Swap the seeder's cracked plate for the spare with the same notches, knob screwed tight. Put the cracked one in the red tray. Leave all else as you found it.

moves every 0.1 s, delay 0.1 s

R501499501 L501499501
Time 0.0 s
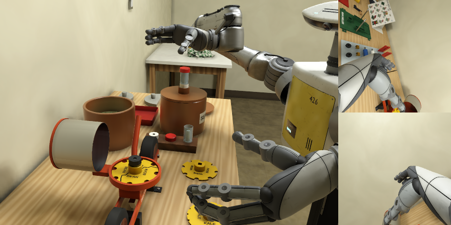C523 R497540473438516423422479559104t509490633i525612635m507613635r489613631e533548579 L520561343423508564556460573104t509510633i525388635m506387635r489387631e635603308

B499500494
B496501479
B492502461
B490502449
B490502447
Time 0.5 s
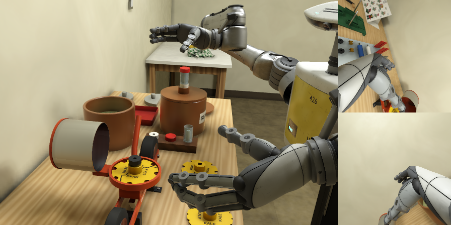C523 R500540483432516428427479565104t509490633i525612635m507613635r489613631e542548584 L513561352429508569561459568104t509510633i525388635m506387635r489387631e628603308

B491502454
B494501469
hold
hold
hold
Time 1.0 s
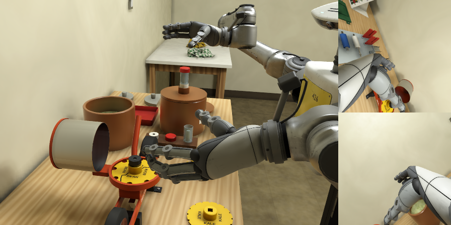C523 R507540498424516437435479573104t509490633i525612635m507613635r489613631e563548595 L505561367437508577569460560104t509510633i525388635m506387635r489387631e611603310

hold
hold
hold
L500499502
L498501505499501500500
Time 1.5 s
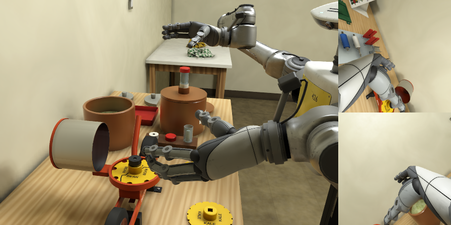C523 R507540498424516437435479573104t509490633i525612635m507613635r489613631e563548595 L505561367437508577569459560104t509510633i525388635m506387635r489387631e611603310

L496502509499503500500e491500501
L494503514498505499500e486501501
L492504518497506499500e483500501
L491504522497507500500e480499502
L490505526496508500500e478499502
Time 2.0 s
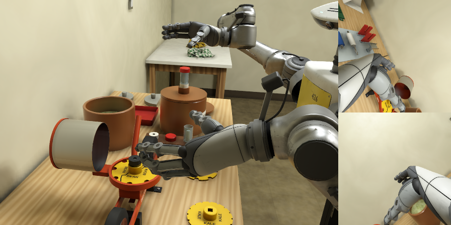C523 R507540498424516437435479573104t509490633i525612635m507613635r489613631e563548595 L501563373443512581573461556104t509510633i525388635m506387635r489387631e606603311

L488506530495509499500e473497503
L487507534494510499500e470495504
L488508538493511499500e468494505
L489508541492512499500
L489508543491513500500
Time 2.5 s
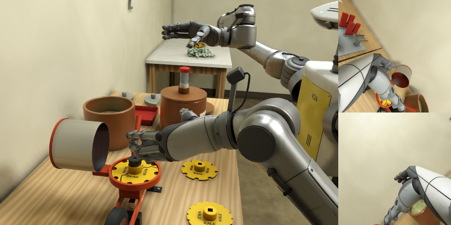C523 R507540498424516437435479573104t509490633i525612635m507613635r489613631e563548595 L496568391459521589582465546104t509510633i525388635m506387635r489387631e592601313

L490509545489514500500
L492510546488515500500e463483509
L494510546487515501500e464480510
L496510545486514501500e465477511
L497511543484514501500e465472513
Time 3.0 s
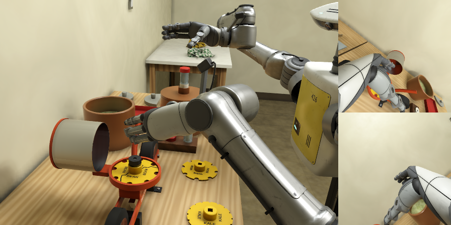C523 R507540498424516437435479573104t509490633i525612635m507613635r489613631e563548595 L492575415482540590592474530104t509510633i525388635m506387635r489387631e573593318

L499512540483514502500e468468514
L500512536483514502500e471468514
Re500501500 L500512531482513502500e474466515
L500513525482512502500e478464514
L501513520481511503500e481462515
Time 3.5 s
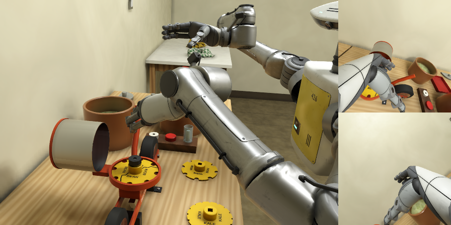C523 R507540498424516437435479573104t509490633i525612635m507613635r489613631e563548595 L493583434501566575598485512104t509510633i525388635m506387635r489387631e558576326

L501511514481510503500e485462514
L500510507481509503500e489461514
L498509501482507503500e492461515
L498507497482506503500e495462514
L498505492482505503500e498464513
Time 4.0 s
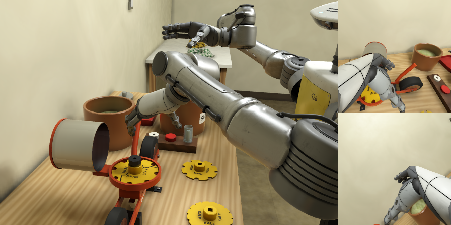C523 R507540498424516437435479573104t509490633i525612635m507613635r489613631e563548595 L492590437507587548600493499104t509510633i525388635m506387635r489387631e551555333

L497503488483505503500e501466512
L497501485485504503500e504468511
L497499483486502502500e505470510
L497497482487501502500e506472510
L497496482488501502500e506475509
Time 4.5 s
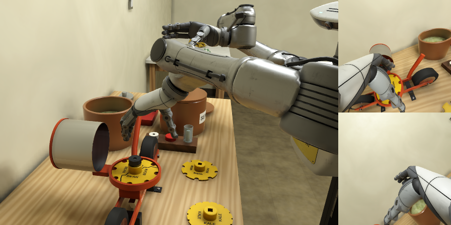C523 R507540498424516437435479573104t509490633i525612635m507613635r489613631e563548595 L490592429504598522600497494104t509510633i525388635m506387635r489387631e553537339

L497496482489501502500e506479508
L498496483490501501500e506482507
L499495485492500501500e506485506
R501499500 L500495488494500501500e505487505
L500496490495500501500e504490504
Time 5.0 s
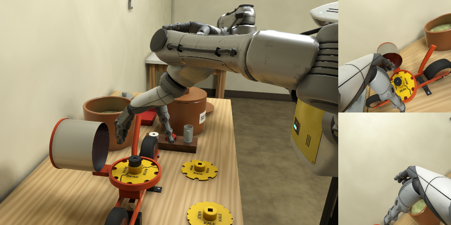C523 R507540498424516437435479573104t509490633i525612635m507613635r489613631e563548595 L488590420501600505600499493104t509510633i525388635m506387635r489387631e558526342

L500497492496500501500e502493503
L500497495
hold
hold
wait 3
L502499501
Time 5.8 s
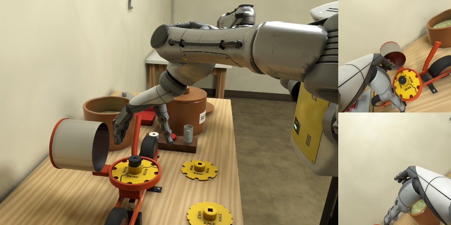C523 R507540498424516437435479573104t509490633i525612635m507613635r489613631e563548595 L487589416500600500600500493104t509510633i525388635m506387635r489387631e560523342

hold
hold
L502499500
hold
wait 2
Lr499517501
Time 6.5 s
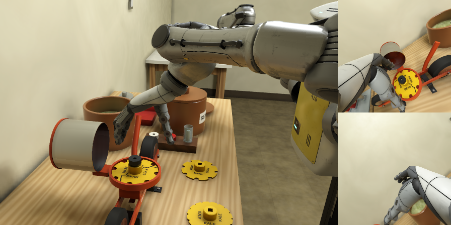C523 R507540498424516437435479573104t509490633i525612635m507613635r489613631e563548595 L487589417500600500600500493104t509510633i525388635m506387635r489387631e560523342

Lr499546491
Li501500500r500566460
Lr501550443
Lr502522452
hold
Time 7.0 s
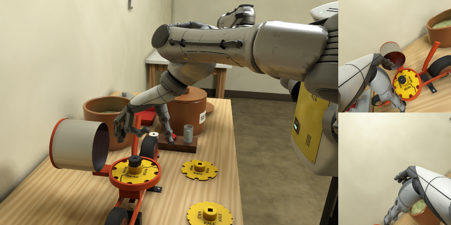C523 R507540498424516437435479573104t509490633i525612635m507613635r489613631e563548595 L487589417500600500600500493104t509510633i526388635m506387635r488456585e560523342

Lr501500493
Lr500500498
Ri499500500m500496500
Ri497500500m499475496r499483501
Ri494500500m499446477r499454491
Ri493500499m500443458r500434460
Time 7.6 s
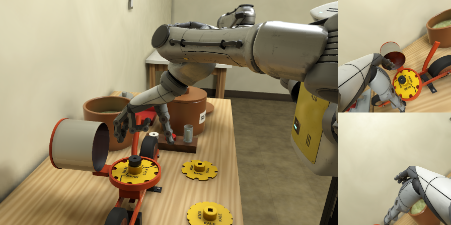C523 R507540498424516437435479573102t509490633i524612635m506605635r488610632e563548595 L487589417500600500600500493104t509510633i526388635m506387635r489457572e560523342

Rm501464454r501450443
Rm501487471r502478452
Rm501497489
Rm500499494r501500493
Rm500499495r500500498
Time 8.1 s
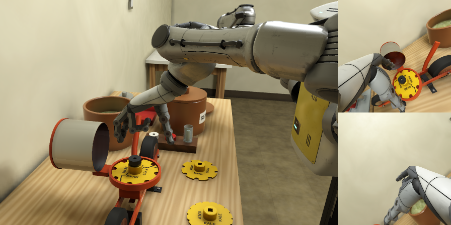C523 R507540498424516437435479573074t509490633i517612634m507548585r489543574e563548595 L487589417500600500600500493104t509510633i526388635m506387635r489457572e560523342

hold
hold
hold
Rt501505501i500491502 L495506500t501495501i500504501m500503500
Rt501509501i499488502 L488514500t501491501i500508501m500507500
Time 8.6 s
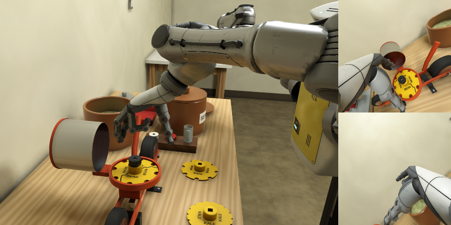C523 R507540498424516437435479573073t509490633i517612634m507547580r489543572e563548595 L487589417500600500600500493104t509510633i526388635m506387635r489457572e560523342

Rt502511500i500486501 L485522501t502489500i500510500m500510500
Rt502510500i500488500 L486525500t502490500i500510500m500511500
Rt502509500i500490500 L492522500t502491500i500509500m500511500
Rt502510500i500490500 L497517500t502490500i500510500m500511500
Rt502511500i500496500 L501513500t502489500i500510500m500511500
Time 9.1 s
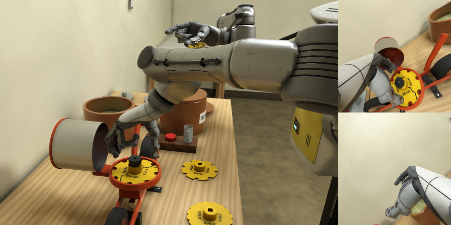C523 R507540498424516437435479573048t511506634i516592636m507547580r489543572e563548595 L481601417500600500600500493075t511494634i526403636m506403635r489457572e554527345

Rt501504500i500496500 L501509500t502489500i500510500m500511500e496500504
Rt501504500 L501505500499500500500t502490500i500510500m500511500e497499504
Rt500503500i500495500r500500499 Lt501491500i500510500m500506500
Rt501517498i501482497m500500497r500500497 Lt500489499i499506499m500506499r500500499
Rt500499500i500501500m500501500r500501500 Lt500502500i500502500m500501500r500500499
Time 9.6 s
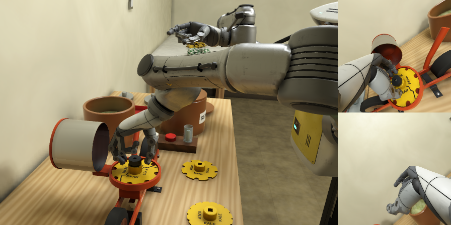C523 R507540498424516437435479573035t513515634i517585636m507547580r489543571e563548595 L481605417500600499600500493044t514479634i526419636m506418635r489457572e552528346

Rt500497500m500500501r500500501 Lt500502500i500503500m500504500r500499500
Ri499510501 Lt500500501i500506500m501506500r500500501
Lt501493500i500509500m501509500
Lt502490500i500508500m500511500
Lt502489500m500504500
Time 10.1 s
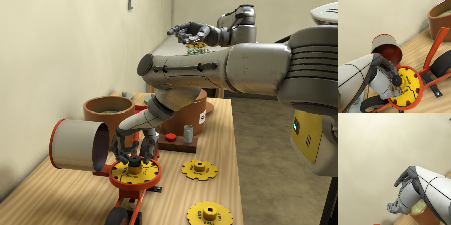C523 R507540498424516437435479573036t513515634i516586635m507547580r489543571e563548595 L481605417500600499600500493032t514475634i525427636m507426635r489457572e552528346

Lt501497500i500500499m499500500
Lt501483495i499511497m499509496r500500498
Lt504464484i497522492m499520491r500500497
Lt507451473i496530488m499527486r500500497
Lt506452474m499525488r500500497
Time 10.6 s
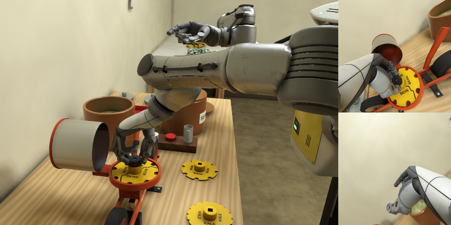C523 R507540498424516437435479573036t513515634i516586635m507547580r489543572e563548595 L480605417500600499600500493024t515469634i526429635m506430635r489457570e552528346

Lt507451473i494530488m499525487r500500497
Lt506452474m500525488r500500497
Lt505456477i489527489m503515493r500500497
Lt504463482i485523491m501511495r500499497
Lt503470487i486521492m501507497r500499497
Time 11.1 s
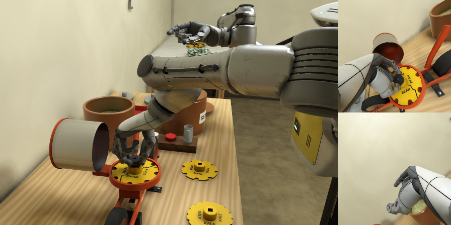C523 R507540497424516437435479573036t513515634i516586635m507547580r489543572e563548595 L480605415500600499600500493016t516466633i534430635m506438633r489457565e553528345

Lt502479493i490519494m501501500r500499497
R501499503 Lt501484495i493517495m502498501r500499497
R502499505 Lt501486496i495516495m502497501
Lt501485496r500499499
Lt501481494i495521493m502500500r500498499
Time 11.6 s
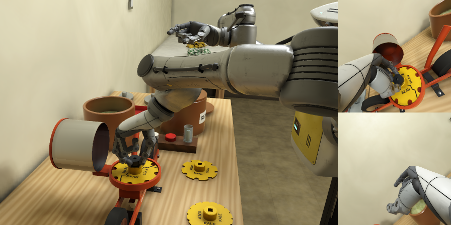C523 R507540498424516437435479573036t513515634i516586635m507547580r489543572e564548596 L480605415500600499600500493020t516468633i527427636m505437633r489455561e553528345

Lt503473489i495525491m501504498
Lt504466485i495528489m501508496
L501498506501500500500t504462483i495530488m501510496
L501498506501484500500t504462483i494531488
L501499506501462500500t504462483i493532488m501511496
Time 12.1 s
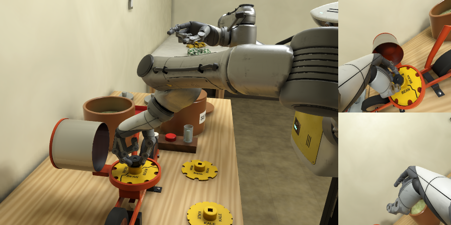C523 R507540498424516437435479573036t513515634i516586635m507547580r489543572e564548596 L480605415500600499600500496019t516467633i529428636m506437633r489453560e553528345

L501499507500448500500t504465485i494527490m500508497e471483547
L500499507500444500500t503468487i499523493m500510495e468486554
L499499507500443501500t503472489i502519494m500508496
L498498506499444501500t502476492i499517495m500504498
L496499505499444500500t502481494i499514496m500501499
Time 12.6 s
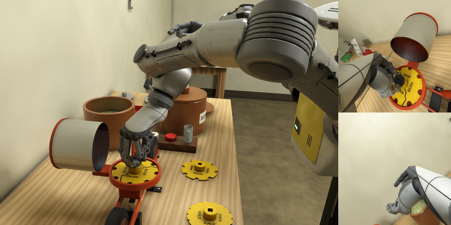C523 R508539498424516437435479573036t513515634i516586635m507547580r489543572e564548596 L482605416501600500561499579018t516468634i525429636m506440633r489453560e541521366

L495499504500444500500t501484496i499512497m500500499e475513540
L495499503500443501500t501486496i499511497m500499500
L494499501499443501500t501486496
L494499500499443501500t501485496i499512497m500501500e482522519
L495499498499444501500t502480494i498514496m500503499e487517515
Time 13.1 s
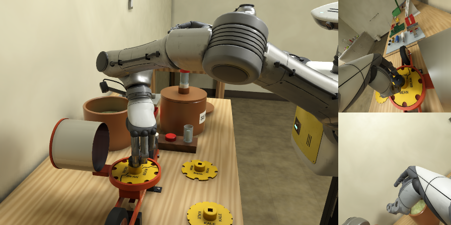C523 R508540499424516437435479573036t513515634i516586635m507547580r489543572e564548596 L482605418501600500464500593020t515469634i526429636m506438633r489453560e530528384

L495499496500443501500t502476492i498517494m500505497e490517506
L496499495500443501500t502477493i498517495m500505498e493521494
L497499493500444501500t502478493e496520484
L498499492500444501500t502477492
L499499492500443500500t502478493i498516495m500504498
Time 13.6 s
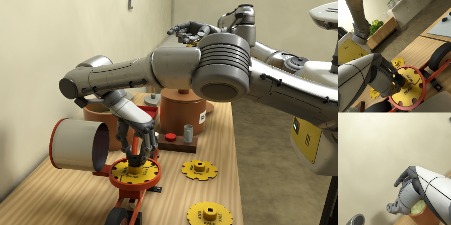C523 R507540500424516437435479573036t513515634i516586635m507547580r489543572e564548596 L481605419500600501402500518019t515469634i526429636m506439633r489453560e526537385

L501499491500442500500t502480493i498515495m500503498
L502499491500443500500t502480494m500502499
L504499491500443500500t502481494i499514496
L505499492500443499500t502478493i499515496m500503499
L506499493501443499500t502477492i498515495m500504498
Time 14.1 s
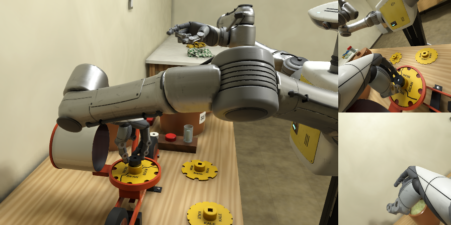C523 R507540499424516437435479573036t513515634i516586635m507547580r489543572e564548596 L479605419499600500434499425019t515470634i526429636m506439633r489453560e532539364

L508499493501443500500t502477492e538484461
L509499494501443500500t502477493m500503498e538483467
L510499496501443499500t502476492i499517495m500505498e534487473
L510499498501444499500t502476492i499517495e529486482
L510499501501459499500t501490497i499508498m500503499e518486493
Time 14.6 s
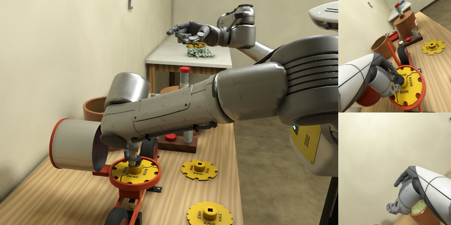C523 R507540499424516436435479573036t513515634i516586635m507547580r489543572e564548596 L478605416499600499532500405019t516468634i526428636m506438633r489453560e550531345

L510499503501480499500t500501500i499501500m500501500e507492500
L509499504500494499500t500502500i499501500m500500499e500498501
L508499504500499499500t500502500i500501499m500500499
Lt500501500i500501499m501501499
Lt500502500i500499500
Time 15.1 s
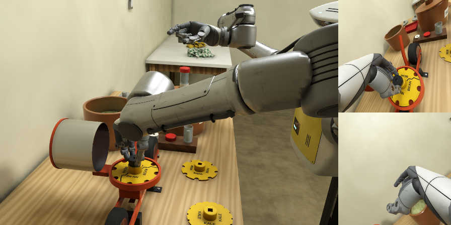C523 R507540499424516437435479573036t513515634i516586635m507547580r489543572e564548596 L480604417499600500558501418026t515471634i525426636m506432635r489453560e556526343

L504501501500516499500t499505500i500495500m501499499r500501502
L503501501499539499500t499508499i500494499m501492499r500502505
L502501499500553499500t499507500i500496499m501491499r500501505
L501500500501556500500t500502500m501491500r500501506
L501499501501556500500i501500500m500495501r500501506
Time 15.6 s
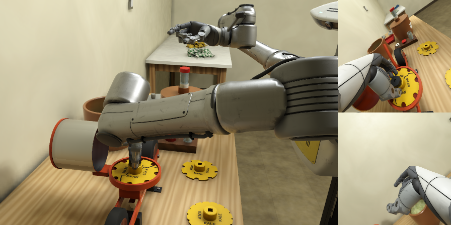C523 R507540499424516437435479573036t513515634i516586635m507547580r489543572e564548596 L481605417500600499504499400041t514479634i525421635m507422634r489454565e549536343

L501499501500556499500m500500501
L501499501500556499500r500501503
L501500501499556499500r500501502e465507551
L501499501499556500500
L501498501499557500500i500501500
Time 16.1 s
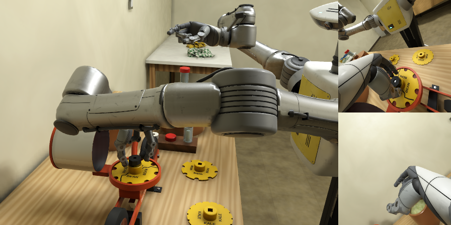C523 R507540499424516437435479573036t513515634i516586635m507547580r489543572e564548596 L480605417499600501417500445041t514478634i526421635m507421635r489456571e532545362

L501499501499556500500
L501499501498556500500e488488542
L501498501498556500500e496475539
L502497500498556500500
L502498499499556500500e505476518
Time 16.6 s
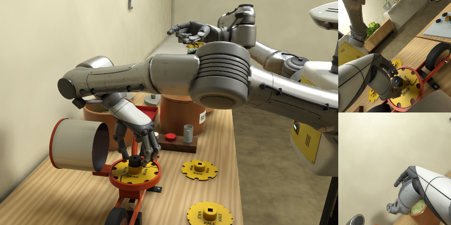C523 R507540499424516437435479573036t513515634i516586635m507547580r489543572e564548596 L480605417500600501410500543040t514478634i526422635m507421635r489457571e525540382

L501499499499557500500
L501499499499556501500
L501499499499556501500
L501498499500556501500e516479485
L501498500500556500500
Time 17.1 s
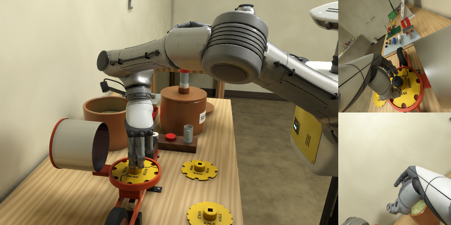C523 R507540499424516437435479573036t513515634i516586635m507547580r489543572e564548596 L481605417501600500491500600040t514478634i526422635m507421635r489457571e531527383

L501498499500556500500
L501499499500556501500i500501500
L501499499501555501500
L501499499501556500500t501491499i499505499m500504499r500500499
L501499499501555500500t500499500i500501500m500502500r499500500
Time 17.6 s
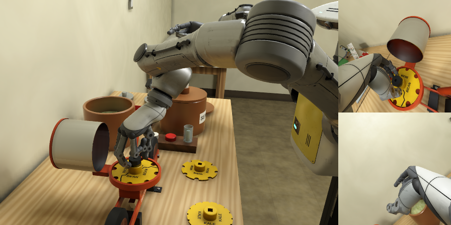C523 R507540499424516436435479573036t513515634i516586635m507547580r489543572e564548596 L481605417501600499581500559040t514478634i526423635m507421635r489457571e541522365

L501499499501555501500t500495500i500503500m500503500r500500499
L501499499501540501500t499503501i500499501m500499501r500500501
L501499499501520501500t500498500i500503500m500502500
L501499500501507500500t500497500i500501500m500506500
Lt501496500i500500499m500505500
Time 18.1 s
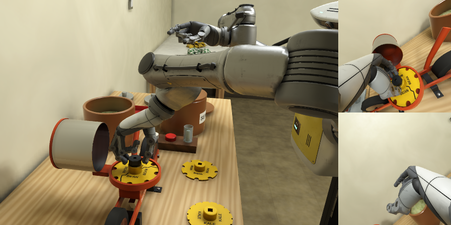C523 R507540499424516437435479573036t513515634i516586635m507547580r489543572e564548596 L481605417500600499600500493033t515474634i526425636m507424635r489457572e551528346

L501499500t501496500i500499500m500505500
R502499500 Lt500492498i499506499m499504498r500500499
L501499500501499500500t503471490i498516496m499514494r500500497
L501500500501484500500t506455478i497525492m499523489
L501500500500462500500t506452474i497526490m499525488r500500497e481484533
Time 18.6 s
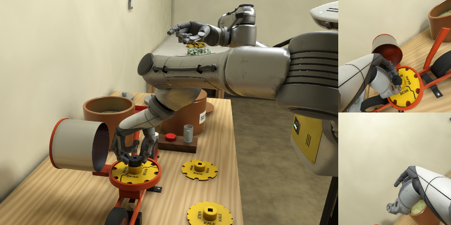C523 R507540499424516437435479573036t513515634i516586635m507547580r489543572e564548596 L481605417500600500600500496025t515469634i526428635m507428635r489457570e552529345

L501499501499448500500t505458480i497523492m499522490r500500497
L500499501499443500500t505459480i496522492r500500497
L500499500499443500500t506455476i495524491m498525488r500500497
L500499499499444500500t507451473i495525490m498526488r500499497e471500549
L500499499499443500500t507451473r500499497
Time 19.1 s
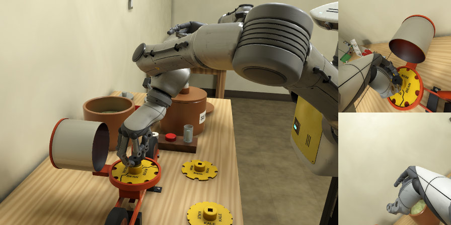C523 R507540499424516437435479573036t513515634i516586635m507547580r489543572e564548596 L481605417500600501562499579024t515469634i526429635m507429635r489456565e541523365

L501499499499443500500t507451473m497525488r500499497
L501500499499444500500t506452474i497524491m494524488r500499497
L501500498499444499500t506455477i497523492m495523489e483513530
L502500498500443500500t506456478i497522492r500499498
L501499497500443500500t505458479m501518491r500499499e486521512
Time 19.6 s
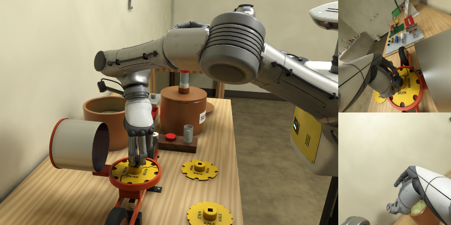C523 R507540499424516437435479573036t513515634i516586635m507547580r489543572e564548596 L480604418500600500464500593022t515469634i527429635m505431634r489455561e530528384

L501499497500444500500t505459481i496521492m501517492r500499499
L502499497500444500500t504460481
L502499497500444500500t504461482i496521493
L502500497501444500500t504462483i495520493m501516493
L503500497501444500500t504462483i495519493e506511470
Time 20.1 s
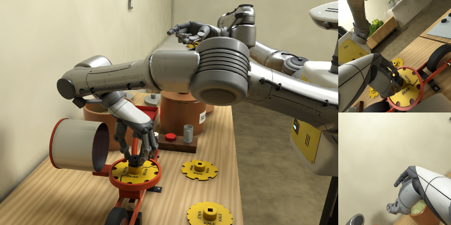C523 R507540499424516437435479573036t513515634i516586635m507547580r489543572e564548596 L480604418500600500402500518023t515469634i527429635m505431634r489454560e525538383

L503499497501443500500t504462483m500515493
L503499497501443500500t504462483
L504500497501443500500t504461482
L504499498501443500500t504459481i497520493m501516493
L504499498501443500500t505457479i497521492m501517492
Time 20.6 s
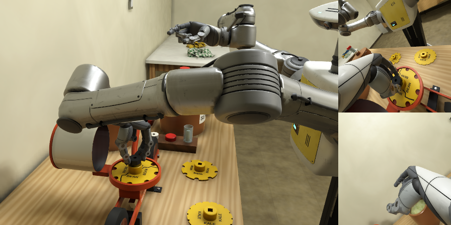C523 R507540499424516437435479573036t513515634i516586635m507547580r489543572e564548596 L480604417499600499434499425023t515469634i526429635m505432634r489454560e533539363

L504499499502443500500t505457479i496522492
L504499499502444500500t504457479
L504500499501444500500t504458480i496521492
L504500500500444500500t503462484i497520493m500516493e529477488
L504499500501459501500t501482494i498509497m500508497e519481496
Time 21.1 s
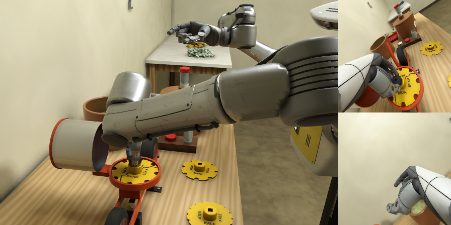C523 R507540499424516437435479573036t513515634i516586635m507547580r489543572e564548596 L480604417500600499531499405023t515469633i527429635m505431634r489454560e550531345

L504499501501479501500t500501500i499500500m500501500e508491499
L503500501500493500500i499500500m501500500
L502500501500498500500t500501500i499500500m501500500
Lt500501500i499500500m501500500
L503500500500501500500t500501500i500498500m500499500
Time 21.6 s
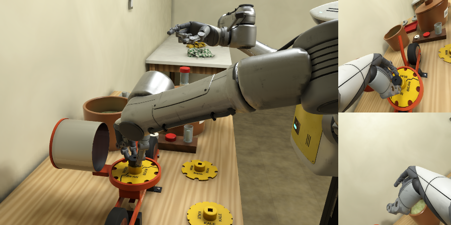C523 R507540499424516437435479573036t513515634i516586635m507547580r489543572e564548596 L480604417500600500558500418027t515471634i526427635m505429635r489454560e556525344

L502500501500517500500t499506500i500494500m500495500r500501502
L502500500500539500500t499507500i500492500m501491500r500501505
L500500499500552500500t499505500i499494500m502491499r500503507
L500499499501555500500i499499500m501496500r500502507
L500499501501556500500i500502500m501501500r500501506
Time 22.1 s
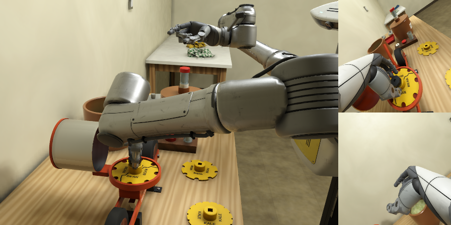C523 R507540499424516437435479573036t513515634i516586635m507547580r489543572e564548596 L481604417499600499504500400042t514478634i526419635m506419635r489456566e549536343

L501499501500557500500r500500504
L501499501499556500500
L501499501499556499500i500501500r500500501e465507551
L501499501499556499500
L501498501499557500500
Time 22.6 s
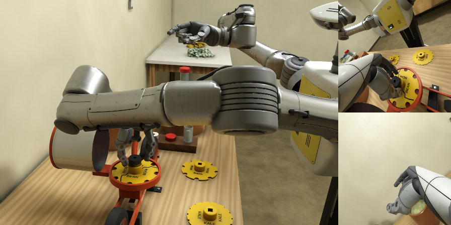C523 R507540499424516437435479573036t513515634i516586635m507547580r489543572e564548596 L481605417500600501417500445040t514478634i526421635m507421635r489456571e532544362

L501499501499556500500
L501499501499556500500e488490541
L501499501498556500500e495477539
L501497500498556501500e501471531
L501497499499556501500
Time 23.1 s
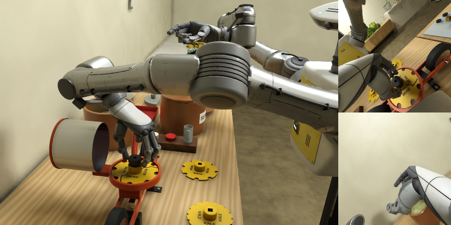C523 R507540499424516437435479573036t513515634i516586635m507547580r489543572e564548596 L481605417501600501410500543040t514478634i526422635m507421635r489456571e525540382

L501498499499556500500
L500499499499557500500e511477502
L500499499499557501500
L501498499500556501500
L501498499500556500500
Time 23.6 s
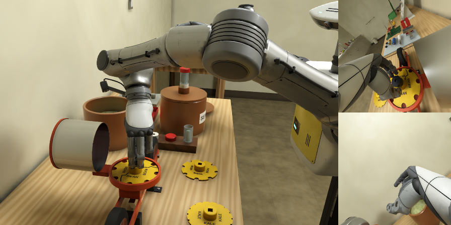C523 R507540499424516437435479573036t513515634i516586635m507547580r489543572e564548596 L481605417501600500491500600040t514478634i526422635m507421635r489456571e531526384

L501499499500556500500
L501499499500556501500t500501500i500501500
L501498500501556501500t500500501
L501499500501556500500t501490499i499505499m500505499r500500499
L501499499501555500500t500499500i500501500m500501500r500500501
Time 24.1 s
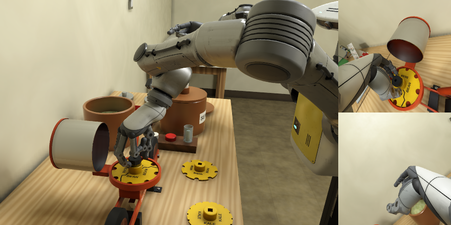C523 R507540499424516436435479573036t513515634i516586635m507547580r489543572e564548596 L481604417501600499581500558040t514478634i526423635m507421635r489456571e541521365

L501499499501554501500t500494499i500503500m500502500r500500501e527517453
L501499499501541501500t501482495i499510498m499508498r500500498
L501498499502521501500t504463487i498519495m499518494r500500497
L500499500502507500500t499505501i500499500m500499501r500500501
L500499500501501500500t500491498i499506499m500502500r500500501
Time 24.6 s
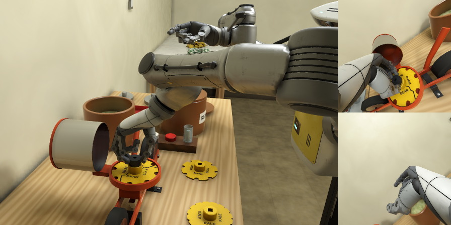C523 R507540499424516437435479573036t513515634i516586635m507547580r489543572e564548596 L481604417500600499600500493024t516468633i526427635m506429634r489456569e552528346

Lt503471489i498516495m500511496r500500499
Lt506452475i497525491m499522490r500500497
Lt506452474i497525490r500500497
L501499501500484500500t507452474i496527490m499522490r500500497
L501499501500461500500t507452474r500500497e480485533
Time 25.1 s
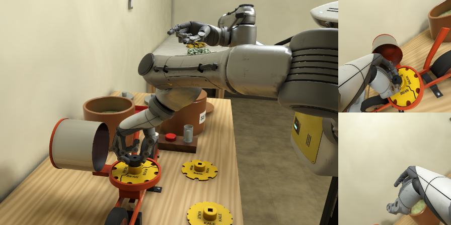C523 R507540499424516437435479573036t513515634i516586635m507547580r489543572e564548596 L481604417500600500600500495022t516467633i526428635m506430634r489456568e552528345

L500499501500447500500t506453474i496528489r500500497
L500499501499443500500t507452474r500499497e470487552
L500499500499443500500t506453474r500499497
L500499500499444500500t506454475i495526490m499520490r500499497
L499499499499444500500t506455477i495524491m499519491
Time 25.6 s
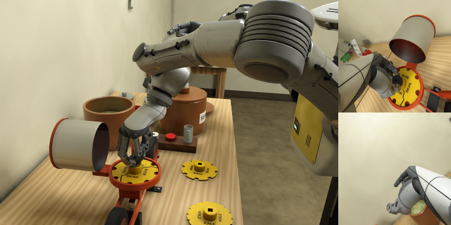C523 R507540499424516437435479573036t513515634i516586635m507547580r489543572e564548596 L481604417501600501562499579022t516468633i527429635m507431634r489455563e541522366

L500499499499443500500t506456478m499518492r500499498e475512539
L500499498499443500500t505457479i496523492m500517492
L500500498499443500500t505458479r500498499e481518527
L501500498499443500500t505459480i496522492m500516492e484517523
L501499497499443500500t505460481m500516493
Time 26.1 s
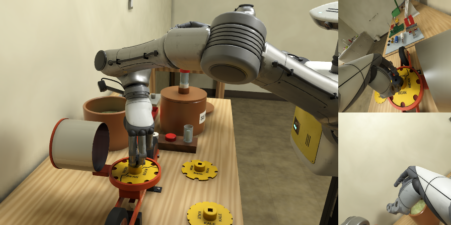C523 R507540499424516437435479573036t513515634i516586635m507547580r489543572e564548596 L481604418500600500464500593022t516468633i527429635m506431634r489454560e530528384

L501499497500443500500t505460482i496521492m500515493e488523503
L501500497500443500500t505461482
L502500497500444500500t505461482m499515493
L502500497500444500500t505461482
L503500497500443500500t505460481
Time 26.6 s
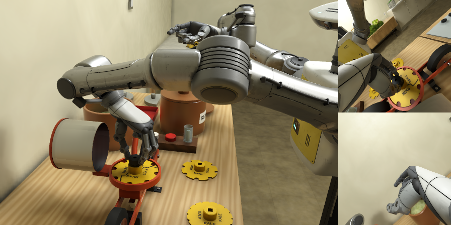C523 R507540499424516437435479573036t513515634i516586635m507547580r489543572e564548596 L480604418500600500402500518023t515469633i526429635m507431634r489453560e526538384

L503499497500443500500t505459480m499516493
L503500497501443500500t505458480i497522492
L504500498501443500500t506457479
L504499498501443500500t506457479e529491457
L504499498501443500500t505458480e533487460
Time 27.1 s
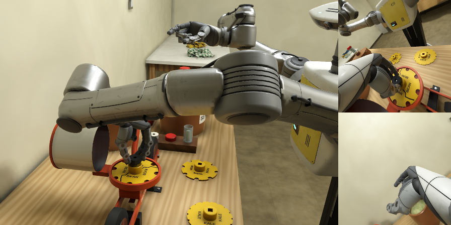C523 R507540499424516437435479573036t513515634i516586635m507547580r489543572e564548596 L480604417499600499434499425022t515469633i526429635m505431634r489453560e533539363

L504500499501443500500t505458480e536485463
L504500499501443500500t505458480e536483470
L504500499501444500500t505458480e533486475
L504500500501444500500t504462484i497520493m500514494e529487481
L504499500502459501500t501482494i498509497m501507497e518487492
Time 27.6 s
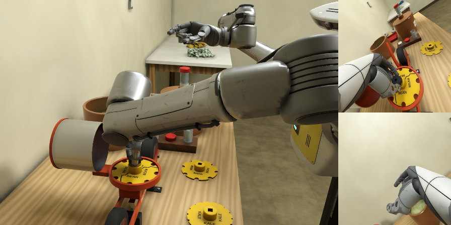C523 R507540499424516437435479573036t513515634i516586635m507547580r489543572e564548596 L480604417500600499531499405022t516468633i526429635m505431634r489453560e550530345

L503499501501479501500t500501500i500501500m500501500e508490500
L503500501500492500500i500500499m500500499
Lt500501500i501500500m499500500
Li500499500
L502499500500501499500t500501500i500499500m500499500
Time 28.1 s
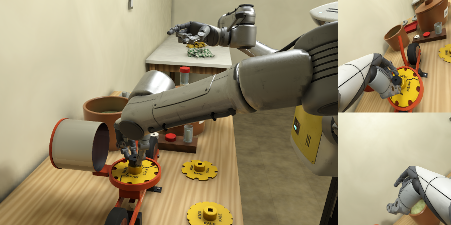C523 R507540499424516437435479573036t513515634i516586635m507547580r489543572e564548596 L480604417499600500557500418027t515471634i526427635m505429634r489453560e556526343

L502500501500516499500t499506500i499495500m501495500r500501502
L501500501500538500500t499509500i499492500m502491500r500502505
L500500499500552500500t499506500i500495500m502491500r500501506
L500500499501556500500t500502500i500499500m501495500r500501506
L501499501501556499500i500502500m500500501r500501505e460521531
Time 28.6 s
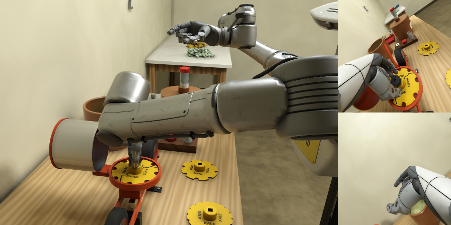C523 R507540499424516437435479573036t513515634i516586635m507547580r489543572e564548596 L480604417499600499504499400043t514478634i526420635m507419635r489455565e549536343

L501498502500556499500m500503500r500502504
L501498502499556500500m500503500r500501503
L501500501499556500500
L501499501499556500500r500500501
L501499501498556499500e475502550
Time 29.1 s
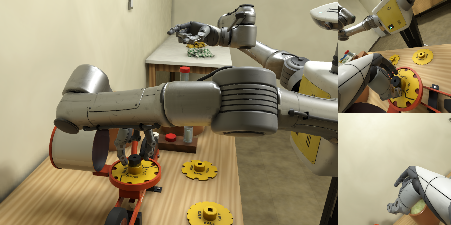C523 R507540499424516437435479573036t513515634i516586635m507547580r489543572e564548596 L480604417499600502416500445040t514478634i526421635m507422635r489456571e532545362

L501498501498556500500
L501498501498556500500e488487543
L502498500498556500500e495480536
L501497500498556500500e503471531
L501498500499556501500
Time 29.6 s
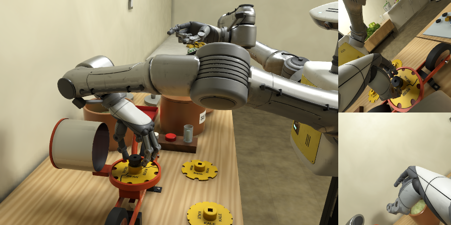C523 R507540499424516437435479573036t513515634i516586635m507547580r489543572e564548596 L481605417501600502410500543040t514478634i526421635m507422635r489456571e525540382

L501498500499556501500e509473511
L501498499499556501500
L501498498499556501500
L500498499499556501500
L500498499499556501500
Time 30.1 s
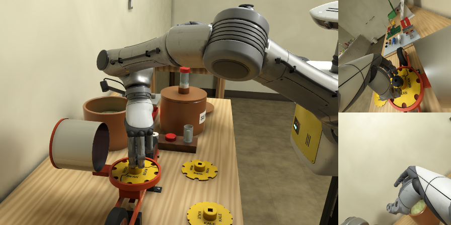C523 R507540499424516437435479573036t513515634i516586635m507547580r489543572e564548596 L481605417501600501491499600040t514478634i526421635m507422635r489456571e531526384

L501498499500556501500
L501498499500556501500t500501500
L501498499501556501500
L501499499501555500500t501490499i499505499m500504499r500500499
L501499499501556500500t500499500i500501500m500501500r500500501e528511452
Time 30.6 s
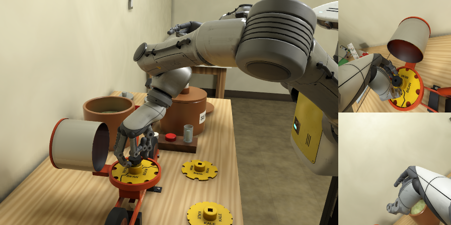C523 R507540499424516436435479573036t513515634i516586635m507547580r489543572e564548596 L481604417501600499581500559041t514478634i526422635m507422635r489456571e542521365

L501499499501555501500t500495500i500503500m500502500r500501500
L501498500501541501500t501483496i499509498m500509498r500500498
L501498499501520501500t500501501i500501501m500501501r500499500
L501499500502506501500i500498501m500502501r500500501
Lt500489498i500505499m500504499r500500501
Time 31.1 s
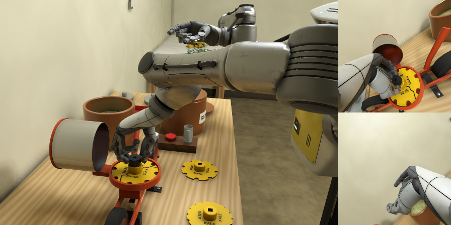C523 R507540499424516437435479573036t513515634i516586635m507547580r489543572e564548596 L481604417500600499600500494029t515472634i525426635m507427635r489456570e552527346

L501499500501500500500t504466488i498518495m499516494r500500497
L501499500t506452476i497526491m499523489
Lt505457479i497523492m499521490r500500497
L501499501500484500500t505456478i497524491m499521490r500500497
L501498501500461500500t506453475i497526490m499523489r500500497e480484533
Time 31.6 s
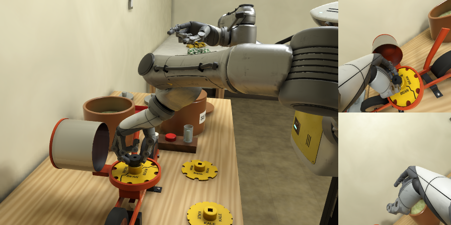C523 R507540499424516437435479573036t513515634i516586635m507547580r489543572e564548596 L481604417500600500600500496023t516468633i525428635m506430634r489456568e552528345

L500498501499448500500t506452473i497528489r500500497
L500498500499444500500t506452473r500499497e470486552
L500498500499443500500t506452473r500499497
L500498499499443500500t506453474i498527489m503520490r500499497
L500498499499443500500t505454475i498526490
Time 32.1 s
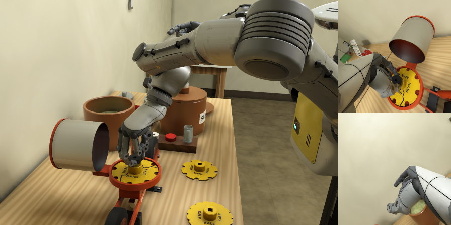C523 R507540499424516437435479573036t513515634i516586635m507547580r489543572e564548596 L481604417500600501562499579022t516468634i525428635m503432634r489455563e541521366

L500498499499443500500t504455477i497524491m502518491r500499498e476512539
L500499499499444500500t504458479i495522492m500517492
L500499498499443500500t503461482i496520493m500516493r500498499
L500499497500443500500t503463484i497519494m501514494e484519520
L501499497500444500500t502464485e487516516
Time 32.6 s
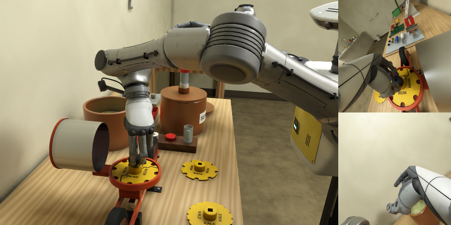C523 R507540499424516437435479573036t513515634i516586635m507547580r489543572e564548596 L481604418500600500464500593022t515469634i526429635m505432634r489454560e530528384

L501499497500444500500t502465485i497518494m501513494
L501499497500444500500t502466486i497517494
L501499497500443500500t502466486m500512495
L502499496501443500500t502464485i497518494m500514494e500516477
L502499496501443500500t502462483i497519493e505513469
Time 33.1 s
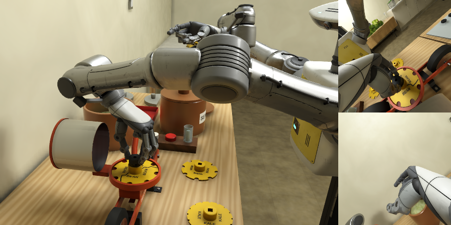C523 R507540499424516437435479573036t513515634i516586635m507547580r489543572e564548596 L480604418500600500402500517023t515469634i526429635m506431634r489453560e526537384

L503499497501443500500t503461483m500515493
L503499496501444500500t503461483
L504499497501444499500t503461483
L504499497501443499500t503461483e529491457
L504499497501443500500t503461482
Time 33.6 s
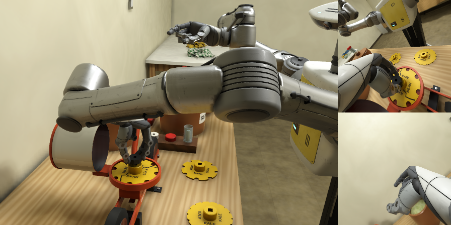C523 R507540499424516437435479573036t513515634i516586635m507547580r489543572e564548596 L480604418500600499434499425023t515470634i526430635m507431634r489453560e533539364

L505499498501443500500t503460482
L505499498501443500500t503460482i496519493
L505499499501443500500t503460481e535487473
L505499499501444501500t503464484i497518494m499514494e530486482
L504498500501459501500t501483495i499509498m500507498e519487492
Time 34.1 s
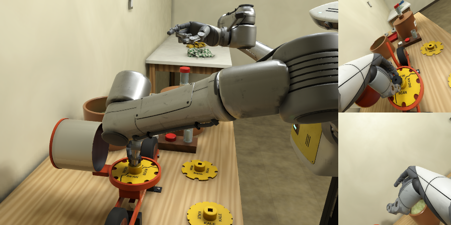C523 R507540499424516437435479573036t513515634i516586635m507547580r489543572e564548596 L480604417500600499532499405023t515469634i525428635m507431634r489453560e550530345

L504498501501479501500t500501500i501501500m500501500e507492499
Li500501500m501500500
Lt500501500i500500499
L503499501m500500499
Lt500501500i500499500m500500499
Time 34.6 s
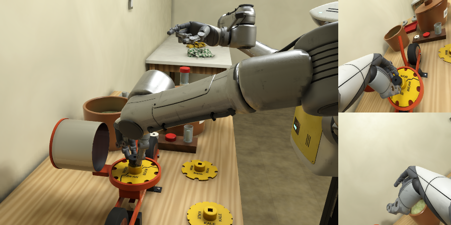C523 R507540499424516437435479573036t513515634i516586635m507547580r489543572e564548596 L480604417499600500557500418028t515471634i526427635m507428635r489453560e556526343

L502500501500516499500t499505499i500495500m500496499r500501502
L501500500500539499500t499508500i500492501m500492500r500502505
L500500499500553500500t499506500i500494500m500492500r500501506
L500500499501556500500t500502500i499498500r500501506
L501499501501556500500i499501500m500501501r500501505
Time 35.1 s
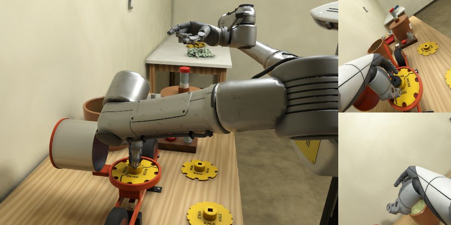C523 R507540499424516437435479573036t513515634i516586635m507547580r489543572e564548596 L480604417499600499503499400043t514479634i526420635m507419635r489455565e549536343

L501499501500557499500t500499500r500502504
L501499501499557499500i500501500r500501503
L501499501499557500500e464507551
L501499501499556500500r500500501
L501498501499556500500
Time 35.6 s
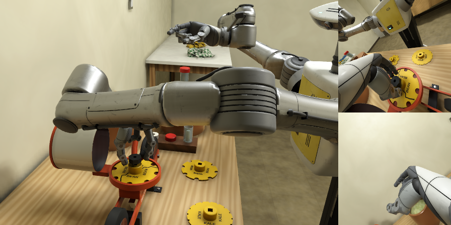C523 R507540499424516437435479573036t513515634i516586635m507547580r489543572e564548596 L480604417499600502415500447040t514478634i525421635m507421636r489456571e531545362

L501499501498556500500e482496546
L501499501498557500500e489487542
L502498501498557500500e496476538
L501498500498557501500
L501498499498557501500e506474518
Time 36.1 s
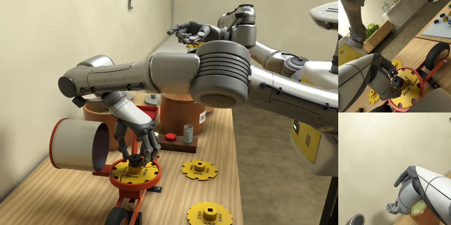C523 R507540499424516437435479573036t513515634i516586635m507547580r489543572e564548596 L481604417501600502411500546040t514478634i525421635m507421636r489456571e525539382

L501498499499556501500
L501498499499556500500
L501498499499557501500
L500498498499557501500e518479483
L501498499500557501500i500501500m500501499
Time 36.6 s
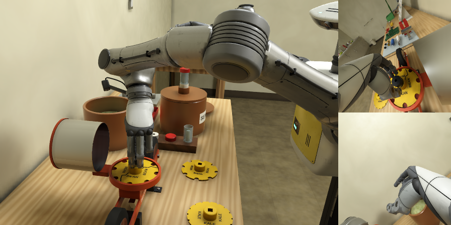C523 R507540499424516437435479573036t513515634i516586635m507547580r489543572e564548596 L481604417501600500495500600040t514478634i525421635m507421636r489456571e531527383

L501498499500556501500
L501499499500556500500t500491499i500505500m500505499r500500499
L501499499500556500500t500499500i500501500m500501500r500500501e525498457
L501499499501555501500t500494499i500504499m500503499r500500499
L501498500501541501500t501481495i499510497m499509497r500500498
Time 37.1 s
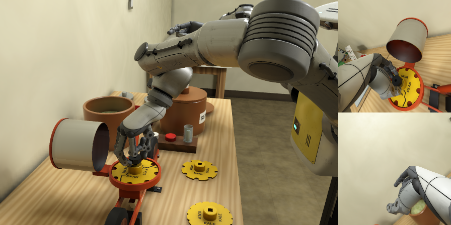C523 R507540499424516436435479573036t513515634i516586635m507547580r489543572e564548596 L480604417501600499584500555033t515474634i525424635m507424635r489456571e542521365

L501499499501521501500t504462486i498520494m499518493r500500497
L501499500501507500500t506454476i497525491m499523490r500500497
Lt506455477i497525491m499519492r500500497
Lt506454475i496527490m499521491r500500497
Lt506454475r500500497
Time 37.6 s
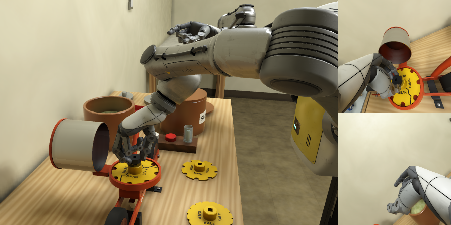C523 R507540499424516437435479573036t513515634i516586635m507547580r489543572e564548596 L481604417500600499596500528023t516468633i526428634m506430633r489456567e548523354

Lt506454475r500499497
L500500500501484500500t506454475r500499497
L500500500500463500500t506454475r500499497e480492534
L500500501500451500500t505458479i499525491m500518492r500499497
L500500500500447500500t505454476i499527490m500520491
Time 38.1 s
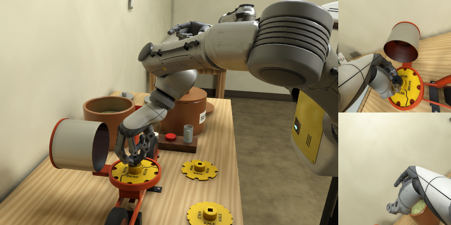C523 R508540499424516437435479573036t513515634i516586635m507547580r489543572e564548596 L481604417500600500581500559023t516468633i524428635m506431634r489455562e545522360

L500500500500447500500t505454475m500520490r500499499e474504543
L500500499499447500500t505453474i495525490r500499499
L499500499499447500500t505455476i493524491m498520491
L499500499500446500500t505456477i494523491m497519491
L499500498500446500500t505456477
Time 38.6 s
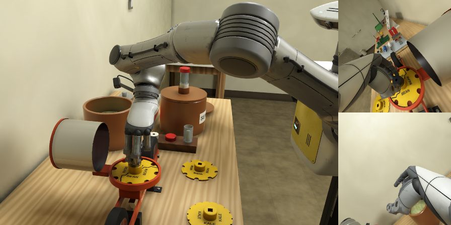C523 R507540499424516437435479573036t513515634i516586635m507547580r489543572e564548596 L481604418501600500498500600022t516468633i526429635m508431634r489454560e533524380

L500500497500447500500t505456477e484522515
L500500497500447501500t505456478m500517492
L501500497500447501500t505457478
L501500496500447500500t505457478
L501500496500447500500t504458479i495523491m500516492
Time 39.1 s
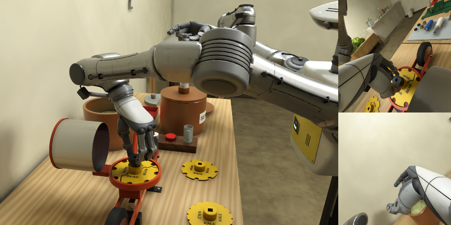C523 R507540499424516437435479573036t513515634i516586635m507547580r489543572e564548596 L480604418500600500416500555022t516468633i528429635m506432634r489454560e526535386

L502500496500446500500t504458479e500516480
L502500496500447500500t504458479e505510475
L503500496501447500500t504458479m500515493e510506467
L503500496501447500500t505457479
L504500496500446500500t505457478
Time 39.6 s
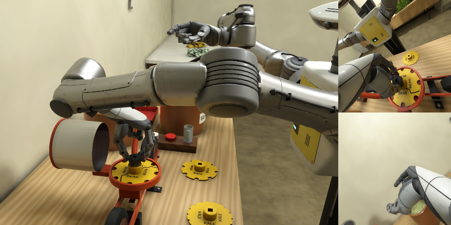C523 R507540499424516437435479573036t513515634i516586635m507547580r489543572e564548596 L480604418499600500407499463022t515469633i527429635m506432633r489454560e527541374

L504500497500446500500t505456478m500516493
L504500497501446500500t506457478i496522492m500517492e530490460
L505500497501447500500t506456478
L505500498501447499500t505457478
L505500499501447499500t505457479
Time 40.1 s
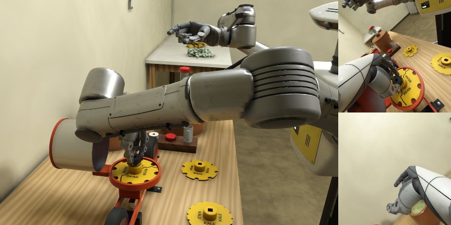C523 R507540499424516437435479573036t513515634i516586635m507547580r489543572e564548596 L479603417499600499479499402022t516469633i528429635m506432634r489454560e541536352

L506500499500447500500t505458479e531483480
L506500500500448500500t505458479i495521492e526481489
L505499501501463500500t505459480i495522492e516483498
L505497501501483500500t505459480
L504497502t505459479m499518491
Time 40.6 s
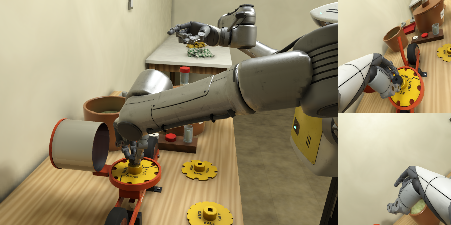C523 R507540499424516437435479573036t513515634i516586635m507547580r489543572e564548596 L480603417499600500556501417022t516468633i527429635m507431634r489454560e556526343

Lt505459480i495523491
Lt505460480
Lt505459480
Rt500501500i500499500 L503498501t505457478i497525490m500519490
Rt500502500i500498500 L503494501t505457477i497526490
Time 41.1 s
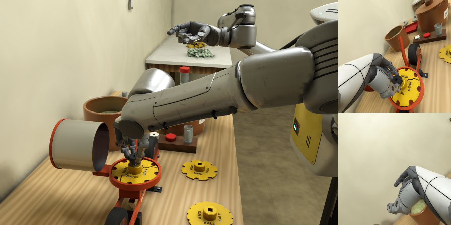C523 R507540499424516437435479573036t513515634i516586635m507547580r489543572e564548596 L480603417499600500558500418022t516468633i525428635m505431634r489454560e557525343

Rt501514499i501487499m500500498r500500498 L503488502t505457477m500520490
Rt500501500i500498500m500501500r500501500 L504479499500501500500t505457477i495525490
Rt500499500m500501500r500500501 L504472494500503500500t505458479m500518491e506502493
Rm500500501r500500501 L504464486500505500500t503465484i496521492m501514493r500499500e509504489
Rt500499500 L505458478500506499500t502467486i497521493m502513494
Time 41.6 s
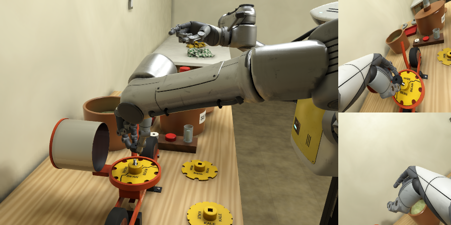C523 R508540499424516437435479573031t513518634i516583635m507548580r489544572e564548596 L481593415499600500555500416021t516467633i525427635m504432633r489454560e559524342

L506455474500507499500t503462482i497524491m501516492
L505455471500507500500t504457478i496526490m500519491
L496466466500507500500t504457477m500520490
L485482461500507499500t504457478r500501500
L476502461500507499500t504458478m500519490
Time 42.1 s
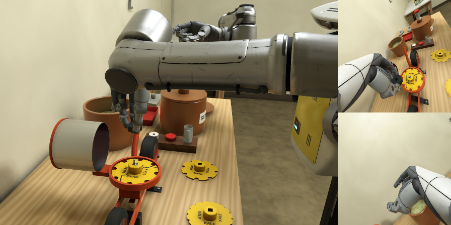C523 R508540499424516437435479573031t513518634i516583635m507547580r489543572e564548596 L481573399499600500544501410021t516467633i527428635m507431634r489453560e566524336

L470517464499507500500t504458479
L467523468499507500500t504459479i495525490m498519490
L465522472499507500500t503459480
L469517478500505501500t503459480
L474512484500503501500t504458478
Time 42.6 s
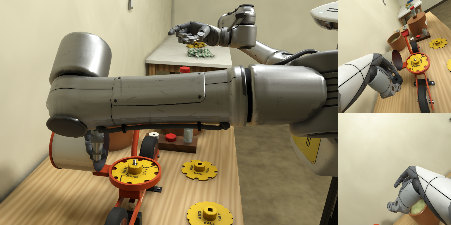C523 R507540499424516437435479573031t513518634i516583635m507547580r489543572e564548596 L463582382500600500532500405021t516467633i526427635m505432634r489454560e553534341

L484506490t504457477i497527489m500520490
Lt504456477
Lt504457478
Lt502464483i494522492m502514493r500499500
L501499500499500500500t500471489i493518494m502510496
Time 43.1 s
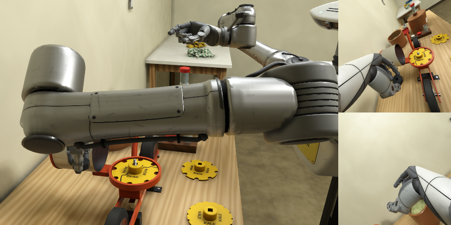C523 R507540499424516437435479573031t513518634i516583635m507547580r489543572e564548596 L457585379500600501530501405020t516467633i530428635m504434633r489454560e546539345

Lt500473490i493517494m502509496
Lt500473490
R501499498 Lt500473489
R501499498 L502498501t500471489i497518494
Lt500469487i497519493m500511495r500501500
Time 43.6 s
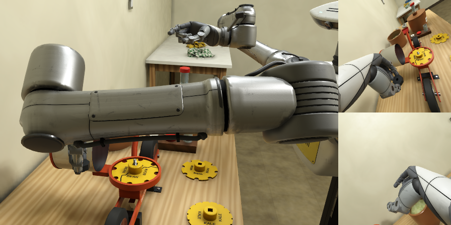C523 R507540498424516437435479573031t513518634i516583635m507547580r489543572e564548595 L457585378500600500530500405022t516468633i526428635m506433633r489453560e546538345

Lt500468487i497520493
Lt500468487
Lt500468487
R499501497500499499500 Lt500468487
R493506487500497496500 Lt500468487
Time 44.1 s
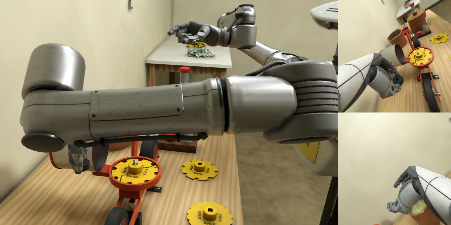C523 R507540498424516437435479573031t513518634i516583635m507547580r489543572e563548595 L457585378500600500530500405021t516468633i527428635m506433633r489454560e546538345

R484513473501495493500e479502483 Lt500468487
R477522458503492490500e471501472 Lt500468487
R473532444504490487500e463504462 Lt500468487
R472542433506489484500e459503452 Lt500468487
R474552425508488484500e460501443 Lt500468487
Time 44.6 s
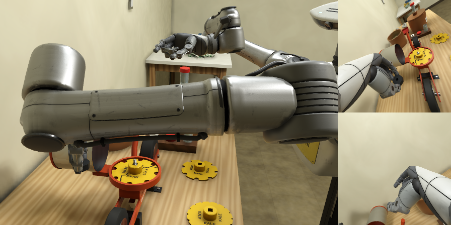C523 R496552477437531428423489563031t513518634i516583635m507547580r489543572e550549584 L457585378500600500530500405021t516468633i527428635m506433633r489454560e546539345

R479558423510488485500e463501438 Lt500468487e497499504
R486561426511489487500e469501437 Lt500469487
R492560434511490490500e475502438 Lt500469487
R495555446511492493500e482502445 Lt499469487
R498546459510494495500e488501454 Lt499468487
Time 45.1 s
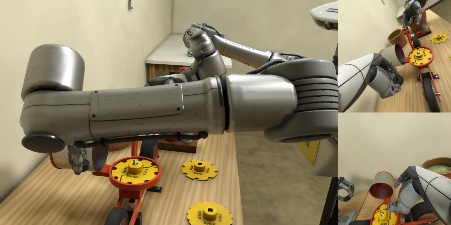C523 R486584439462556426411500545031t513518634i516583635m507547580r489543572e531549552 L457585378500600500530500405021t516468633i527428635m506433633r489454560e546538345

R500533472507495497500e493501467 Lt499468487
R501519486504497498500e497500481 Lt499469487
R501506496 Lt499469487
Lt499469487
Lt499469487
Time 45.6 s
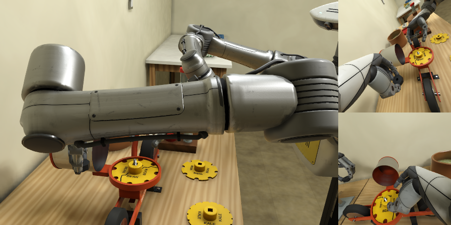C523 R485597428469564430408500540031t513518634i516584635m507547580r489543572e527549538 L457585378500600500530500405021t516468633i527428635m506433633r489454560e546538345

R501499501 L501499501t499469487
R500501499 Lt499469487
R498506494 Lt499469487
R496512489 Lt499469487
R495517484 Lt499469487
R494519483500500501500 Lt499469487
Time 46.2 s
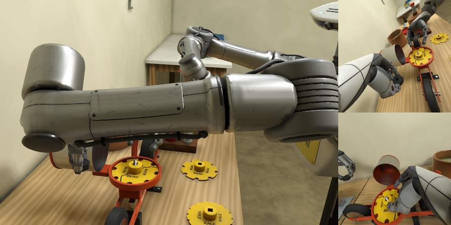C523 R484600426470564430408500540031t513518634i516584635m507547580r489543572e526551535 L457585378500600500530500405021t516468633i527428635m506433633r489454560e546538345

R495517487 Lt499469487
R497513492t500502500i500498500 Lt499469487
R499509495t501505500i500494500 Lt499469487
R499506496t501508501i500491500 Lt498469487
Rt502510501i500489500 Lt498469487
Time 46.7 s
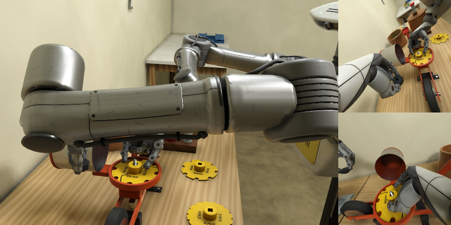C523 R481609419469564430408500540028t514520634i516582635m507547580r489543572e524557528 L456585378500600500530500405021t516468633i527428635m506433633r489454560e546538346

R501500500t502510500i500495500 Lt498469487i497519493
Rt500498500i500495500 Lt498469487
Rt501512497i502487497m500500499r500500499 Lt498469487
R500498501t503533488i505467487m500500497r500500497 Lt498469487
R501491501t507551475i509454474m500500496 Lt498469487
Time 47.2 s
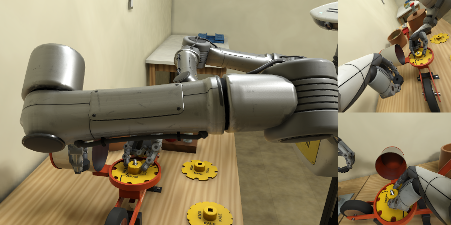C523 R480610418469564430408500540019t514525635i517573636m507547580r489543571e524558527 L457585378500600500530500405021t516468633i528428635m506433633r489454560e546538346

R501484501t508553472i510452471r500500497 Lt498469487
R501481501t508553472i511452471m500500497r500500497 Lt498469487
R500481502t507551473i511450471m500500497r500500497 Lt498469487
R500482502t506547476i511446470m500500497r500500497 Lt498469487
R500481502t506546476i512445469m500500497r500501497 Lt498469487
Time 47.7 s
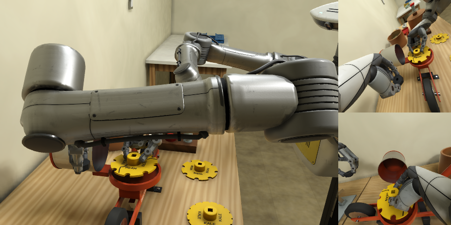C523 R481603418469564430408500540014t516531633i515576635m507547575r489544566e525554527 L457585378500600500530500405021t516468633i528428635m506433633r489454560e546538346

R501476505t506546476m500500497r500501497 Lt498469487
R504471511t505544477m500500497r500501497 Lt498469487
R509465521t505543477m500500497r500501497 Lt498469487
R512461531t504543477i512442468m500501497 Lt498469487
R513460537t504543477r500501499 Lt498469487
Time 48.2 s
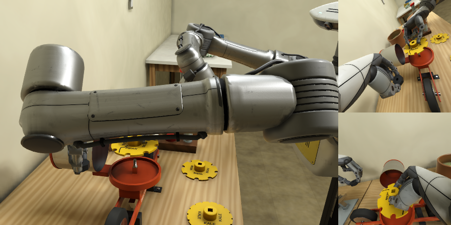C523 R482590423469564430408500540013t516533633i515578634m507547570r489545562e527546533 L456585378500600500530500405021t516468633i528428635m506433633r489454560e546538346

R514461539t504543477m500501499r500501499 Lt498469487
R513463541t504543478 Lt498469487
R510466544t504543478 Lt498469487
R506471548t504543477 Lt498469487
R501475551500499499500t504542478 Lt498469487
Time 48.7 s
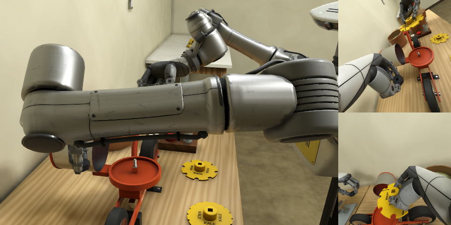C523 R489570443469564430408499540013t516534633i516578634m507548568r489546560e537535554 L457585378500600500530500405021t516468633i528428635m506433633r489454560e546538346

R497481553t503542478e526500549 Lt498469487
R493486554500499500500t503542478e527503547 Lt498469487
R490489555t503542478 Lt498469487
R487492555t503542478 Lt498469487
R485496554t503542478 Lt498469487
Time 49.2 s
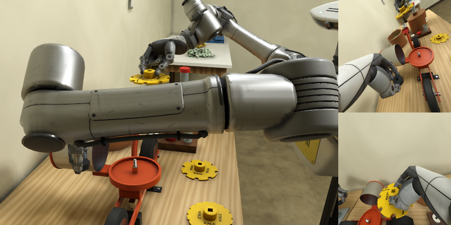C523 R487561471470564430408500539013t516534633i516578634m507548568r489546560e552535579 L457585378500600500530500405021t516468633i528428635m506433633r489454560e546537345

R483499554500499500500t503542478 Lt498469487
R482501553t502542478 Lt498469487
R482502553t502542478 Lt498469487
R481504552500500500500t502542478 Lt498469487
R481506551t502542478e519513518 Lt498469487
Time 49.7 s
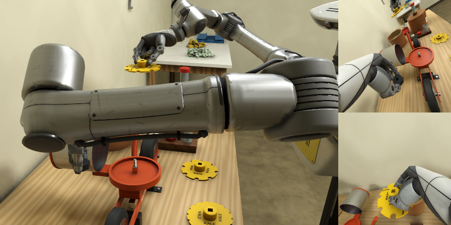C523 R479561499471564429408500538013t516534633i516578634m507548568r489546560e567543596 L457585379500600500530500405021t516468633i528428635m506433633r489454560e546538345

R482511551t502542478e518513516 Lt498469487
R484515550t502542478e516516515 Lt498469487
R485520549t502542478e514516513 Lt498469487
R487525547t501542478 Lt498469487
R490530544t501542478 Lt498469487
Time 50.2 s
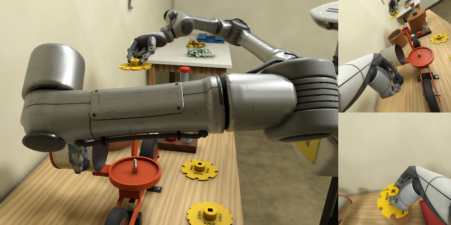C523 R470568527471565429408500538013t516534633i516578634m507548568r489546560e577550605 L457585379500600500530500405021t516468633i528428635m506433633r489454560e546538345

R492533542t501542478 Lt498469487
R494537539t501542478i511442467 Lt498469487
R496540536t501542478 Lt498469487
R498543533t501542478 Lt498469487
R499545530t501542478i510442468 Lt498469487
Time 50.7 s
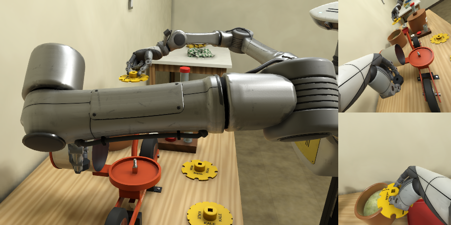C523 R466586549471565429407500538013t516534633i516578634m507548568r489546560e584560610 L457585379500600500530500405021t516468633i528428635m506433633r489454560e546538346

R501547527t501542478 Lt498469487
R503549525t501542478 Lt498469487
R505548521t501542478 Lt498469487
R505547519t501542478 Lt498469487
R505541515t501542479 Lt498469487
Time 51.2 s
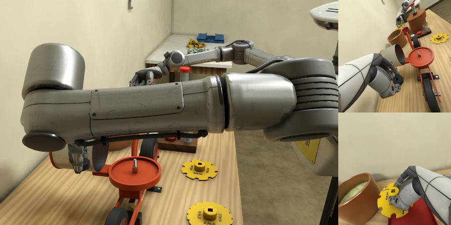C523 R467612563471565429407500538013t516534633i517579634m507548568r489546560e589575613 L457585379500600500530500405021t516468633i528428635m506433633r489454560e546538346

R504531510t501542479e503521500 Lt498469487
R503516505t501542479e498511499 Lt498469487
Rt500542479 Lt498469487
Rt500542478 Lt498469487
Rt500542478 Lt498469487
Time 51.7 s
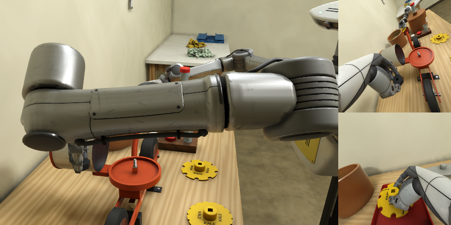C523 R468626568471564429408500538013t516534633i517578634m507548568r489546560e591584614 L457585379500600500530500405021t516468633i528428635m506433633r489454560e546538345

Rt500542479 Lt498469487
Rt500541479 Lt498469487
R501498499t500541479 Lt498469487i495519493
Rt500542479 Lt498469487
R502498499t500542479 Lt498469487
Rt500542479 Lt498469487
Rt500541479 Lt498469487i497520493
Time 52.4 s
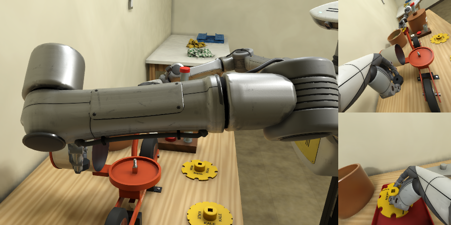C523 R469626568471564429408500538013t516534633i517579634m507548568r489546560e591583614 L457585379500600500530500405021t516468633i527428635m506433633r489454560e546538345

Rt500542478 Lt498469487
R500505500t499542478 Lt498469487
R499514500501500501500t499541479 Lt498469487
R499520501t499541479 Lt498469487
R500521500t499541478e497525496 Lt498469487
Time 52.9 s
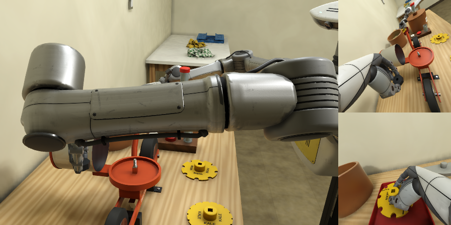C523 R468630568470565430408499538013t516534633i517578634m507548568r489546560e591585613 L457585379500600500530500405021t516468633i528428635m506433633r489454560e546538345

R501517500500500501500t499542478 Lt498469487
R502512499t500539481i509443470 Lt498469487
R501505500t498520493i504470491 Lt498469487
Rt500499500i499500500e500509498 Lt498469487
R501499500499500500500i499501500 Lt497469487
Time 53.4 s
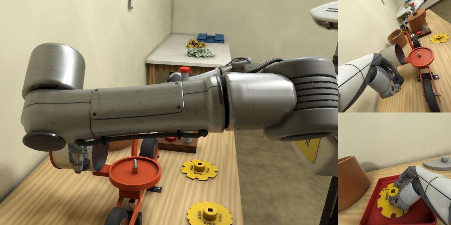C523 R468637568470565430408498538015t515531633i517577634m507548568r489546560e591594612 L457585379500600500530500405021t516468633i528428635m506433633r489454560e546538345

Ri499503500 Lt497469487
Rt500501500i500501500 Lt497469487
Ri500501500 Lt497469487
Rt499496499i500505500m500500501r500500501 Lt497469487
Rt498489500i500510501m500499506r500498505 Lt497469487
Rt498486500i500508501m500498508r500497507 Lt497469487
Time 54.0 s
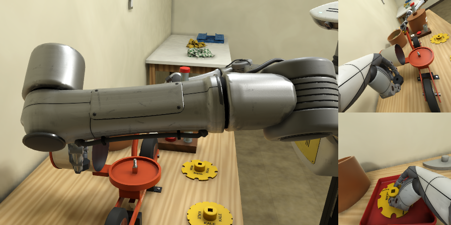C523 R468637568470564429408499538019t515530633i516582634m507548568r489546560e591596612 L457585379500600500530500405021t516468633i528428635m506433633r489454560e546538346

Rt498491501i500504501m500499508r500497507 Lt497469487
R502494502i500499500m500500506r500499506 Lt497469487
R503488505i500498500m500501504r500500504 Lt497469487m500510496
R505480509i500497500 Lt497469487
R507472513i500497500 Lt497469487
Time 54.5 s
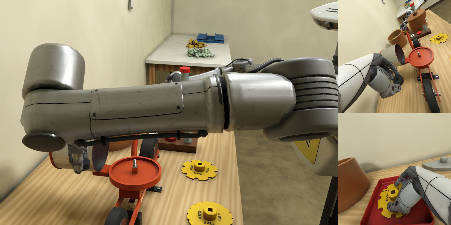C523 R469635569470564429408499538034t513517634i516588635m507547579r489543570e592594613 L457585379500600500530500405021t516468633i528428635m506433633r489454560e546538346

R506462508501502500500i500497500m500500501r500500501 Lt497469487
R505452496501505500500i500497500 Lt497469487
R504446487502506500500 Lt497469487
R503446483502506499500 Lt497469487
R502447481501506499500 Lt497469487
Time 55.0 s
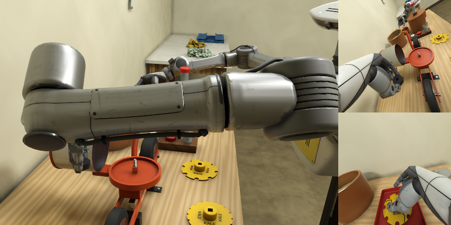C523 R471614570466565432410498543032t513517634i516584636m507547580r489543571e595576615 L457585379500600500530500405021t516468633i528428635m506433633r489454560e546538346

R502447480501506499500 Lt497469487
R503447479502506499500 Lt497469487
R504448477502507499500 Lt497469487
R506450472501507499500 Lt497469487
R510452468501506499500 Lt497469487
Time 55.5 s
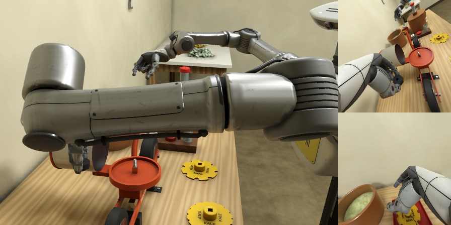C523 R471587560459567439416498554032t513518634i516584636m507547580r489543571e593559613 L457585379500600500530500405021t516468633i528428635m506433633r489454560e546538346

R515459463501506498500 Lt497469487
R520466459501506498500e483483489 Lt497469487
R525477455501506499500 Lt497469487
R530487454502506499500 Lt497469487
R533499454502506498500 Lt497469487
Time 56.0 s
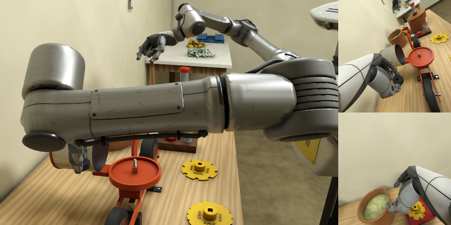C523 R479567540453569445423499564032t513518634i516584636m507547580r489543571e586550608 L457585379500600500530500405021t516468633i528428635m506433633r489454560e546538346

R534508455501506498500 Lt497469487
R534516458501506498500 Lt497469487
R534522460501506498500 Lt497469487
R535526461501506498500 Lt497469487
R535529463501506498500 Lt497469487
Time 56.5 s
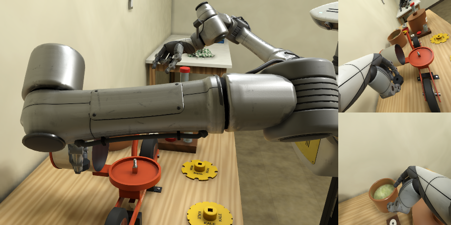C523 R495572517448571452431498573032t513518634i516584636m507547580r489543571e572546601 L457585379500600500530500405021t516468633i528428635m506433633r489454560e546538346

R534532465501506498500e456499463 Lt497469488
R533533466501506497500e454498455 Lt497469488
R534535466502506497500e455490446 Lt497469488
R534536467502506497500e459482436 Lt497469487
R533536468501506497500e464479428 Lt497469487
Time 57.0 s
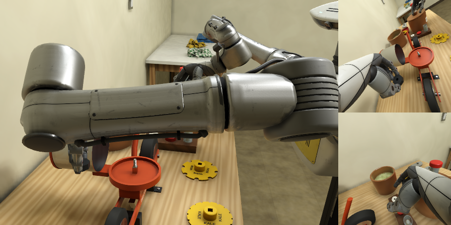C523 R511589498444573460440499580032t513518634i516584636m507547580r489543571e549543580 L456585379500600500530500405021t516468633i528428635m506433633r489454560e546538346

R533536469501506497500e468482422 Lt497469487
R532537471501506497500e475486415 Lt497469487
R532537472501507497500e482490411 Lt497469487
R532537472501507497500e490494409 Lt497469487
R532537473501507497500e499498410 Lt497469487
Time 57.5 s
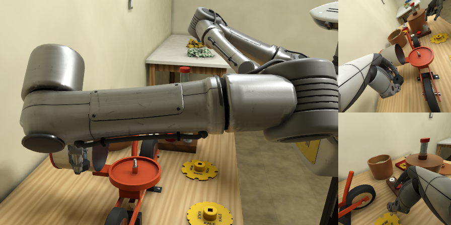C523 R527608481442575467450499587032t513518634i516584636m507547580r489543571e532534537 L456585378500600500530500405021t516468633i528428635m506433633r489454560e546538346

R529533476501506497500e506500421 Lt497469487
R524528480501505498500e510499436 Lt497469487
R516519488e510499459 Lt497469487
Re505499485 Lt497469487
Lt497469487
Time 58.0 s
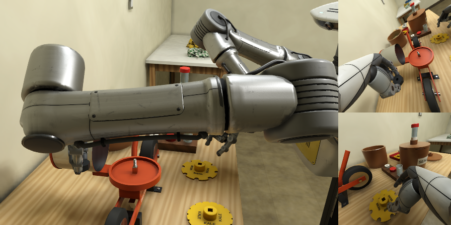C523 R540624469441576474459498591032t513518634i516584636m507547580r489543571e534534497 L457585378500600500530500405021t516468633i528428635m506433633r489454560e546538346

Lt497469487
R501500500500500499500 Lt497469487
Lt497469487
R500501500 Lt497469488
R494506499e503495498 Lt497469488
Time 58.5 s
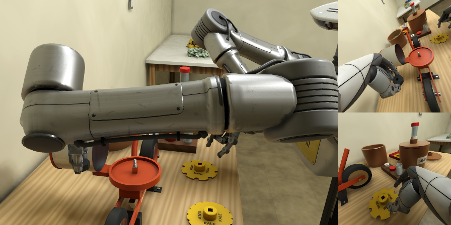C523 R540625469442577474459499591032t513518634i516584636m507547580r489543571e534534497 L457585378500600500530500405021t516468633i528428635m506433633r489454560e546538346

R487512496499500500500e505494494 Lt497469487
R483518494e500503496 Lt497469487
R482520493 Lt497469487
R485518495500500499500 Lt497469487
R490514496i500498500 Lt497469487
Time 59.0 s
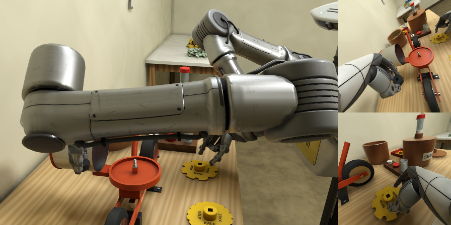C523 R532632466442577474459500591032t513518634i516584636m507547580r489543571e534535495 L457585378500600500530500405021t516468633i528428635m506433633r489454560e546538346

R495510498t501504500i500494500 Lt497469487
R497506499t501507500i500491500 Lt497469487
R499503500t502510500i500489500 Lt497469488
Rt502510500i500494500 Lt497469488
Rt501509500i500494500 Lt497469487
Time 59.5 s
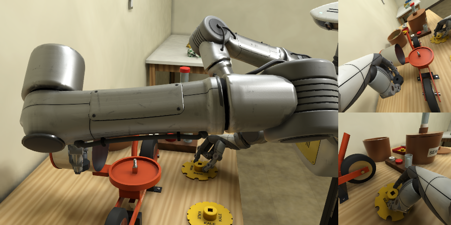C523 R529637465443578474459500591021t514524634i516576636m507547580r489543571e533539495 L457585378500600500530500405021t516468633i528428635m506433633r489454560e546538346

Rt501509498i502487497m500500499r500500499 Lt497469487
Rt502529490i505466487m500500497r500500497 Lt497469487
Rt505546478i509451473m500500496 Lt497469487
Rt506549475i505451470r500500497 Lt497469487
R501501502t507548475i499450468m500500497r500500497 Lt497469487
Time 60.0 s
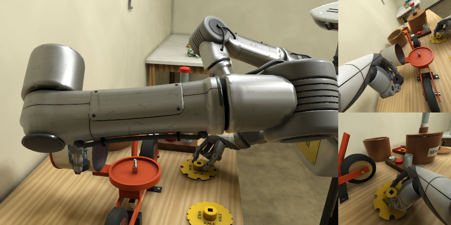C523 R529637465443578474459500591015t515528634i527572636m507547578r489543569e533539495 L457585378500600500530500405021t516468633i528428635m506433633r489454560e546538346

Rt507547476m500500497r500500497 Lt497469488
Rt506543478i509445469m500500497r500500497 Lt497469488
Rt506542479m500500497r500501497 Lt497469487
R500499501t506541479m500500497r500501497 Lt497469487
R500494501t505542478m500500497r500501497 Lt497469487
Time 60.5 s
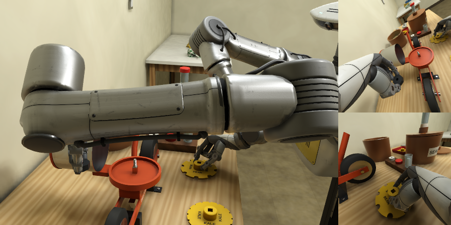C523 R529638465442578474459500591013t516533633i517577635m507547573r489543564e533539495 L457585378500600500530500405021t516468633i528428635m506433633r489454560e546538346

R501485501t506542478m500500497 Lt497469487i495520493
R500476494t506542478i511444469m500501497r500501498 Lt497469487
R497469482t505541479 Lt497469488
R493466471t505541479r500502499 Lt497469488
R491465464500499500500t505541479 Lt497469488
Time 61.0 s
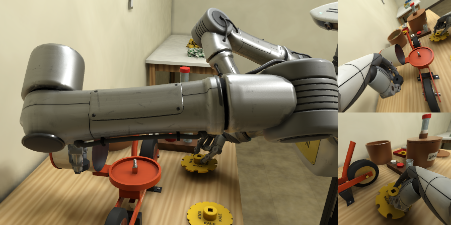C523 R528629462443578474459500591014t516533632i516578635m507548568r489545561e535532497 L457585378500600500530500405021t516468633i527428635m506432633r489454560e546538346

R490465462500498501500t505541479 Lt497469487
R490465462500498501500t505541479 Lt497469487
R488464463500498501500t505541479 Lt497469487
R484463465500498500500t505541479 Lt497469487
R479462471500498500500t505541479 Lt497469487
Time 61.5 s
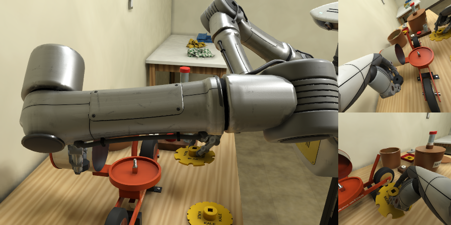C523 R521610442443578474457499590014t516533632i516578634m507548568r489547560e542522493 L457585378500600500530500405021t516468633i527428635m506433633r489454560e546538346

R474460478499498501500t505541479 Lt497469487
R468461488499498501500t504541479 Lt496469487
R462464498500498501500t504541479 Lt496469487
R458475497500498501500t504541479 Lt496469487
R456491487500498501500t504541479e495509496 Lt496469487
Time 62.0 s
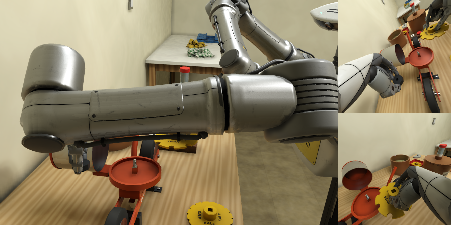C523 R505591432444578473454498589014t516533632i516578634m507548568r489547560e544516498 L457585378500600500530500405021t516468633i527428635m506432633r489454560e546538346

R460507476t504541479 Lt496469487
R467518469t504541479 Lt496469487
R475522471t504541479 Lt496469487
R483520477499499501500t503541479 Lt496469487
R492514486t503541479 Lt496469487
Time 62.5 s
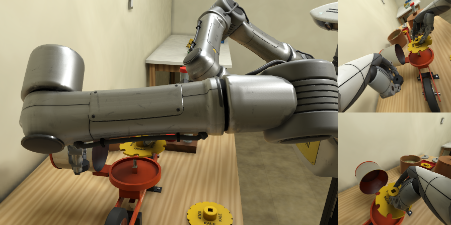C523 R485594420445579473453498588014t516533632i516577634m507548568r489547560e541525489 L456585378500600500530500405021t516468633i527428635m506432633r489454560e546538346

R498506495t503541479 Lt496469487
Rt503541479 Lt496469487
Rt503541479 Lt496469487
Rt503541479 Lt496469487
R501501501500498502500t503541479 Lt496469487
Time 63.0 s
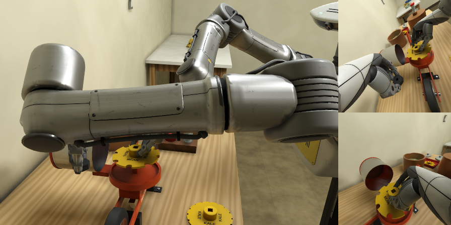C523 R482598416444578472452498588014t516533632i516577634m507548568r489547560e541529485 L457585378500600500530500405021t516468633i527428635m506432633r489454560e546538346

R500503501501495504500t502541479i511443468 Lt496469487
R500505501502495504500t502541479 Lt496469487
R500508501t502541479 Lt496469487
R501510501t502541479 Lt495469487
R501510501t502541479 Lt495469487
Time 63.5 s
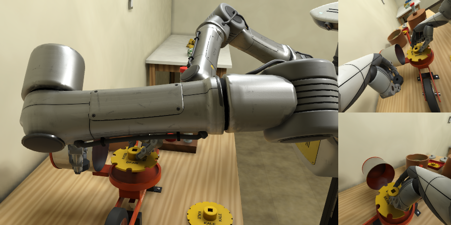C523 R482600416443576470448494585014t516533632i517577635m507548568r489547560e541529485 L457585378500600500530500405021t516468633i527428635m506432633r489454560e546538346

R501509501t502541479 Lt495469487i497520493
R502509501t502541479 Lt495469487
R502509501t502541479 Lt495469487
R501509501t502541479 Lt495469487
R501508501t502540479 Lt495469487
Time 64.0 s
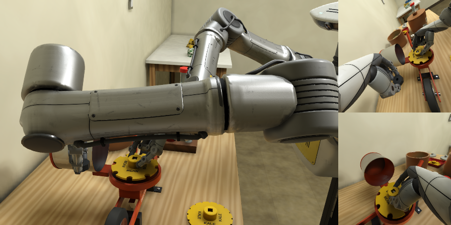C523 R482606416443576470448494585014t516533632i517578635m507548568r489547560e540532484 L457585378500600500530500405021t516468633i528428635m506433633r489454560e546538346

R501507501t502540479 Lt495469487
R501505501t502540480 Lt495469487
R501503501t502540480 Lt495469487
R501501501t501540480 Lt495469487
Rt501540480 Lt495469487
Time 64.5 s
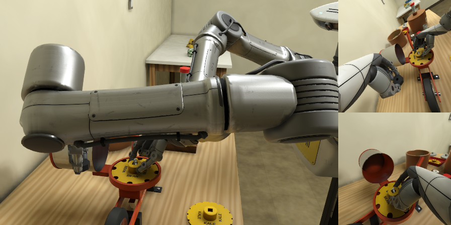C523 R482610416443576470448494585014t516533632i517578634m507548568r489547560e539534483 L457585378500600500530500405021t516468633i528428635m506433633r489454560e546538346

Rt501540480 Lt495469487
Rt501540480 Lt495469487
Rt501539482i510444471 Lt495469487
Rt500520493i504470491 Lt495469487
R501500501499500501500t500500499i501500500 Lt495469487
Rt500500499i500501500 Lt495469487
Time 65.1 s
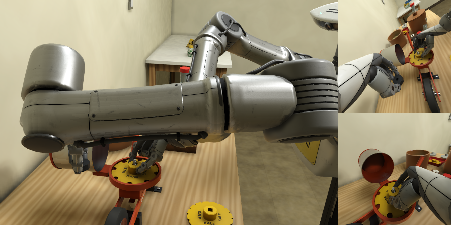C523 R482610417443576470448494585015t516532633i517577635m507548568r489547560e539535483 L457585378500600500530500405021t516468633i528428635m506433633r489454560e546538346

R501499500500500500500i500502500 Lt495469487
R501499500501500499500t500501500 Lt495469487
R501499501501500499500t500499500i500501500 Lt495469487
R503495502t499494501i500504500m500500501r500499501 L507498507t495469487
R506490504t498485501i500510500m500499506r500498505 L516497515t495469487
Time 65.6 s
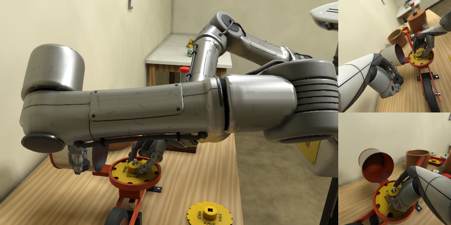C523 R482610416443577470448494585018t515530632i517581635m507548568r489547560e539535483 L457585378500600500530500405021t516468633i528428635m506433633r489454560e546538346

R511481507499500501500t497482501i500513500m500498508r500499506 L525493525500498500500t495469487
R515474509t497484501i499513500m500499508r500499506 L530488533500495500500t496467485i495521492m500511495
R516474518499499502500t498490500m500500506r500499506 L532484539500492500500t497462482i495523491m500514494
R516479531497497503500t499495500i500503500 L532481541501492500500t499458479i494526490m499516493
R516486540494494505500m500500503r500499503 L527492542501492500500t499456478i494527489m499517492
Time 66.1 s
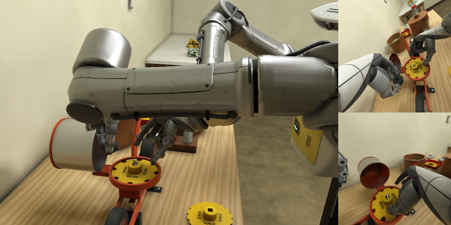C523 R488600422442575468447494585046t512509634i516597635m507547578r489544569e541526488 L471580393500600499538500408021t516467633i528428635m507432634r489454560e556530340

R517495542491492508500i500498500 L521510542500492500500t499457477e506490502
R521501540489491509500i500497500r500500501 L514527539500492500500t499457477i496528488m500517492e498495505
R527504535488490508500 L508536532501493500500t499457478e491500506
R529505528492493506500i500498500 L504537524501494500500t499458478
R526505522497497503500 L501532517501495500500t498458478i495527489
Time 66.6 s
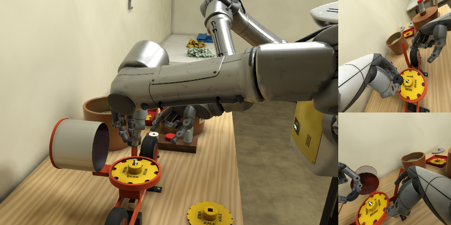C523 R500598441439558446434500575046t512508633i516595635m507547580r489544571e541516510 L479590413500600500551500414020t516467633i527428635m506433633r489454560e560525341

R518503514 L500521511t498459479m500516492
R508501507 Lt498460480m500516493
Lt495466485i495523492m500512495r500499500
L501499501t493474490i496519494m501508497
R501499500 Lt493474490
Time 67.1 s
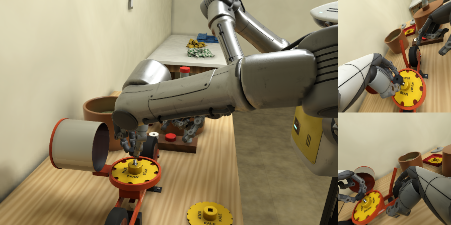C523 R506599445438557445433500575046t512508633i516594635m507547580r489544571e542515512 L479598416500600500554500416021t516467633i527428635m506433634r489453560e556526342

L501501501t493474489i497519493
L501505500t493474489
L500507500t493473489
L500507500t494470488i496519493m500510496
L501506501t494469488r500501500
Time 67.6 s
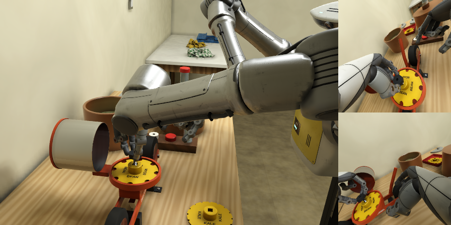C523 R506599445438557445434500575046t512508633i516594635m507547580r489544571e542515512 L479601416500600500554500416021t516468633i528428635m507433634r489453560e556527342

L502505501t494469488
L502505501t495467486i495520493m499511495
L501504501t495467486
Lt496463483i495523491m499514494
Lt498458479i496526490m500516493
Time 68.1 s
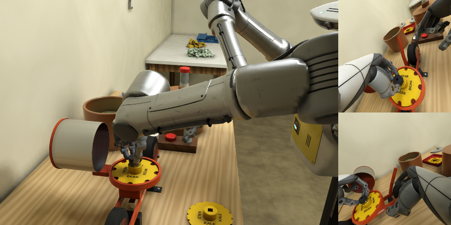C523 R506599445438557445434500575046t512508633i516594635m507547580r489544571e542515512 L479603416500600501553501415021t516468633i527428635m506433633r489454560e555529342

Lt499456477i496527489m500517492
Lt498456477
Lt498456477i493525490
L502500501499505500500t498457478i492524490
L502500501499513500500t498458479i493524491m498516493
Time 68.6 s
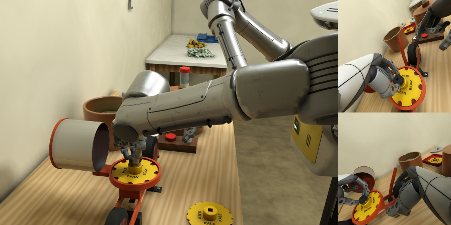C523 R506599445438557445434500575046t512508633i516594635m507547580r489544571e542515512 L479603416499600501553501415021t516468633i529429635m507433634r489454560e555529342

L502500502500518499500t498459480m499515493
R501499501 L501501502500520499500t497460480i495525490
L501501502499520500500t497460480
L502500502499520500500t497460481i494524491
L502500502500520500500t497461481i494523491
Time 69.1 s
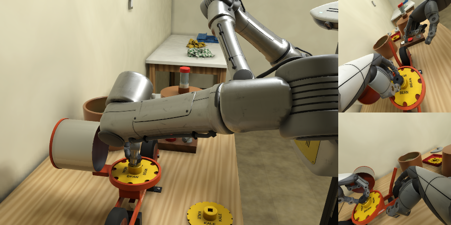C523 R506599445438557445434500575046t512508633i516594635m507547580r489544571e542515512 L479603417499600500523501403021t516468633i529429635m507433633r489454560e550535342

L502500501500520499500t499463484i494522492m499514494
L502500501499516499500t497481494i497511497m500507498
L502500501499511500500t500501500i501500500m501500500
Li501500500m501499500
L502501500499502500500i500499500m500499500
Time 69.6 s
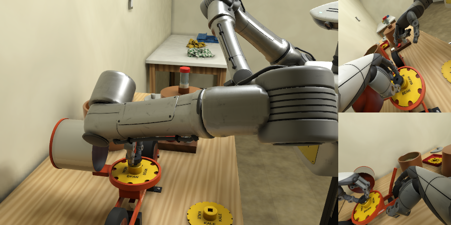C523 R506599445438557445434500575046t512508633i516594635m507547580r489544571e542515512 L479603417500600501495501400023t515469633i529428635m507432634r489454560e545540345

L504500500t500500499m500499500
L506500501t500501500i499499500m500497501r500501502
L506499502500499500500t501481496i495510498m500508498r500503510
L504499501500497500500t504462485i494520494m499518492r500502507
L503498501500497500500t506454478i495523492m499523489r500500501
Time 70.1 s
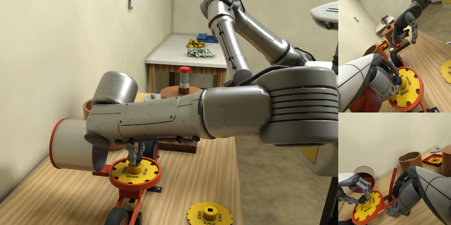C523 R506599445438557445433500575046t512508633i516594635m507547580r489544571e542515512 L480604417500600500496500400025t515470633i527428635m507429635r489456566e545540345

Lt507452474i496525490m499525487r500500497
Lt506452474i497526490r500500497
Lt506453474r500499497
Lt506453474r500499497
L503498502499513500500t506453475i494524491
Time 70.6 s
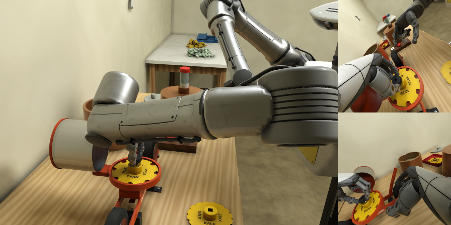C523 R506599445438557445434500575046t512508633i516594635m507547580r489544571e542515512 L480604417500600500498500400022t516468633i528429635m507430634r489455563e546539345

L503498502499535500500t505455476i494523491m498524488r500499498
L503498502500550500500t505457478i495522492m498523489e465514535
L502498502500554500500t505458479m501521490
L502498502500555499500t504458479m505518491r500499500
L503499501499555499500t504459480
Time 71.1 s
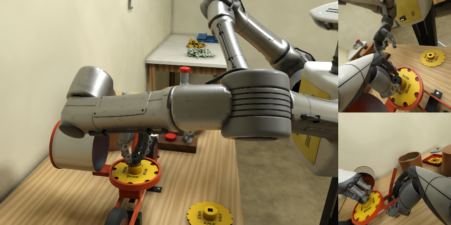C523 R506599445438557445434500575046t512508633i516594635m507547580r489544571e542515512 L480604417499600501432500426022t516468633i525428635m504432634r489454560e535544357

L503499500499554500500t503459480i497521492
L503498500499554500500t503460481i497520493m500519491e481498544
L503499499498555500500t503461482m500518491e488487542
L503499499498555500500t502461482i497519493e494480537
L503498499498554500500t502462482e500475531
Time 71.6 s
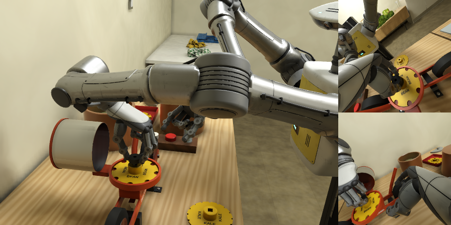C523 R506599446438557445434500575046t512508633i516594635m507547580r489544571e542515512 L480604418499600501401499517022t515469633i526429635m506431634r489453560e525543378

L502498498499554500500t502462483i497518494m500517492
L502498498499554500500t502461483e507477512
L501498498499554500500t502460481i496519493m500518491
L501498498499554500500t502459481
L500498498499554501500t502460481e515479488
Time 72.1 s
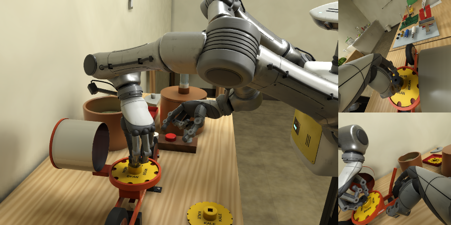C523 R506599446438557445433500575046t512508633i516594635m507547580r489544571e542515512 L480604418501600501460499592022t515469633i526429635m506432634r489453560e529530386

L500498498499555501500t502459480i497520493
L500498498500554500500t502458480m500519491
L500499499500554500500t503457479
L499499499500554501500t502457479
L499498499500555501500t502458479
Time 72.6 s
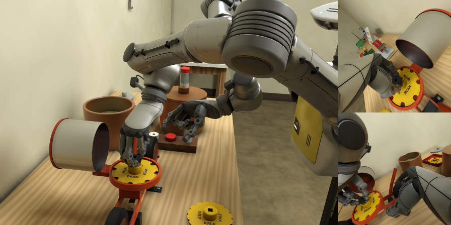C523 R506599445438557445433500575046t512508633i516594635m507547580r489544571e542515512 L481604417501600500555499583022t515469633i527429635m505432634r489453560e537521374

L499499500500555501500t502458480
L500499500501554501500t502458480i496519493
L500499501501554500500t501460482i496518494m500517492
L500498501500542501500t500480494i498509498m500509497
L500498501501522501500t500501500i501500500m500501500
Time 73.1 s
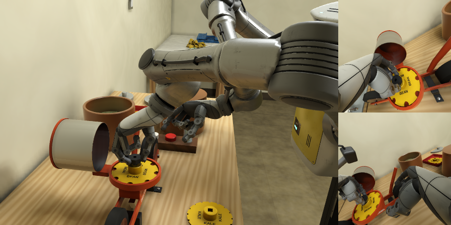C523 R506599445438557445433500575046t512508633i516594635m507547580r489544571e542515512 L480604417501600499600499501022t515469633i526429635m505432634r489453560e550527349

L500498502501508501500m501500500e504503494
Li500499500m500499500
L501499501500486500500t500499500
L502499501500464499500t500500499i500498500m500499500
L501499502500449500500t499504500i500495500m500495500r500501501e474482543
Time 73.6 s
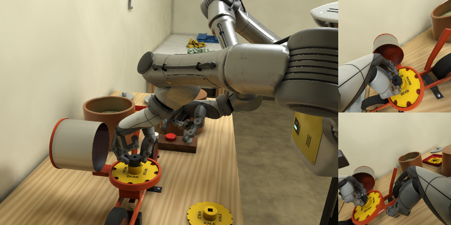C523 R506599445438557445434500575046t512508633i516594635m507547580r489544571e542515513 L480604417501600500600499504027t515472634i527427635m505430635r489453560e552528346

L500498502499444501500t499507500i499492500m501491500r500502505
L500498501499443501500t499506500m501491500r500501506
L501499501499443500500t500502500i499497500m501496500r500501506e471499550
L501499501499443499500i499501500r500501505
L501498501498444499500r500502505
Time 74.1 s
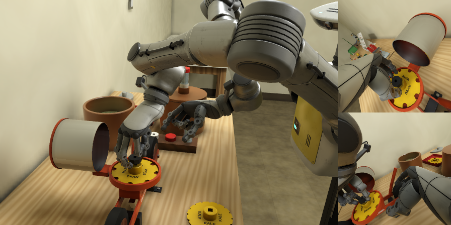C523 R506599445438557445434500575046t512508633i516594635m507547580r489544571e542515512 L480604417500600501550499587042t514478634i526420635m506420635r489455567e539522369

L502499501498444500500
L502500501499444500500e479518529
L501499501500444500500e484514526
L501499501500444500500
L501499501500444500500
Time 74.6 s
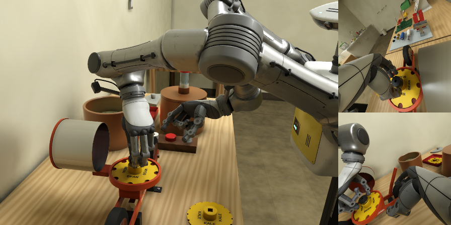C523 R506599445438557445434500575046t512508633i516594635m507547580r489544571e542515512 L480604417500600501451499587040t514477634i525421635m506421635r489457571e529528386

L501500500500444499500e490524498
L501499499500445499500
L501499500500445500500
L502499500501444500500
L502499500501444500500
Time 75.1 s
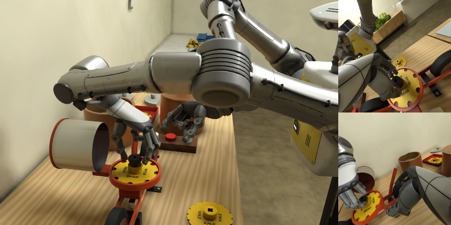C523 R506599445438557445433500575046t512508633i516594635m507547580r489544571e542515512 L480604417500600499400500503040t514477634i525421635m506421635r489457571e526538382

L502499500501444500500
L501499500501444501500
L501499500501444501500
L502498501501444501500t500501500
L502498501501443501500e535485462
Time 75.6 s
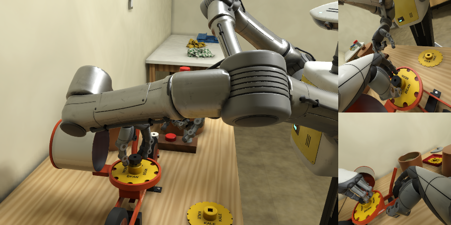C523 R506599445438557445433500575046t512508633i516594635m507547580r489544571e542515512 L480604417500600499446499416040t514477634i525421635m506421635r489457571e535539361

L502498501501443501500t501490498i500505499m500505499r500500499
L502498500501444501500t500499500i500501500m500501500r500499500
L502499500501444501500t500494500i500503500m500503500e531486479
L501498501501457502500t501483497i499509499m500508498r500500498
L501497502501478502500t500500501i500502501m500502501r500501500e509495495
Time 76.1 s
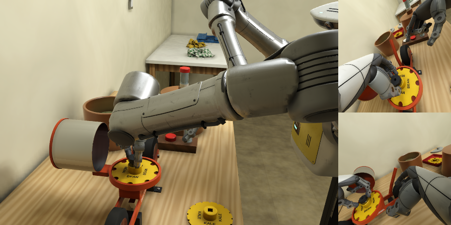C523 R506599445438557445433500575046t512508633i516594635m507547580r489544571e542515512 L480604417501600499543499410033t515473633i525424635m506424635r489456571e552529344

L501498502500493501500i500498501m500503501
Lt501487497i499506499m500505499
Lt504464486i498518494m500516493r500499497
Lt507449473i497528490m499524488r500500497
Lt507451473r500500497
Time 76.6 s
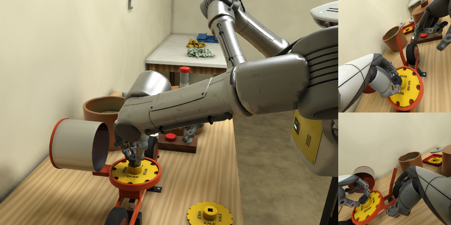C523 R506599445438557445433500575046t512508633i516594635m507547580r489544571e542515512 L480604417500600500553500415024t516468633i525427635m507429634r489457569e555527343

L502498502500514500500t507452473i497527489m499523488r500500497
L502498502500536500500t507452473m500522489r500500497
L502498502500551500500t507452473r500500497
L503498503500556500500t506453474r500499497
L503498503500557500500t506454475i494526490m500521490r500499497
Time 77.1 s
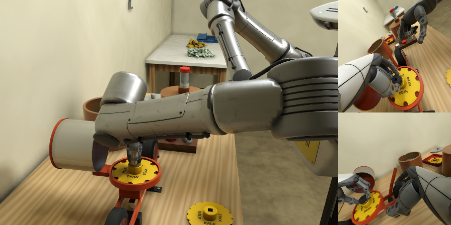C523 R506599445438557446434500575046t512508633i516594635m507547580r489544571e542515512 L480604417500600500503500400022t516467633i528428635m506431634r489457565e549536344

L504498502500558500500t505456477i494524491m500519491r500499497e460517540
L504498501500557499500t505458479m500518492r500499498e462513546
L504498501499557499500t505459480i496523492
L504498501499557500500t505460481i497523492m500518492r500498499
L504498500499557500500t505460481
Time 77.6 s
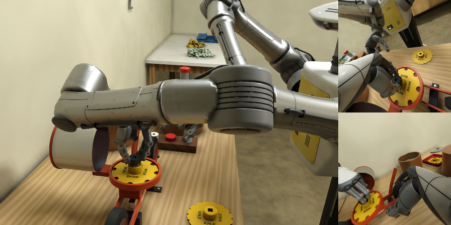C523 R506599446438557445434500575046t512508633i516594635m507547580r489544571e542515512 L480604417499600501415500447022t516468633i525428635m506431634r489455561e531544363

L504498500499556499500t504460481m499517492
L503498499498556499500t504460481e490486541
L503498499498556500500t504460481i497521493m500516493e497476536
L503498499498557500500t504460481e503471530
L502498498499557500500t504460481
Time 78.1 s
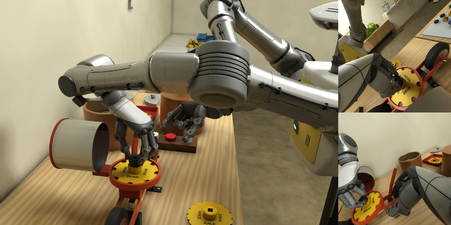C523 R506599446438557445434500575046t512508633i516594635m507547580r489544571e542515512 L480604418500600501411499545022t516468634i525428635m506431634r489453560e525539383

L501498497499556500500t504460481m499515493e509475508
L501498497499556500500t504461482
L501498497499556500500t504461483i498520493
L500498498499556500500t504462483m500514494
L500498498499556501500t504462483
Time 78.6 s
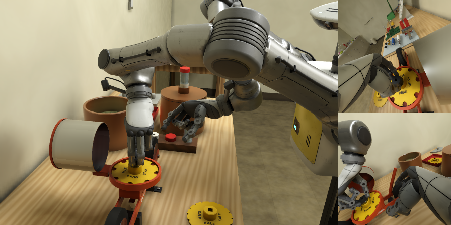C523 R506599446438557445433500575046t512508633i516594635m507547580r489544571e542515512 L481604418501600501493499600022t516468634i525428635m505431634r489453560e531526384

L500498498500557501500t503462483
L499498498500557500500t503461483
L499498499500557500500t504461482i497521493m501515494
L499498499500556501500t504460482
L500498500500556501500t503460482e527512452
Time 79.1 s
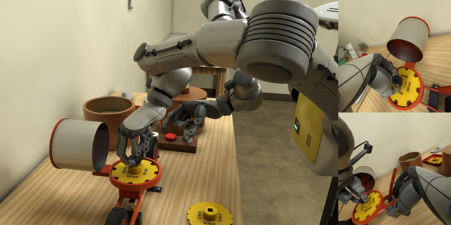C523 R506599445438557445433500575046t512508633i516594635m507547580r489544571e542515512 L481604417501600500582499557022t515468634i526428635m506431634r489453560e542521365

L500498501501557501500t503463484i497519493m500514494
L500498501501544501500t501481494i498509497m500507497
L500498501501523501500t500501500i500501500m500501500
L500498502500508501500i499500500m499500500
Li500499500m500499500
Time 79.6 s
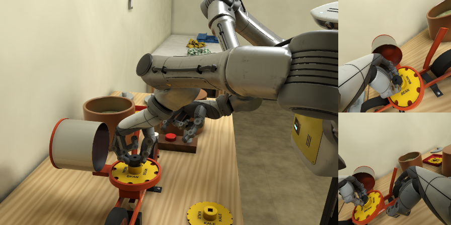C523 R506599445438557445434500575046t512508633i516594635m507547580r489544571e542515512 L480604417500600499599500489025t515471634i526428635m507431635r489453560e552528345

L502499502501486500500t500499500i500499500e494493511
L502499501501464500500t500500499i500498500m500498500
L501499502500449500500t499504500i500495500m500495500r500501501
L500498502499444500500t499508500i500493500m500491500r500502505e470485552
L500499501498443500500m500490500r500501506
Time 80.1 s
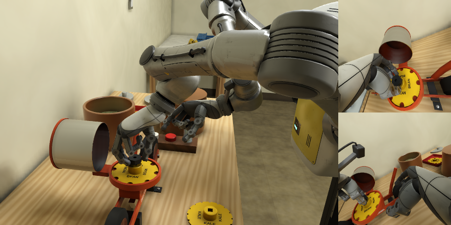C523 R506599445438557445434500575046t512508633i516594635m507547580r489544571e542515512 L480604417501600501591499541033t515474634i526424635m507426635r489454561e547524354

L501498501498443500500t500503500i499498500m500496500r500501506
L501499500499443500500t500499500i499501500m500501500r500501506
L501499501499443500500e475510541
L501499501499444499500r500501503
L502499501499444499500
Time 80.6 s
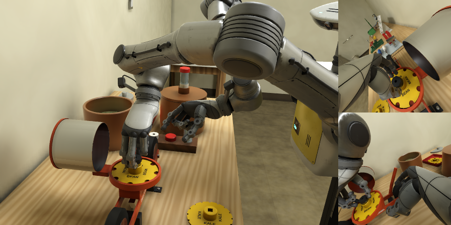C523 R506599445438557445434500575046t512508633i516594635m507547580r489544571e542515512 L480604417500600501511499599040t514477634i525421635m507421635r489456570e535523378

L502500500499443499500e482520523
L501499500499443500500e485517520
L501498501499444500500
L502499501500444500500
L501500500500444500500
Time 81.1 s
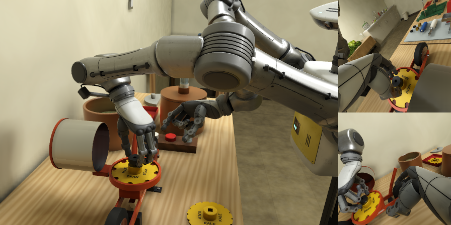C523 R506599445438557445434500575046t512508633i516594635m507547580r489544571e542515512 L480604417500600500420500560040t514477634i525421635m507421635r489457571e527532387

L501499499500444500500e498517482
L502499500500444500500
L502499501501444500500
L502499500501444500500
L501499499501444500500
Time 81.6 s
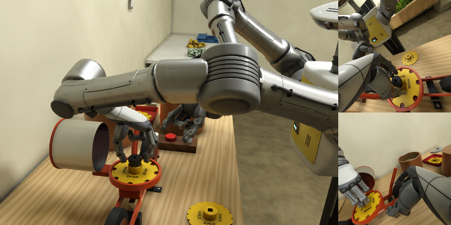C523 R506599445438557445433500575046t512508633i516594635m507547580r489544571e542515512 L480604417499600499407499463040t514477634i525421635m507421635r489457571e528539375

L502499500501444500500
L502498501501444500500
L502498501501444501500t500497500i500501500m500501500
L502498501501443501500t501489498i500505499m500505499r500500498
L502498501501443501500t500497500i500502500m500501500r500500501e535486471
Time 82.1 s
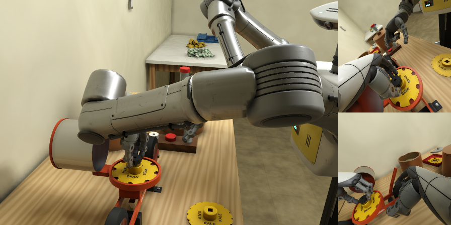C523 R506599445438557445433500575046t512508633i516594635m507547580r489544571e542515512 L480604417500600499484499401038t514476634i525422635m507422635r489457571e542535352

L502499501501444501500t500501500i501500500r500500501e531484480
L502498501501457501500i500501501m500501501
L502497502501478501500i500506500m500506500e510492497
L501498502500492501500i500505500m500509500
Li500506500m500505500
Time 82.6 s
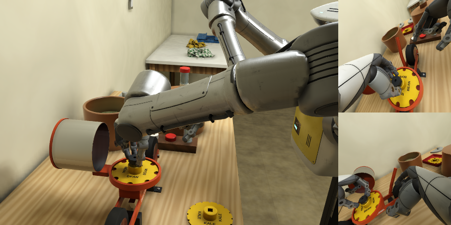C523 R506599446438557445434500575046t512508633i516594635m507547580r489544571e542515512 L480604417500600500553500415032t514475634i526427636m507427635r489457572e555526344

Lt500494499i499503499m500502499r500500499
Lt502477494i498511497m500509496r500500497
Lt505460484i497520492m499518491
Lt506452475i496527489m499524488r500500497
L502499501500515500500t506454476r500500497
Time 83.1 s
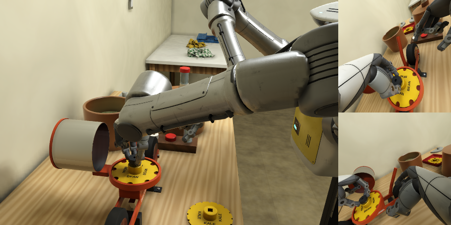C523 R506599445438557445434500575046t512508633i516594635m507547580r489544571e542515512 L480604417500600500554500416024t515469633i525428635m507430634r489457569e555526344

L502499501500537500500t506453475i497529488m498524488r500500497
L502500501500551500500t506453475m497525488r500500497
L502500501500556500500t506453475i497530488m500523488r500499497
L504499503500557499500t505456476m505510495r500499497
L506499503500557499500t504461480i487525490m504507497r500499497e461517539
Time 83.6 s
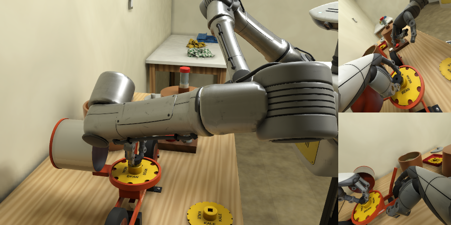C523 R505599445438557446434500575046t512508633i516594635m507547580r489544571e542515512 L478604417499600500482500402015t516466633i537431635m504439631r489456564e545538346

L509499501499557499500t503467485i486518494r500499497e463514544
L509499500499557499500t502474489i488516495m501506497e466511548
L508500498498557499500t502477491i493518494m502504498r500499499
L507500497498557500500t502479493i494516495m502502499r500498499
L506499496498556500500t501480493
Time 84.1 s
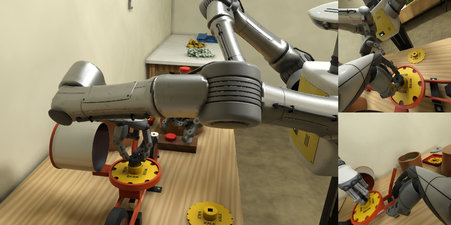C523 R506599446438557445434500575046t512508633i516594635m507547580r489544571e542515512 L479604419499600502406500466018t516467633i529427636m504439632r489454561e528544368

L505500495498556500500t502476491i495518495m502503498e490489538
L503500494498556500500t503472489i495519494m501505497e496480534
L502499493498556500500t503468486i495521493m501507496e502474527
L501499493498556500500t504464484i495524492m501509496e507471519
L500499493498556501500t504463483m501510495e510472509
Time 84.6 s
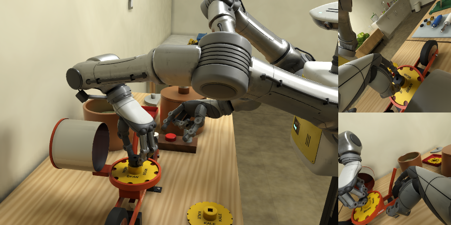C523 R506599446438557445434500575046t512508633i516594635m507547580r489544571e542515512 L481604419501600502422499563018t516467633i528427636m505438632r489453560e526536385

L498499493499556501500t505461482i495527491m501513495e513475499
L497500493499556501500t504462482
L496500495499556501500t504464484i494525491m501511495
L495500496500556501500t504467487i493522493m501508496
L494500498500556501500t503473490i494518494m501505497
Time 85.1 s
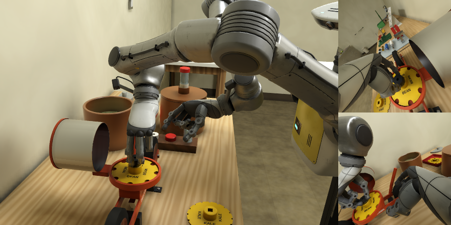C523 R507599445438557445433500575046t512508633i516594635m507547580r489544571e542515512 L482604417502600500513500599017t516468633i529429636m505439632r489453560e533523382

L494500499501556501500t502477493i495517496m501503499
L495500501501557501500t502480494i496515496m501502500
L495500502501557501500t501482495i496514496m501501500
L497500504501557501500t501484495i496513496m501500500
L498500505501556501500t501485496i496512497m501499501e525518455
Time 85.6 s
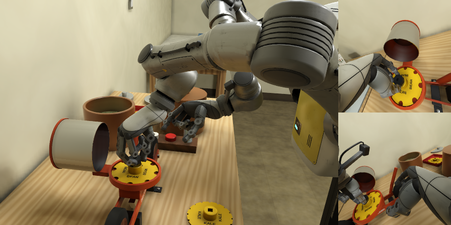C523 R506599445438557445433500575046t512508633i516594635m507547580r489544571e542515512 L481604415501600499592499540019t515469634i528429636m505440632r489453560e545521360

L499500506501543501500t501493499i498506499
L500500506501523501500t500501500i500501500m500501500
L501500507501509501500i501500500m500499500
hold
L502500506501487500500t500500499i500499500
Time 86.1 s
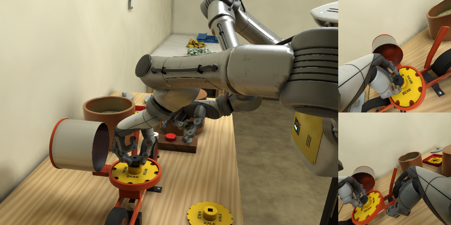C523 R506599445438557445434500575046t512508633i516594635m507547580r489544571e542515513 L480604416500600499599500489022t515472634i529427637m505439632r489453560e552527345

L502499506501464500500i500498499m500498500
L502499506500449500500t500503500i499494499m500494501r500501501e474482544
L501499505499444500500t499506500i498493499m501487501r500502505e471484551
L501499502499444500500t499508501m501485502r500503507e470492552
L501499501499443500500t499504500i498499499m502486501r500503507
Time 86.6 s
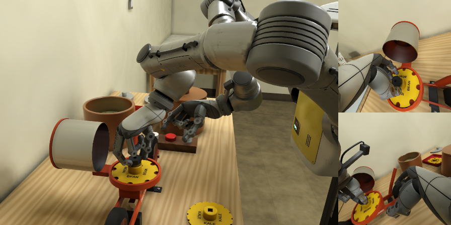C523 R506599446438557445434500575046t512508633i516594635m507547580r489544571e542515513 L480604417501600501581499559036t514477634i527421636m505427634r489455563e544521361

L502499500499443500500t500499500i499501500m502496501r500501506
L501500501499444500500m501502501r500500504
L501499502499444500500r500500503e477516535
L501499502499444500500m500502500
L501499501499443500500
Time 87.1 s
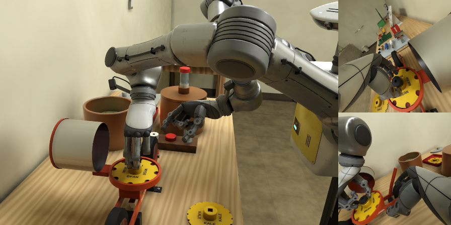C523 R506599445438557445434500575046t512508633i516594635m507547580r489544571e542515512 L480604417500600501490499600040t514477634i526421636m507421636r489457571e533525381

L501499501499444500500
L501500500500444500500e486525506
L501500500500444500500
L501499500500444500500
L502499500500444500500
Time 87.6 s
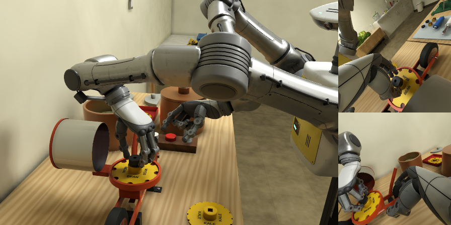C523 R506599445438557445434500575046t512508633i516594635m507547580r489544571e542515512 L480604417500600500409500542040t514477634i526421636m507421635r489457571e526536385

L501500500501444500500
L501499500501444500500e509508467
L502499500501444500500
L502499501501444501500
L502499501501444501500e527491458
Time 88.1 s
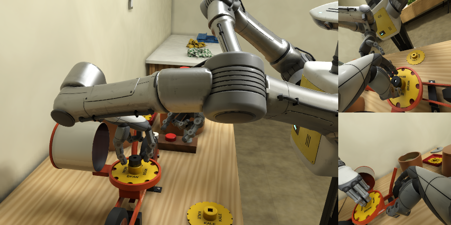C523 R506599445438557445433500575046t512508633i516594635m507547580r489544571e542515512 L480605417500600499417500445040t514477634i526421636m507421635r489457571e529541370

L501498501501443500500i500501500
L501498501501443500500t500499500i500502500m500501500
L501499501501444501500t500492499i499505499m500504499r500500499
L502498501501445502500t500499500i500501500m500501500r499500500
L502498501500445502500r500500501e531482481
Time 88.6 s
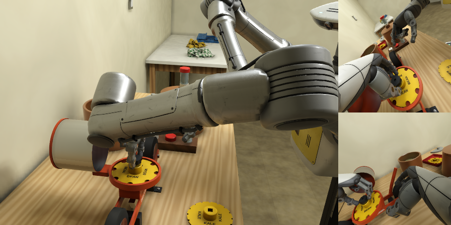C523 R506599445438557445433500575046t512508633i516594635m507547580r489544571e542515512 L480605417501600499504499400033t515474634i525425635m507424635r489457571e545534349

L502497501501456501500t500500501i500502501m500502501r500500501
L501497502502476501500t501495500i500505500m500506500
L501498502501492501500t501491500i500506500m500509500
L501499501500498501500t501495500i500507500m500505500
Lt501491498i499505499m500504499r500500499
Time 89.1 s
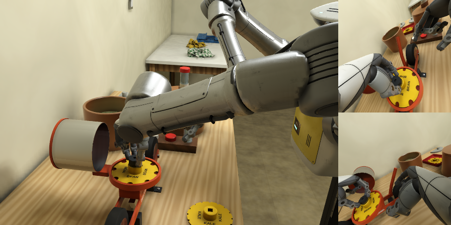C523 R506599445438557445434500575046t512508633i516594635m507547580r489544571e542515512 L480604417500600500554500416028t515472635i526428636m507428636r489457572e555526344

Lt503471490i498515495m499513494r500500497
Lt506454477i496524490m499522488
L501500501499513500500t507450473i496527489m499525487r500500497
L501500501499534500500t507449472i496529488m499526487r500500497
L501500501500550500500t507450472r500500497
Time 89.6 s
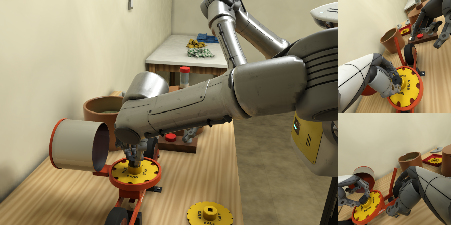C523 R506599445438557445434500575046t512508633i516594635m507547580r489544571e542515512 L480605417500600499542500409024t515469634i525429636m509429635r489457568e554528343

L502500501500556500500t506452474i495528488m498524488r500500497
L503499502500557499500t505457479i493524491m504517492r500499497
L504499503500557499500t503465484i494523491m505510495r500499497
L507499502499556499500t502470487i499524492m503508496r500499497
L507499501499556500500t502472489i495522493m502507497r500499497
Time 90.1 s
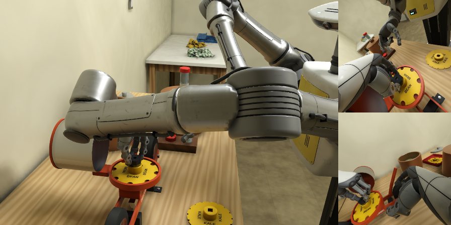C523 R505599446438557445434500575046t512508633i516594635m507547580r489544571e542515512 L479605417499600501445501416019t516466633i528427636m504436633r489456563e537542354

L507499499498557499500t501474490i495521493m502506497e470507550
L506499498498557499500t501475491i495522493m502505498r500499498e476502549
L505499497498556499500t501475491r500498499e483499543
L504499496498556500500t501474490e489491538
L503499495498556500500t501471489i495522492m502506497e496481533
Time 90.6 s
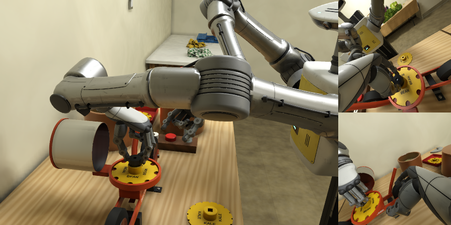C523 R506599446438557445434500575046t512508633i516594635m507547580r489544571e542515512 L480605419500600502400500504020t516468634i527428636m505435633r489454560e525544376

L502499495498556500500t501471489i495523492e502474528
L501499495498556501500t501470488m502507497e507470521
L500499494498556501500t501469488i495524491e510472511
L499499494498556501500t501469487e512476501
L498499495499556501500t501469487e514478491
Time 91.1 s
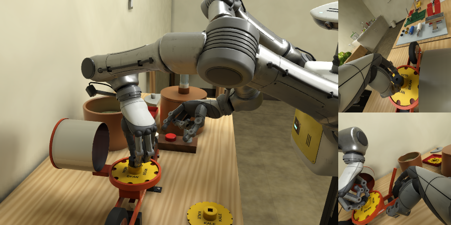C523 R506599446438557445433500575046t512508633i516594635m507547580r489544571e542515512 L481605418501600501452499588020t516468634i527428636m505435633r489453560e528530387

L497499496499556501500t501469487e517479484
L496499496499556501500t501468487i496525491e517486475
L496499498500556501500t501467487e519492465
L496499499500557501500t501466486e522495460
L496499500500557502500t501467487e524499457
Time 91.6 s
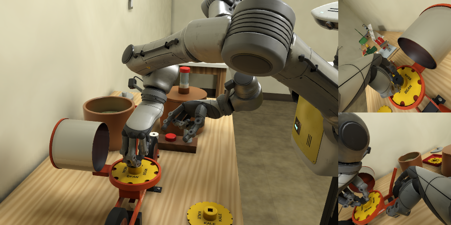C523 R506599445438557445433500575046t512508633i516594635m507547580r489544571e542515512 L482605417502600500550499587020t516468634i526428636m505436633r489453560e537521375

L496499502501557502500t501468487m501505498e526505453
L497499503501556501500t501469487i496524491e526512452
L498500504501556501500t500469488
L499499504501545501500t500484495i497512496m501502499
L500499505501526501500t500501500i499500500m500501500
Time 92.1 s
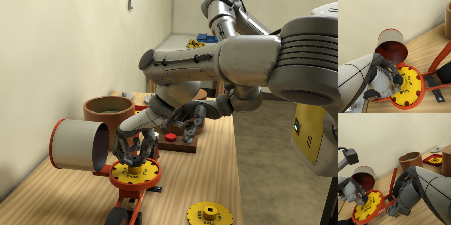C523 R506599445438557445433500575046t512508633i516594635m507547580r489544571e542515512 L480605416501600499600499504020t516468634i527428636m505436633r489453560e550525350

L500499506501510501500i499499500m500499500
hold
L502499505501489500500t500499500i500499500m500498500
L502499504501468500500t500499499i500498500m500498500e485485527
L501499504500452500500t500502499i500495499m500494500e476480543
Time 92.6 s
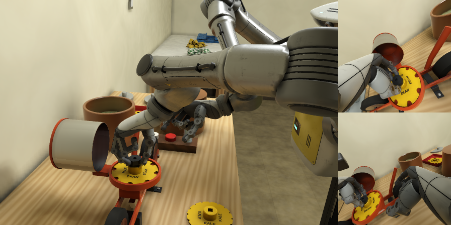C523 R506599445438557445434500575046t512508633i516594635m507547580r489544571e542515513 L480605416501600500600499501027t515472634i527426636m505434633r489453560e552528346

L501498504499445501500t499506499i499493499m501488501r500502505e472483550
L501498502499444501500t499507500i499496500m502487501e471491550
L501499501499445500500t499504500m502492501r500501506
L501499500499446500500t500500501i500501500m501499501r500501506
L501499501499445500500r500501505
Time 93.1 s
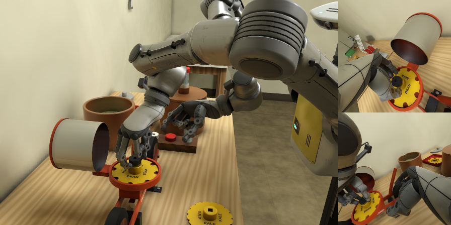C523 R506599445438557445434500575046t512508633i516594635m507547580r489544571e542515512 L480605417501600501554499584042t514478633i526420636m507420635r489455566e540521369

L501499501499445500500r500501504e477514536
L501499502499445500500r500501502
L501499501499445500500
L501499501499445500500
L501500500499446500500
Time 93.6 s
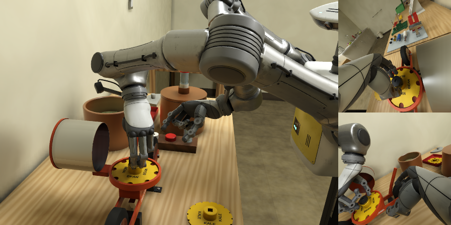C523 R506599445438557445434500575046t512508633i516594635m507547580r489544571e542515512 L480605417500600501458499591040t514477634i526421635m507421635r489457571e530528385

L501500500500446500500e489524501
L501499500500446500500
L501499500500446500500
L501499500500446500500
L502499500500445500500e506510471
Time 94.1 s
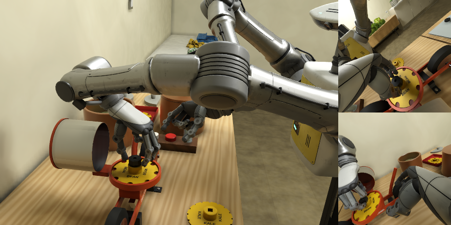C523 R506599445438557445434500575046t512508633i516594635m507547580r489544571e542515512 L480605417500600500401500514040t514477634i526421635m507421635r489457571e525540383

L502499500501445501500
L501499500501445501500
L501499500501445500500e523496459
L501499500501445500500
L502498501501445501500t500499500m500501500
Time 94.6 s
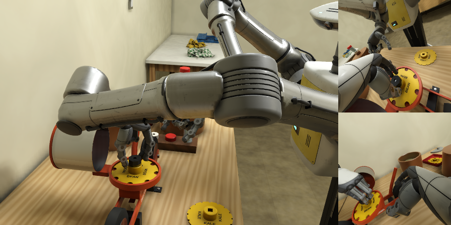C523 R506599445438557445433500575046t512508633i516594635m507547580r489544571e542515512 L480605417500600499435500424040t514477634i526421635m507421635r489457571e532540363

L502498501501445501500t501493499i499503500m500503499r500500499e535484464
L502498501501445501500t500499500i500501500m500501500r500500501
L501498501500445501500t500495499i500502499m500503499r500500499e533483477
L502498501501456501500t501483496i499508498m500509498r500500498
L502498501501476502500t500499500i500502500m500502500r500499500e513495491
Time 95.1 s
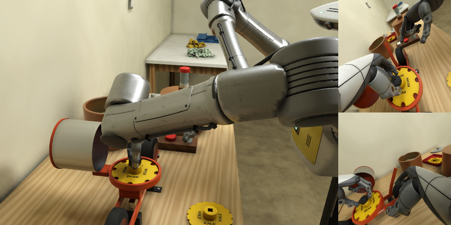C523 R506599445438557445433500575046t512508633i516594635m507547580r489544571e542515512 L480605417501600499528499404033t515473634i526423635m507424635r489457571e550531346

L501498501500491501500t499504501i500504501m500503501r500500501
Lt500488497i500504499m500506498r500500501
Lt503467488i498514496m499515494r500500497
Lt507451474i497522491m499523488
Lt506453475i497522492r500500497
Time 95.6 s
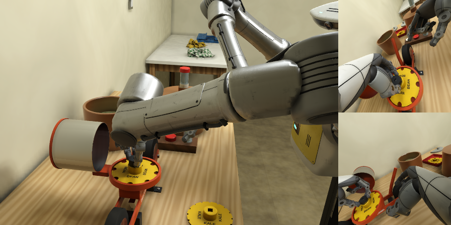C523 R506599445438557445434500575046t512508633i516594635m507547580r489544571e542515512 L480605417500600499541499409024t516468633i525427634m507429634r489456569e553529343

L502499502500511500500t506453474i497525491m499524489r500500497
L502498502500532500500t506453475r500500497
L502498502500548500500t506453474r500500497
L502499502500554500500t506453474r500499497
L503499502500555500500t506453474r500499497
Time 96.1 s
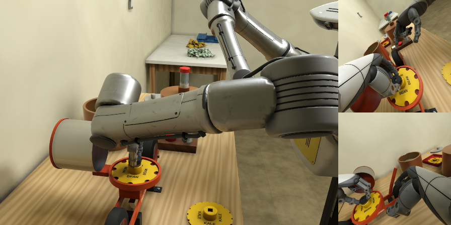C523 R506599445438557446434500575046t512508633i516594635m507547580r489544571e542515512 L480605417500600500493500400023t516467633i526427635m507429634r489456565e547536345

L503499502500555500500t506453474r500499497
L503499502500554499500t506453474r500499498e465512545
L503499501499554499500t506453474r500499498
L504498501499554500500t506453474r500499499
L504498500499554500500t506453474r500499499
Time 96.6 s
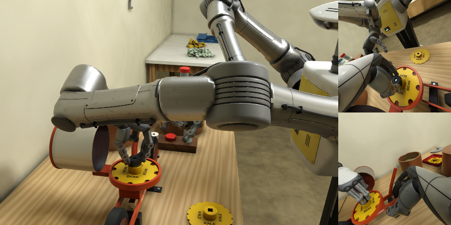C523 R506599446438557445434500575046t512508633i516594635m507547580r489544571e542515512 L480605417499600501412500452023t516468633i525428635m507430634r489454561e530543365

L503499500499554500500t506453474
L503499500498554500500t506453474i497523491m498522489e490491537
L503498499498554500500t506454475e496480534
L503498499498555500500t505454476i497523492m499521490
L503498499499555500500t505454476e504478516
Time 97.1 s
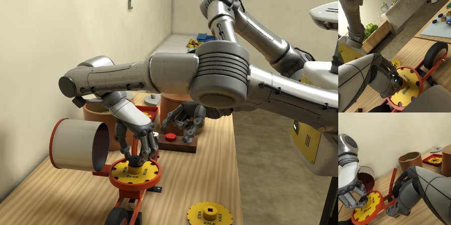C523 R506599445438557445434500575046t512508633i516594635m507547580r489544571e542515512 L480605418500600501412499547022t516468633i525428635m504432634r489454560e525539383

L502498498499554500500t505455476m502519491
L502499498499553500500t505455477i497522492
L501499498499553500500t504456477m500518491
L500499498499554500500t504457478i498521492e516480486
L500499498499555501500t504458479
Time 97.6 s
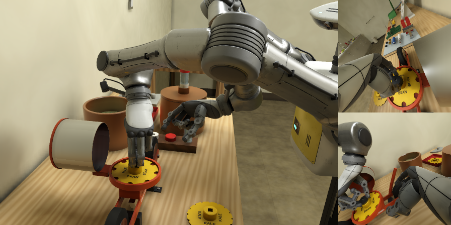C523 R506599446438557445433500575046t512508633i516594635m507547580r489544571e542515512 L480605418501600501490499599022t516468633i525428635m506431634r489454560e530528383

L500499498500555501500t504458479m501517492
L500499498500554500500t503458479
L499498499500554501500t503458479i497520493
L499499500500554501500t503458480
L499499500500555501500t503459480m499516493
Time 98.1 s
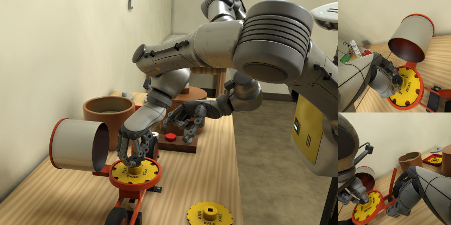C523 R506599445438557445433500575046t512508633i516594635m507547580r489544571e542515512 L481605417501600500577499564022t516468633i526428635m507432634r489454560e541522367

L499499501501556500500t503459480m499515493
L498498502501544501500t503459480i497522492m500514494
L498498503501523502500t503459480i496524492
L499497506501508501500t503460481m501508496
Lt502460481
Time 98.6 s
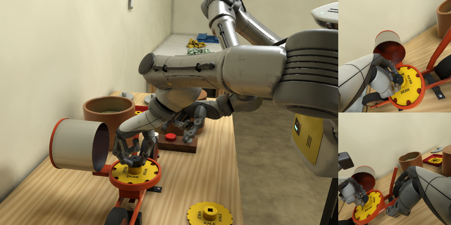C523 R506599445438557445433500575046t512508633i516594635m507547580r489544571e542515513 L481605415500600499600500501019t516467633i526427635m506438633r489454560e551528347

Lt502461482i497523492m500506497
L500497506t502462482
Lt500480493i498512497m500503498
Lt500501500i499500500m501500500
hold
Li500499500m500499500
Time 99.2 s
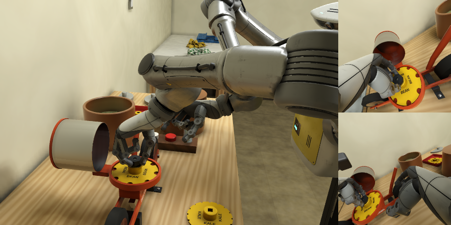C523 R506599445438557445434500575046t512508633i516594635m507547580r489544571e542515513 L480605416500600499600500501022t515469633i525426635m505437633r489454560e551528346

Lt500499500m500498500
Lt500499500i500499500m500497500
Lt500503499i500495500m501493500r500500501
Lt499506499i500494500m501487501r500502505
Lt499507500m502485502r500503507
Lt499504501i500499500m502489502r500503507
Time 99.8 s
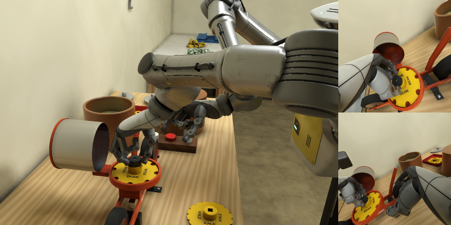C523 R506599446438557445434500575046t512508633i516594635m507547580r489544571e542515513 L480605417500600500600500500035t515474633i525420635m506427634r489455563e551528347

L501493500t499504501i500497500m501494501r500501506
L501482500t499505500i500494500m500495500r500500504
L503474500500500504500i500495500m500497500
L506472498501500510500i500498500r500500501e516490492
L509476492501500514500t500501500i500501500r500500501
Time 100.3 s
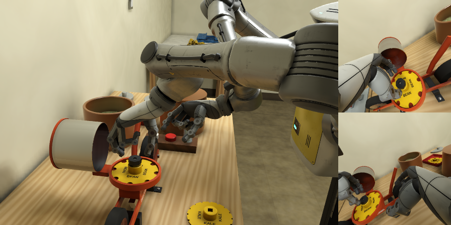C523 R506599445438557445433500575046t512508633i516594635m507547580r489544571e542515512 L480597417496600500600504500050t513481634i526414635m507417635r489457571e553526346

L512480487501500517500i500502500
L514484484501500517500t499504500i500498500m500496500
L514485484501500517500t499507500i500494500m500492500
L514485484501500517500t498510500i500490500m500490500
L514484484500500517500t498511500i500489500m500489500
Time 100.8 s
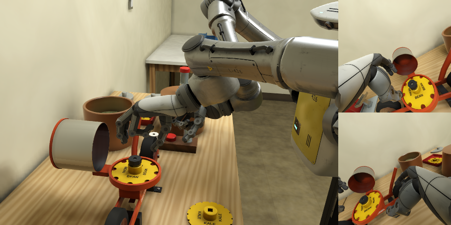C523 R506599445438557445433500575046t512508633i516594635m507547580r489544571e542515512 L485588409466594504594534500059t513486634i526411635m507411635r489457571e567526335

L514485484500500517500t498511500i500489500m500489500
L514486485501500516500i500493500
L511489489501500512500
hold
hold
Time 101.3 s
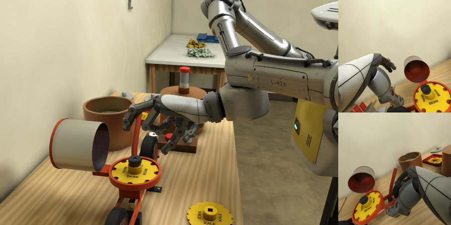C523 R506599445438557445433500575046t512508633i516594635m507547580r489544571e542515512 L490581401442582506582558501084t511499634i526399635m507399635r489457571e581532324

hold
hold
hold
L502499501500500501500
L501499501
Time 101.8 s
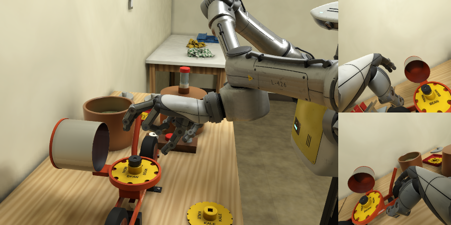C523 R506599445438557445434500575046t512508633i516594635m507547580r489544571e542515512 L490581401443582506582557501084t510499634i526399635m507398635r489457571e581532324

hold
hold
hold
hold
hold
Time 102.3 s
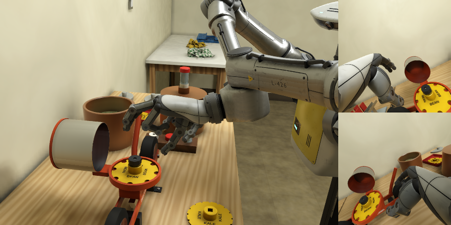C523 R506599445438557445434500575046t512508633i516594635m507547580r489544571e542515512 L490581401442581506581558501084t510499634i526399635m507398635r489457571e581532324

hold
hold
hold
hold
hold
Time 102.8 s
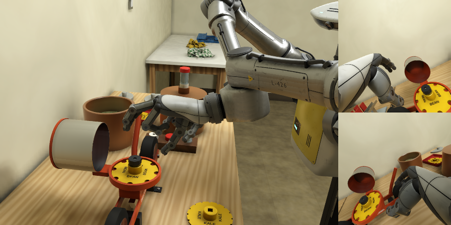C523 R506599445438557445434500575046t512508633i516594635m507547580r489544571e542515512 L490581401442581506581558501084t510499634i526399635m507398635r489457571e581532324

done
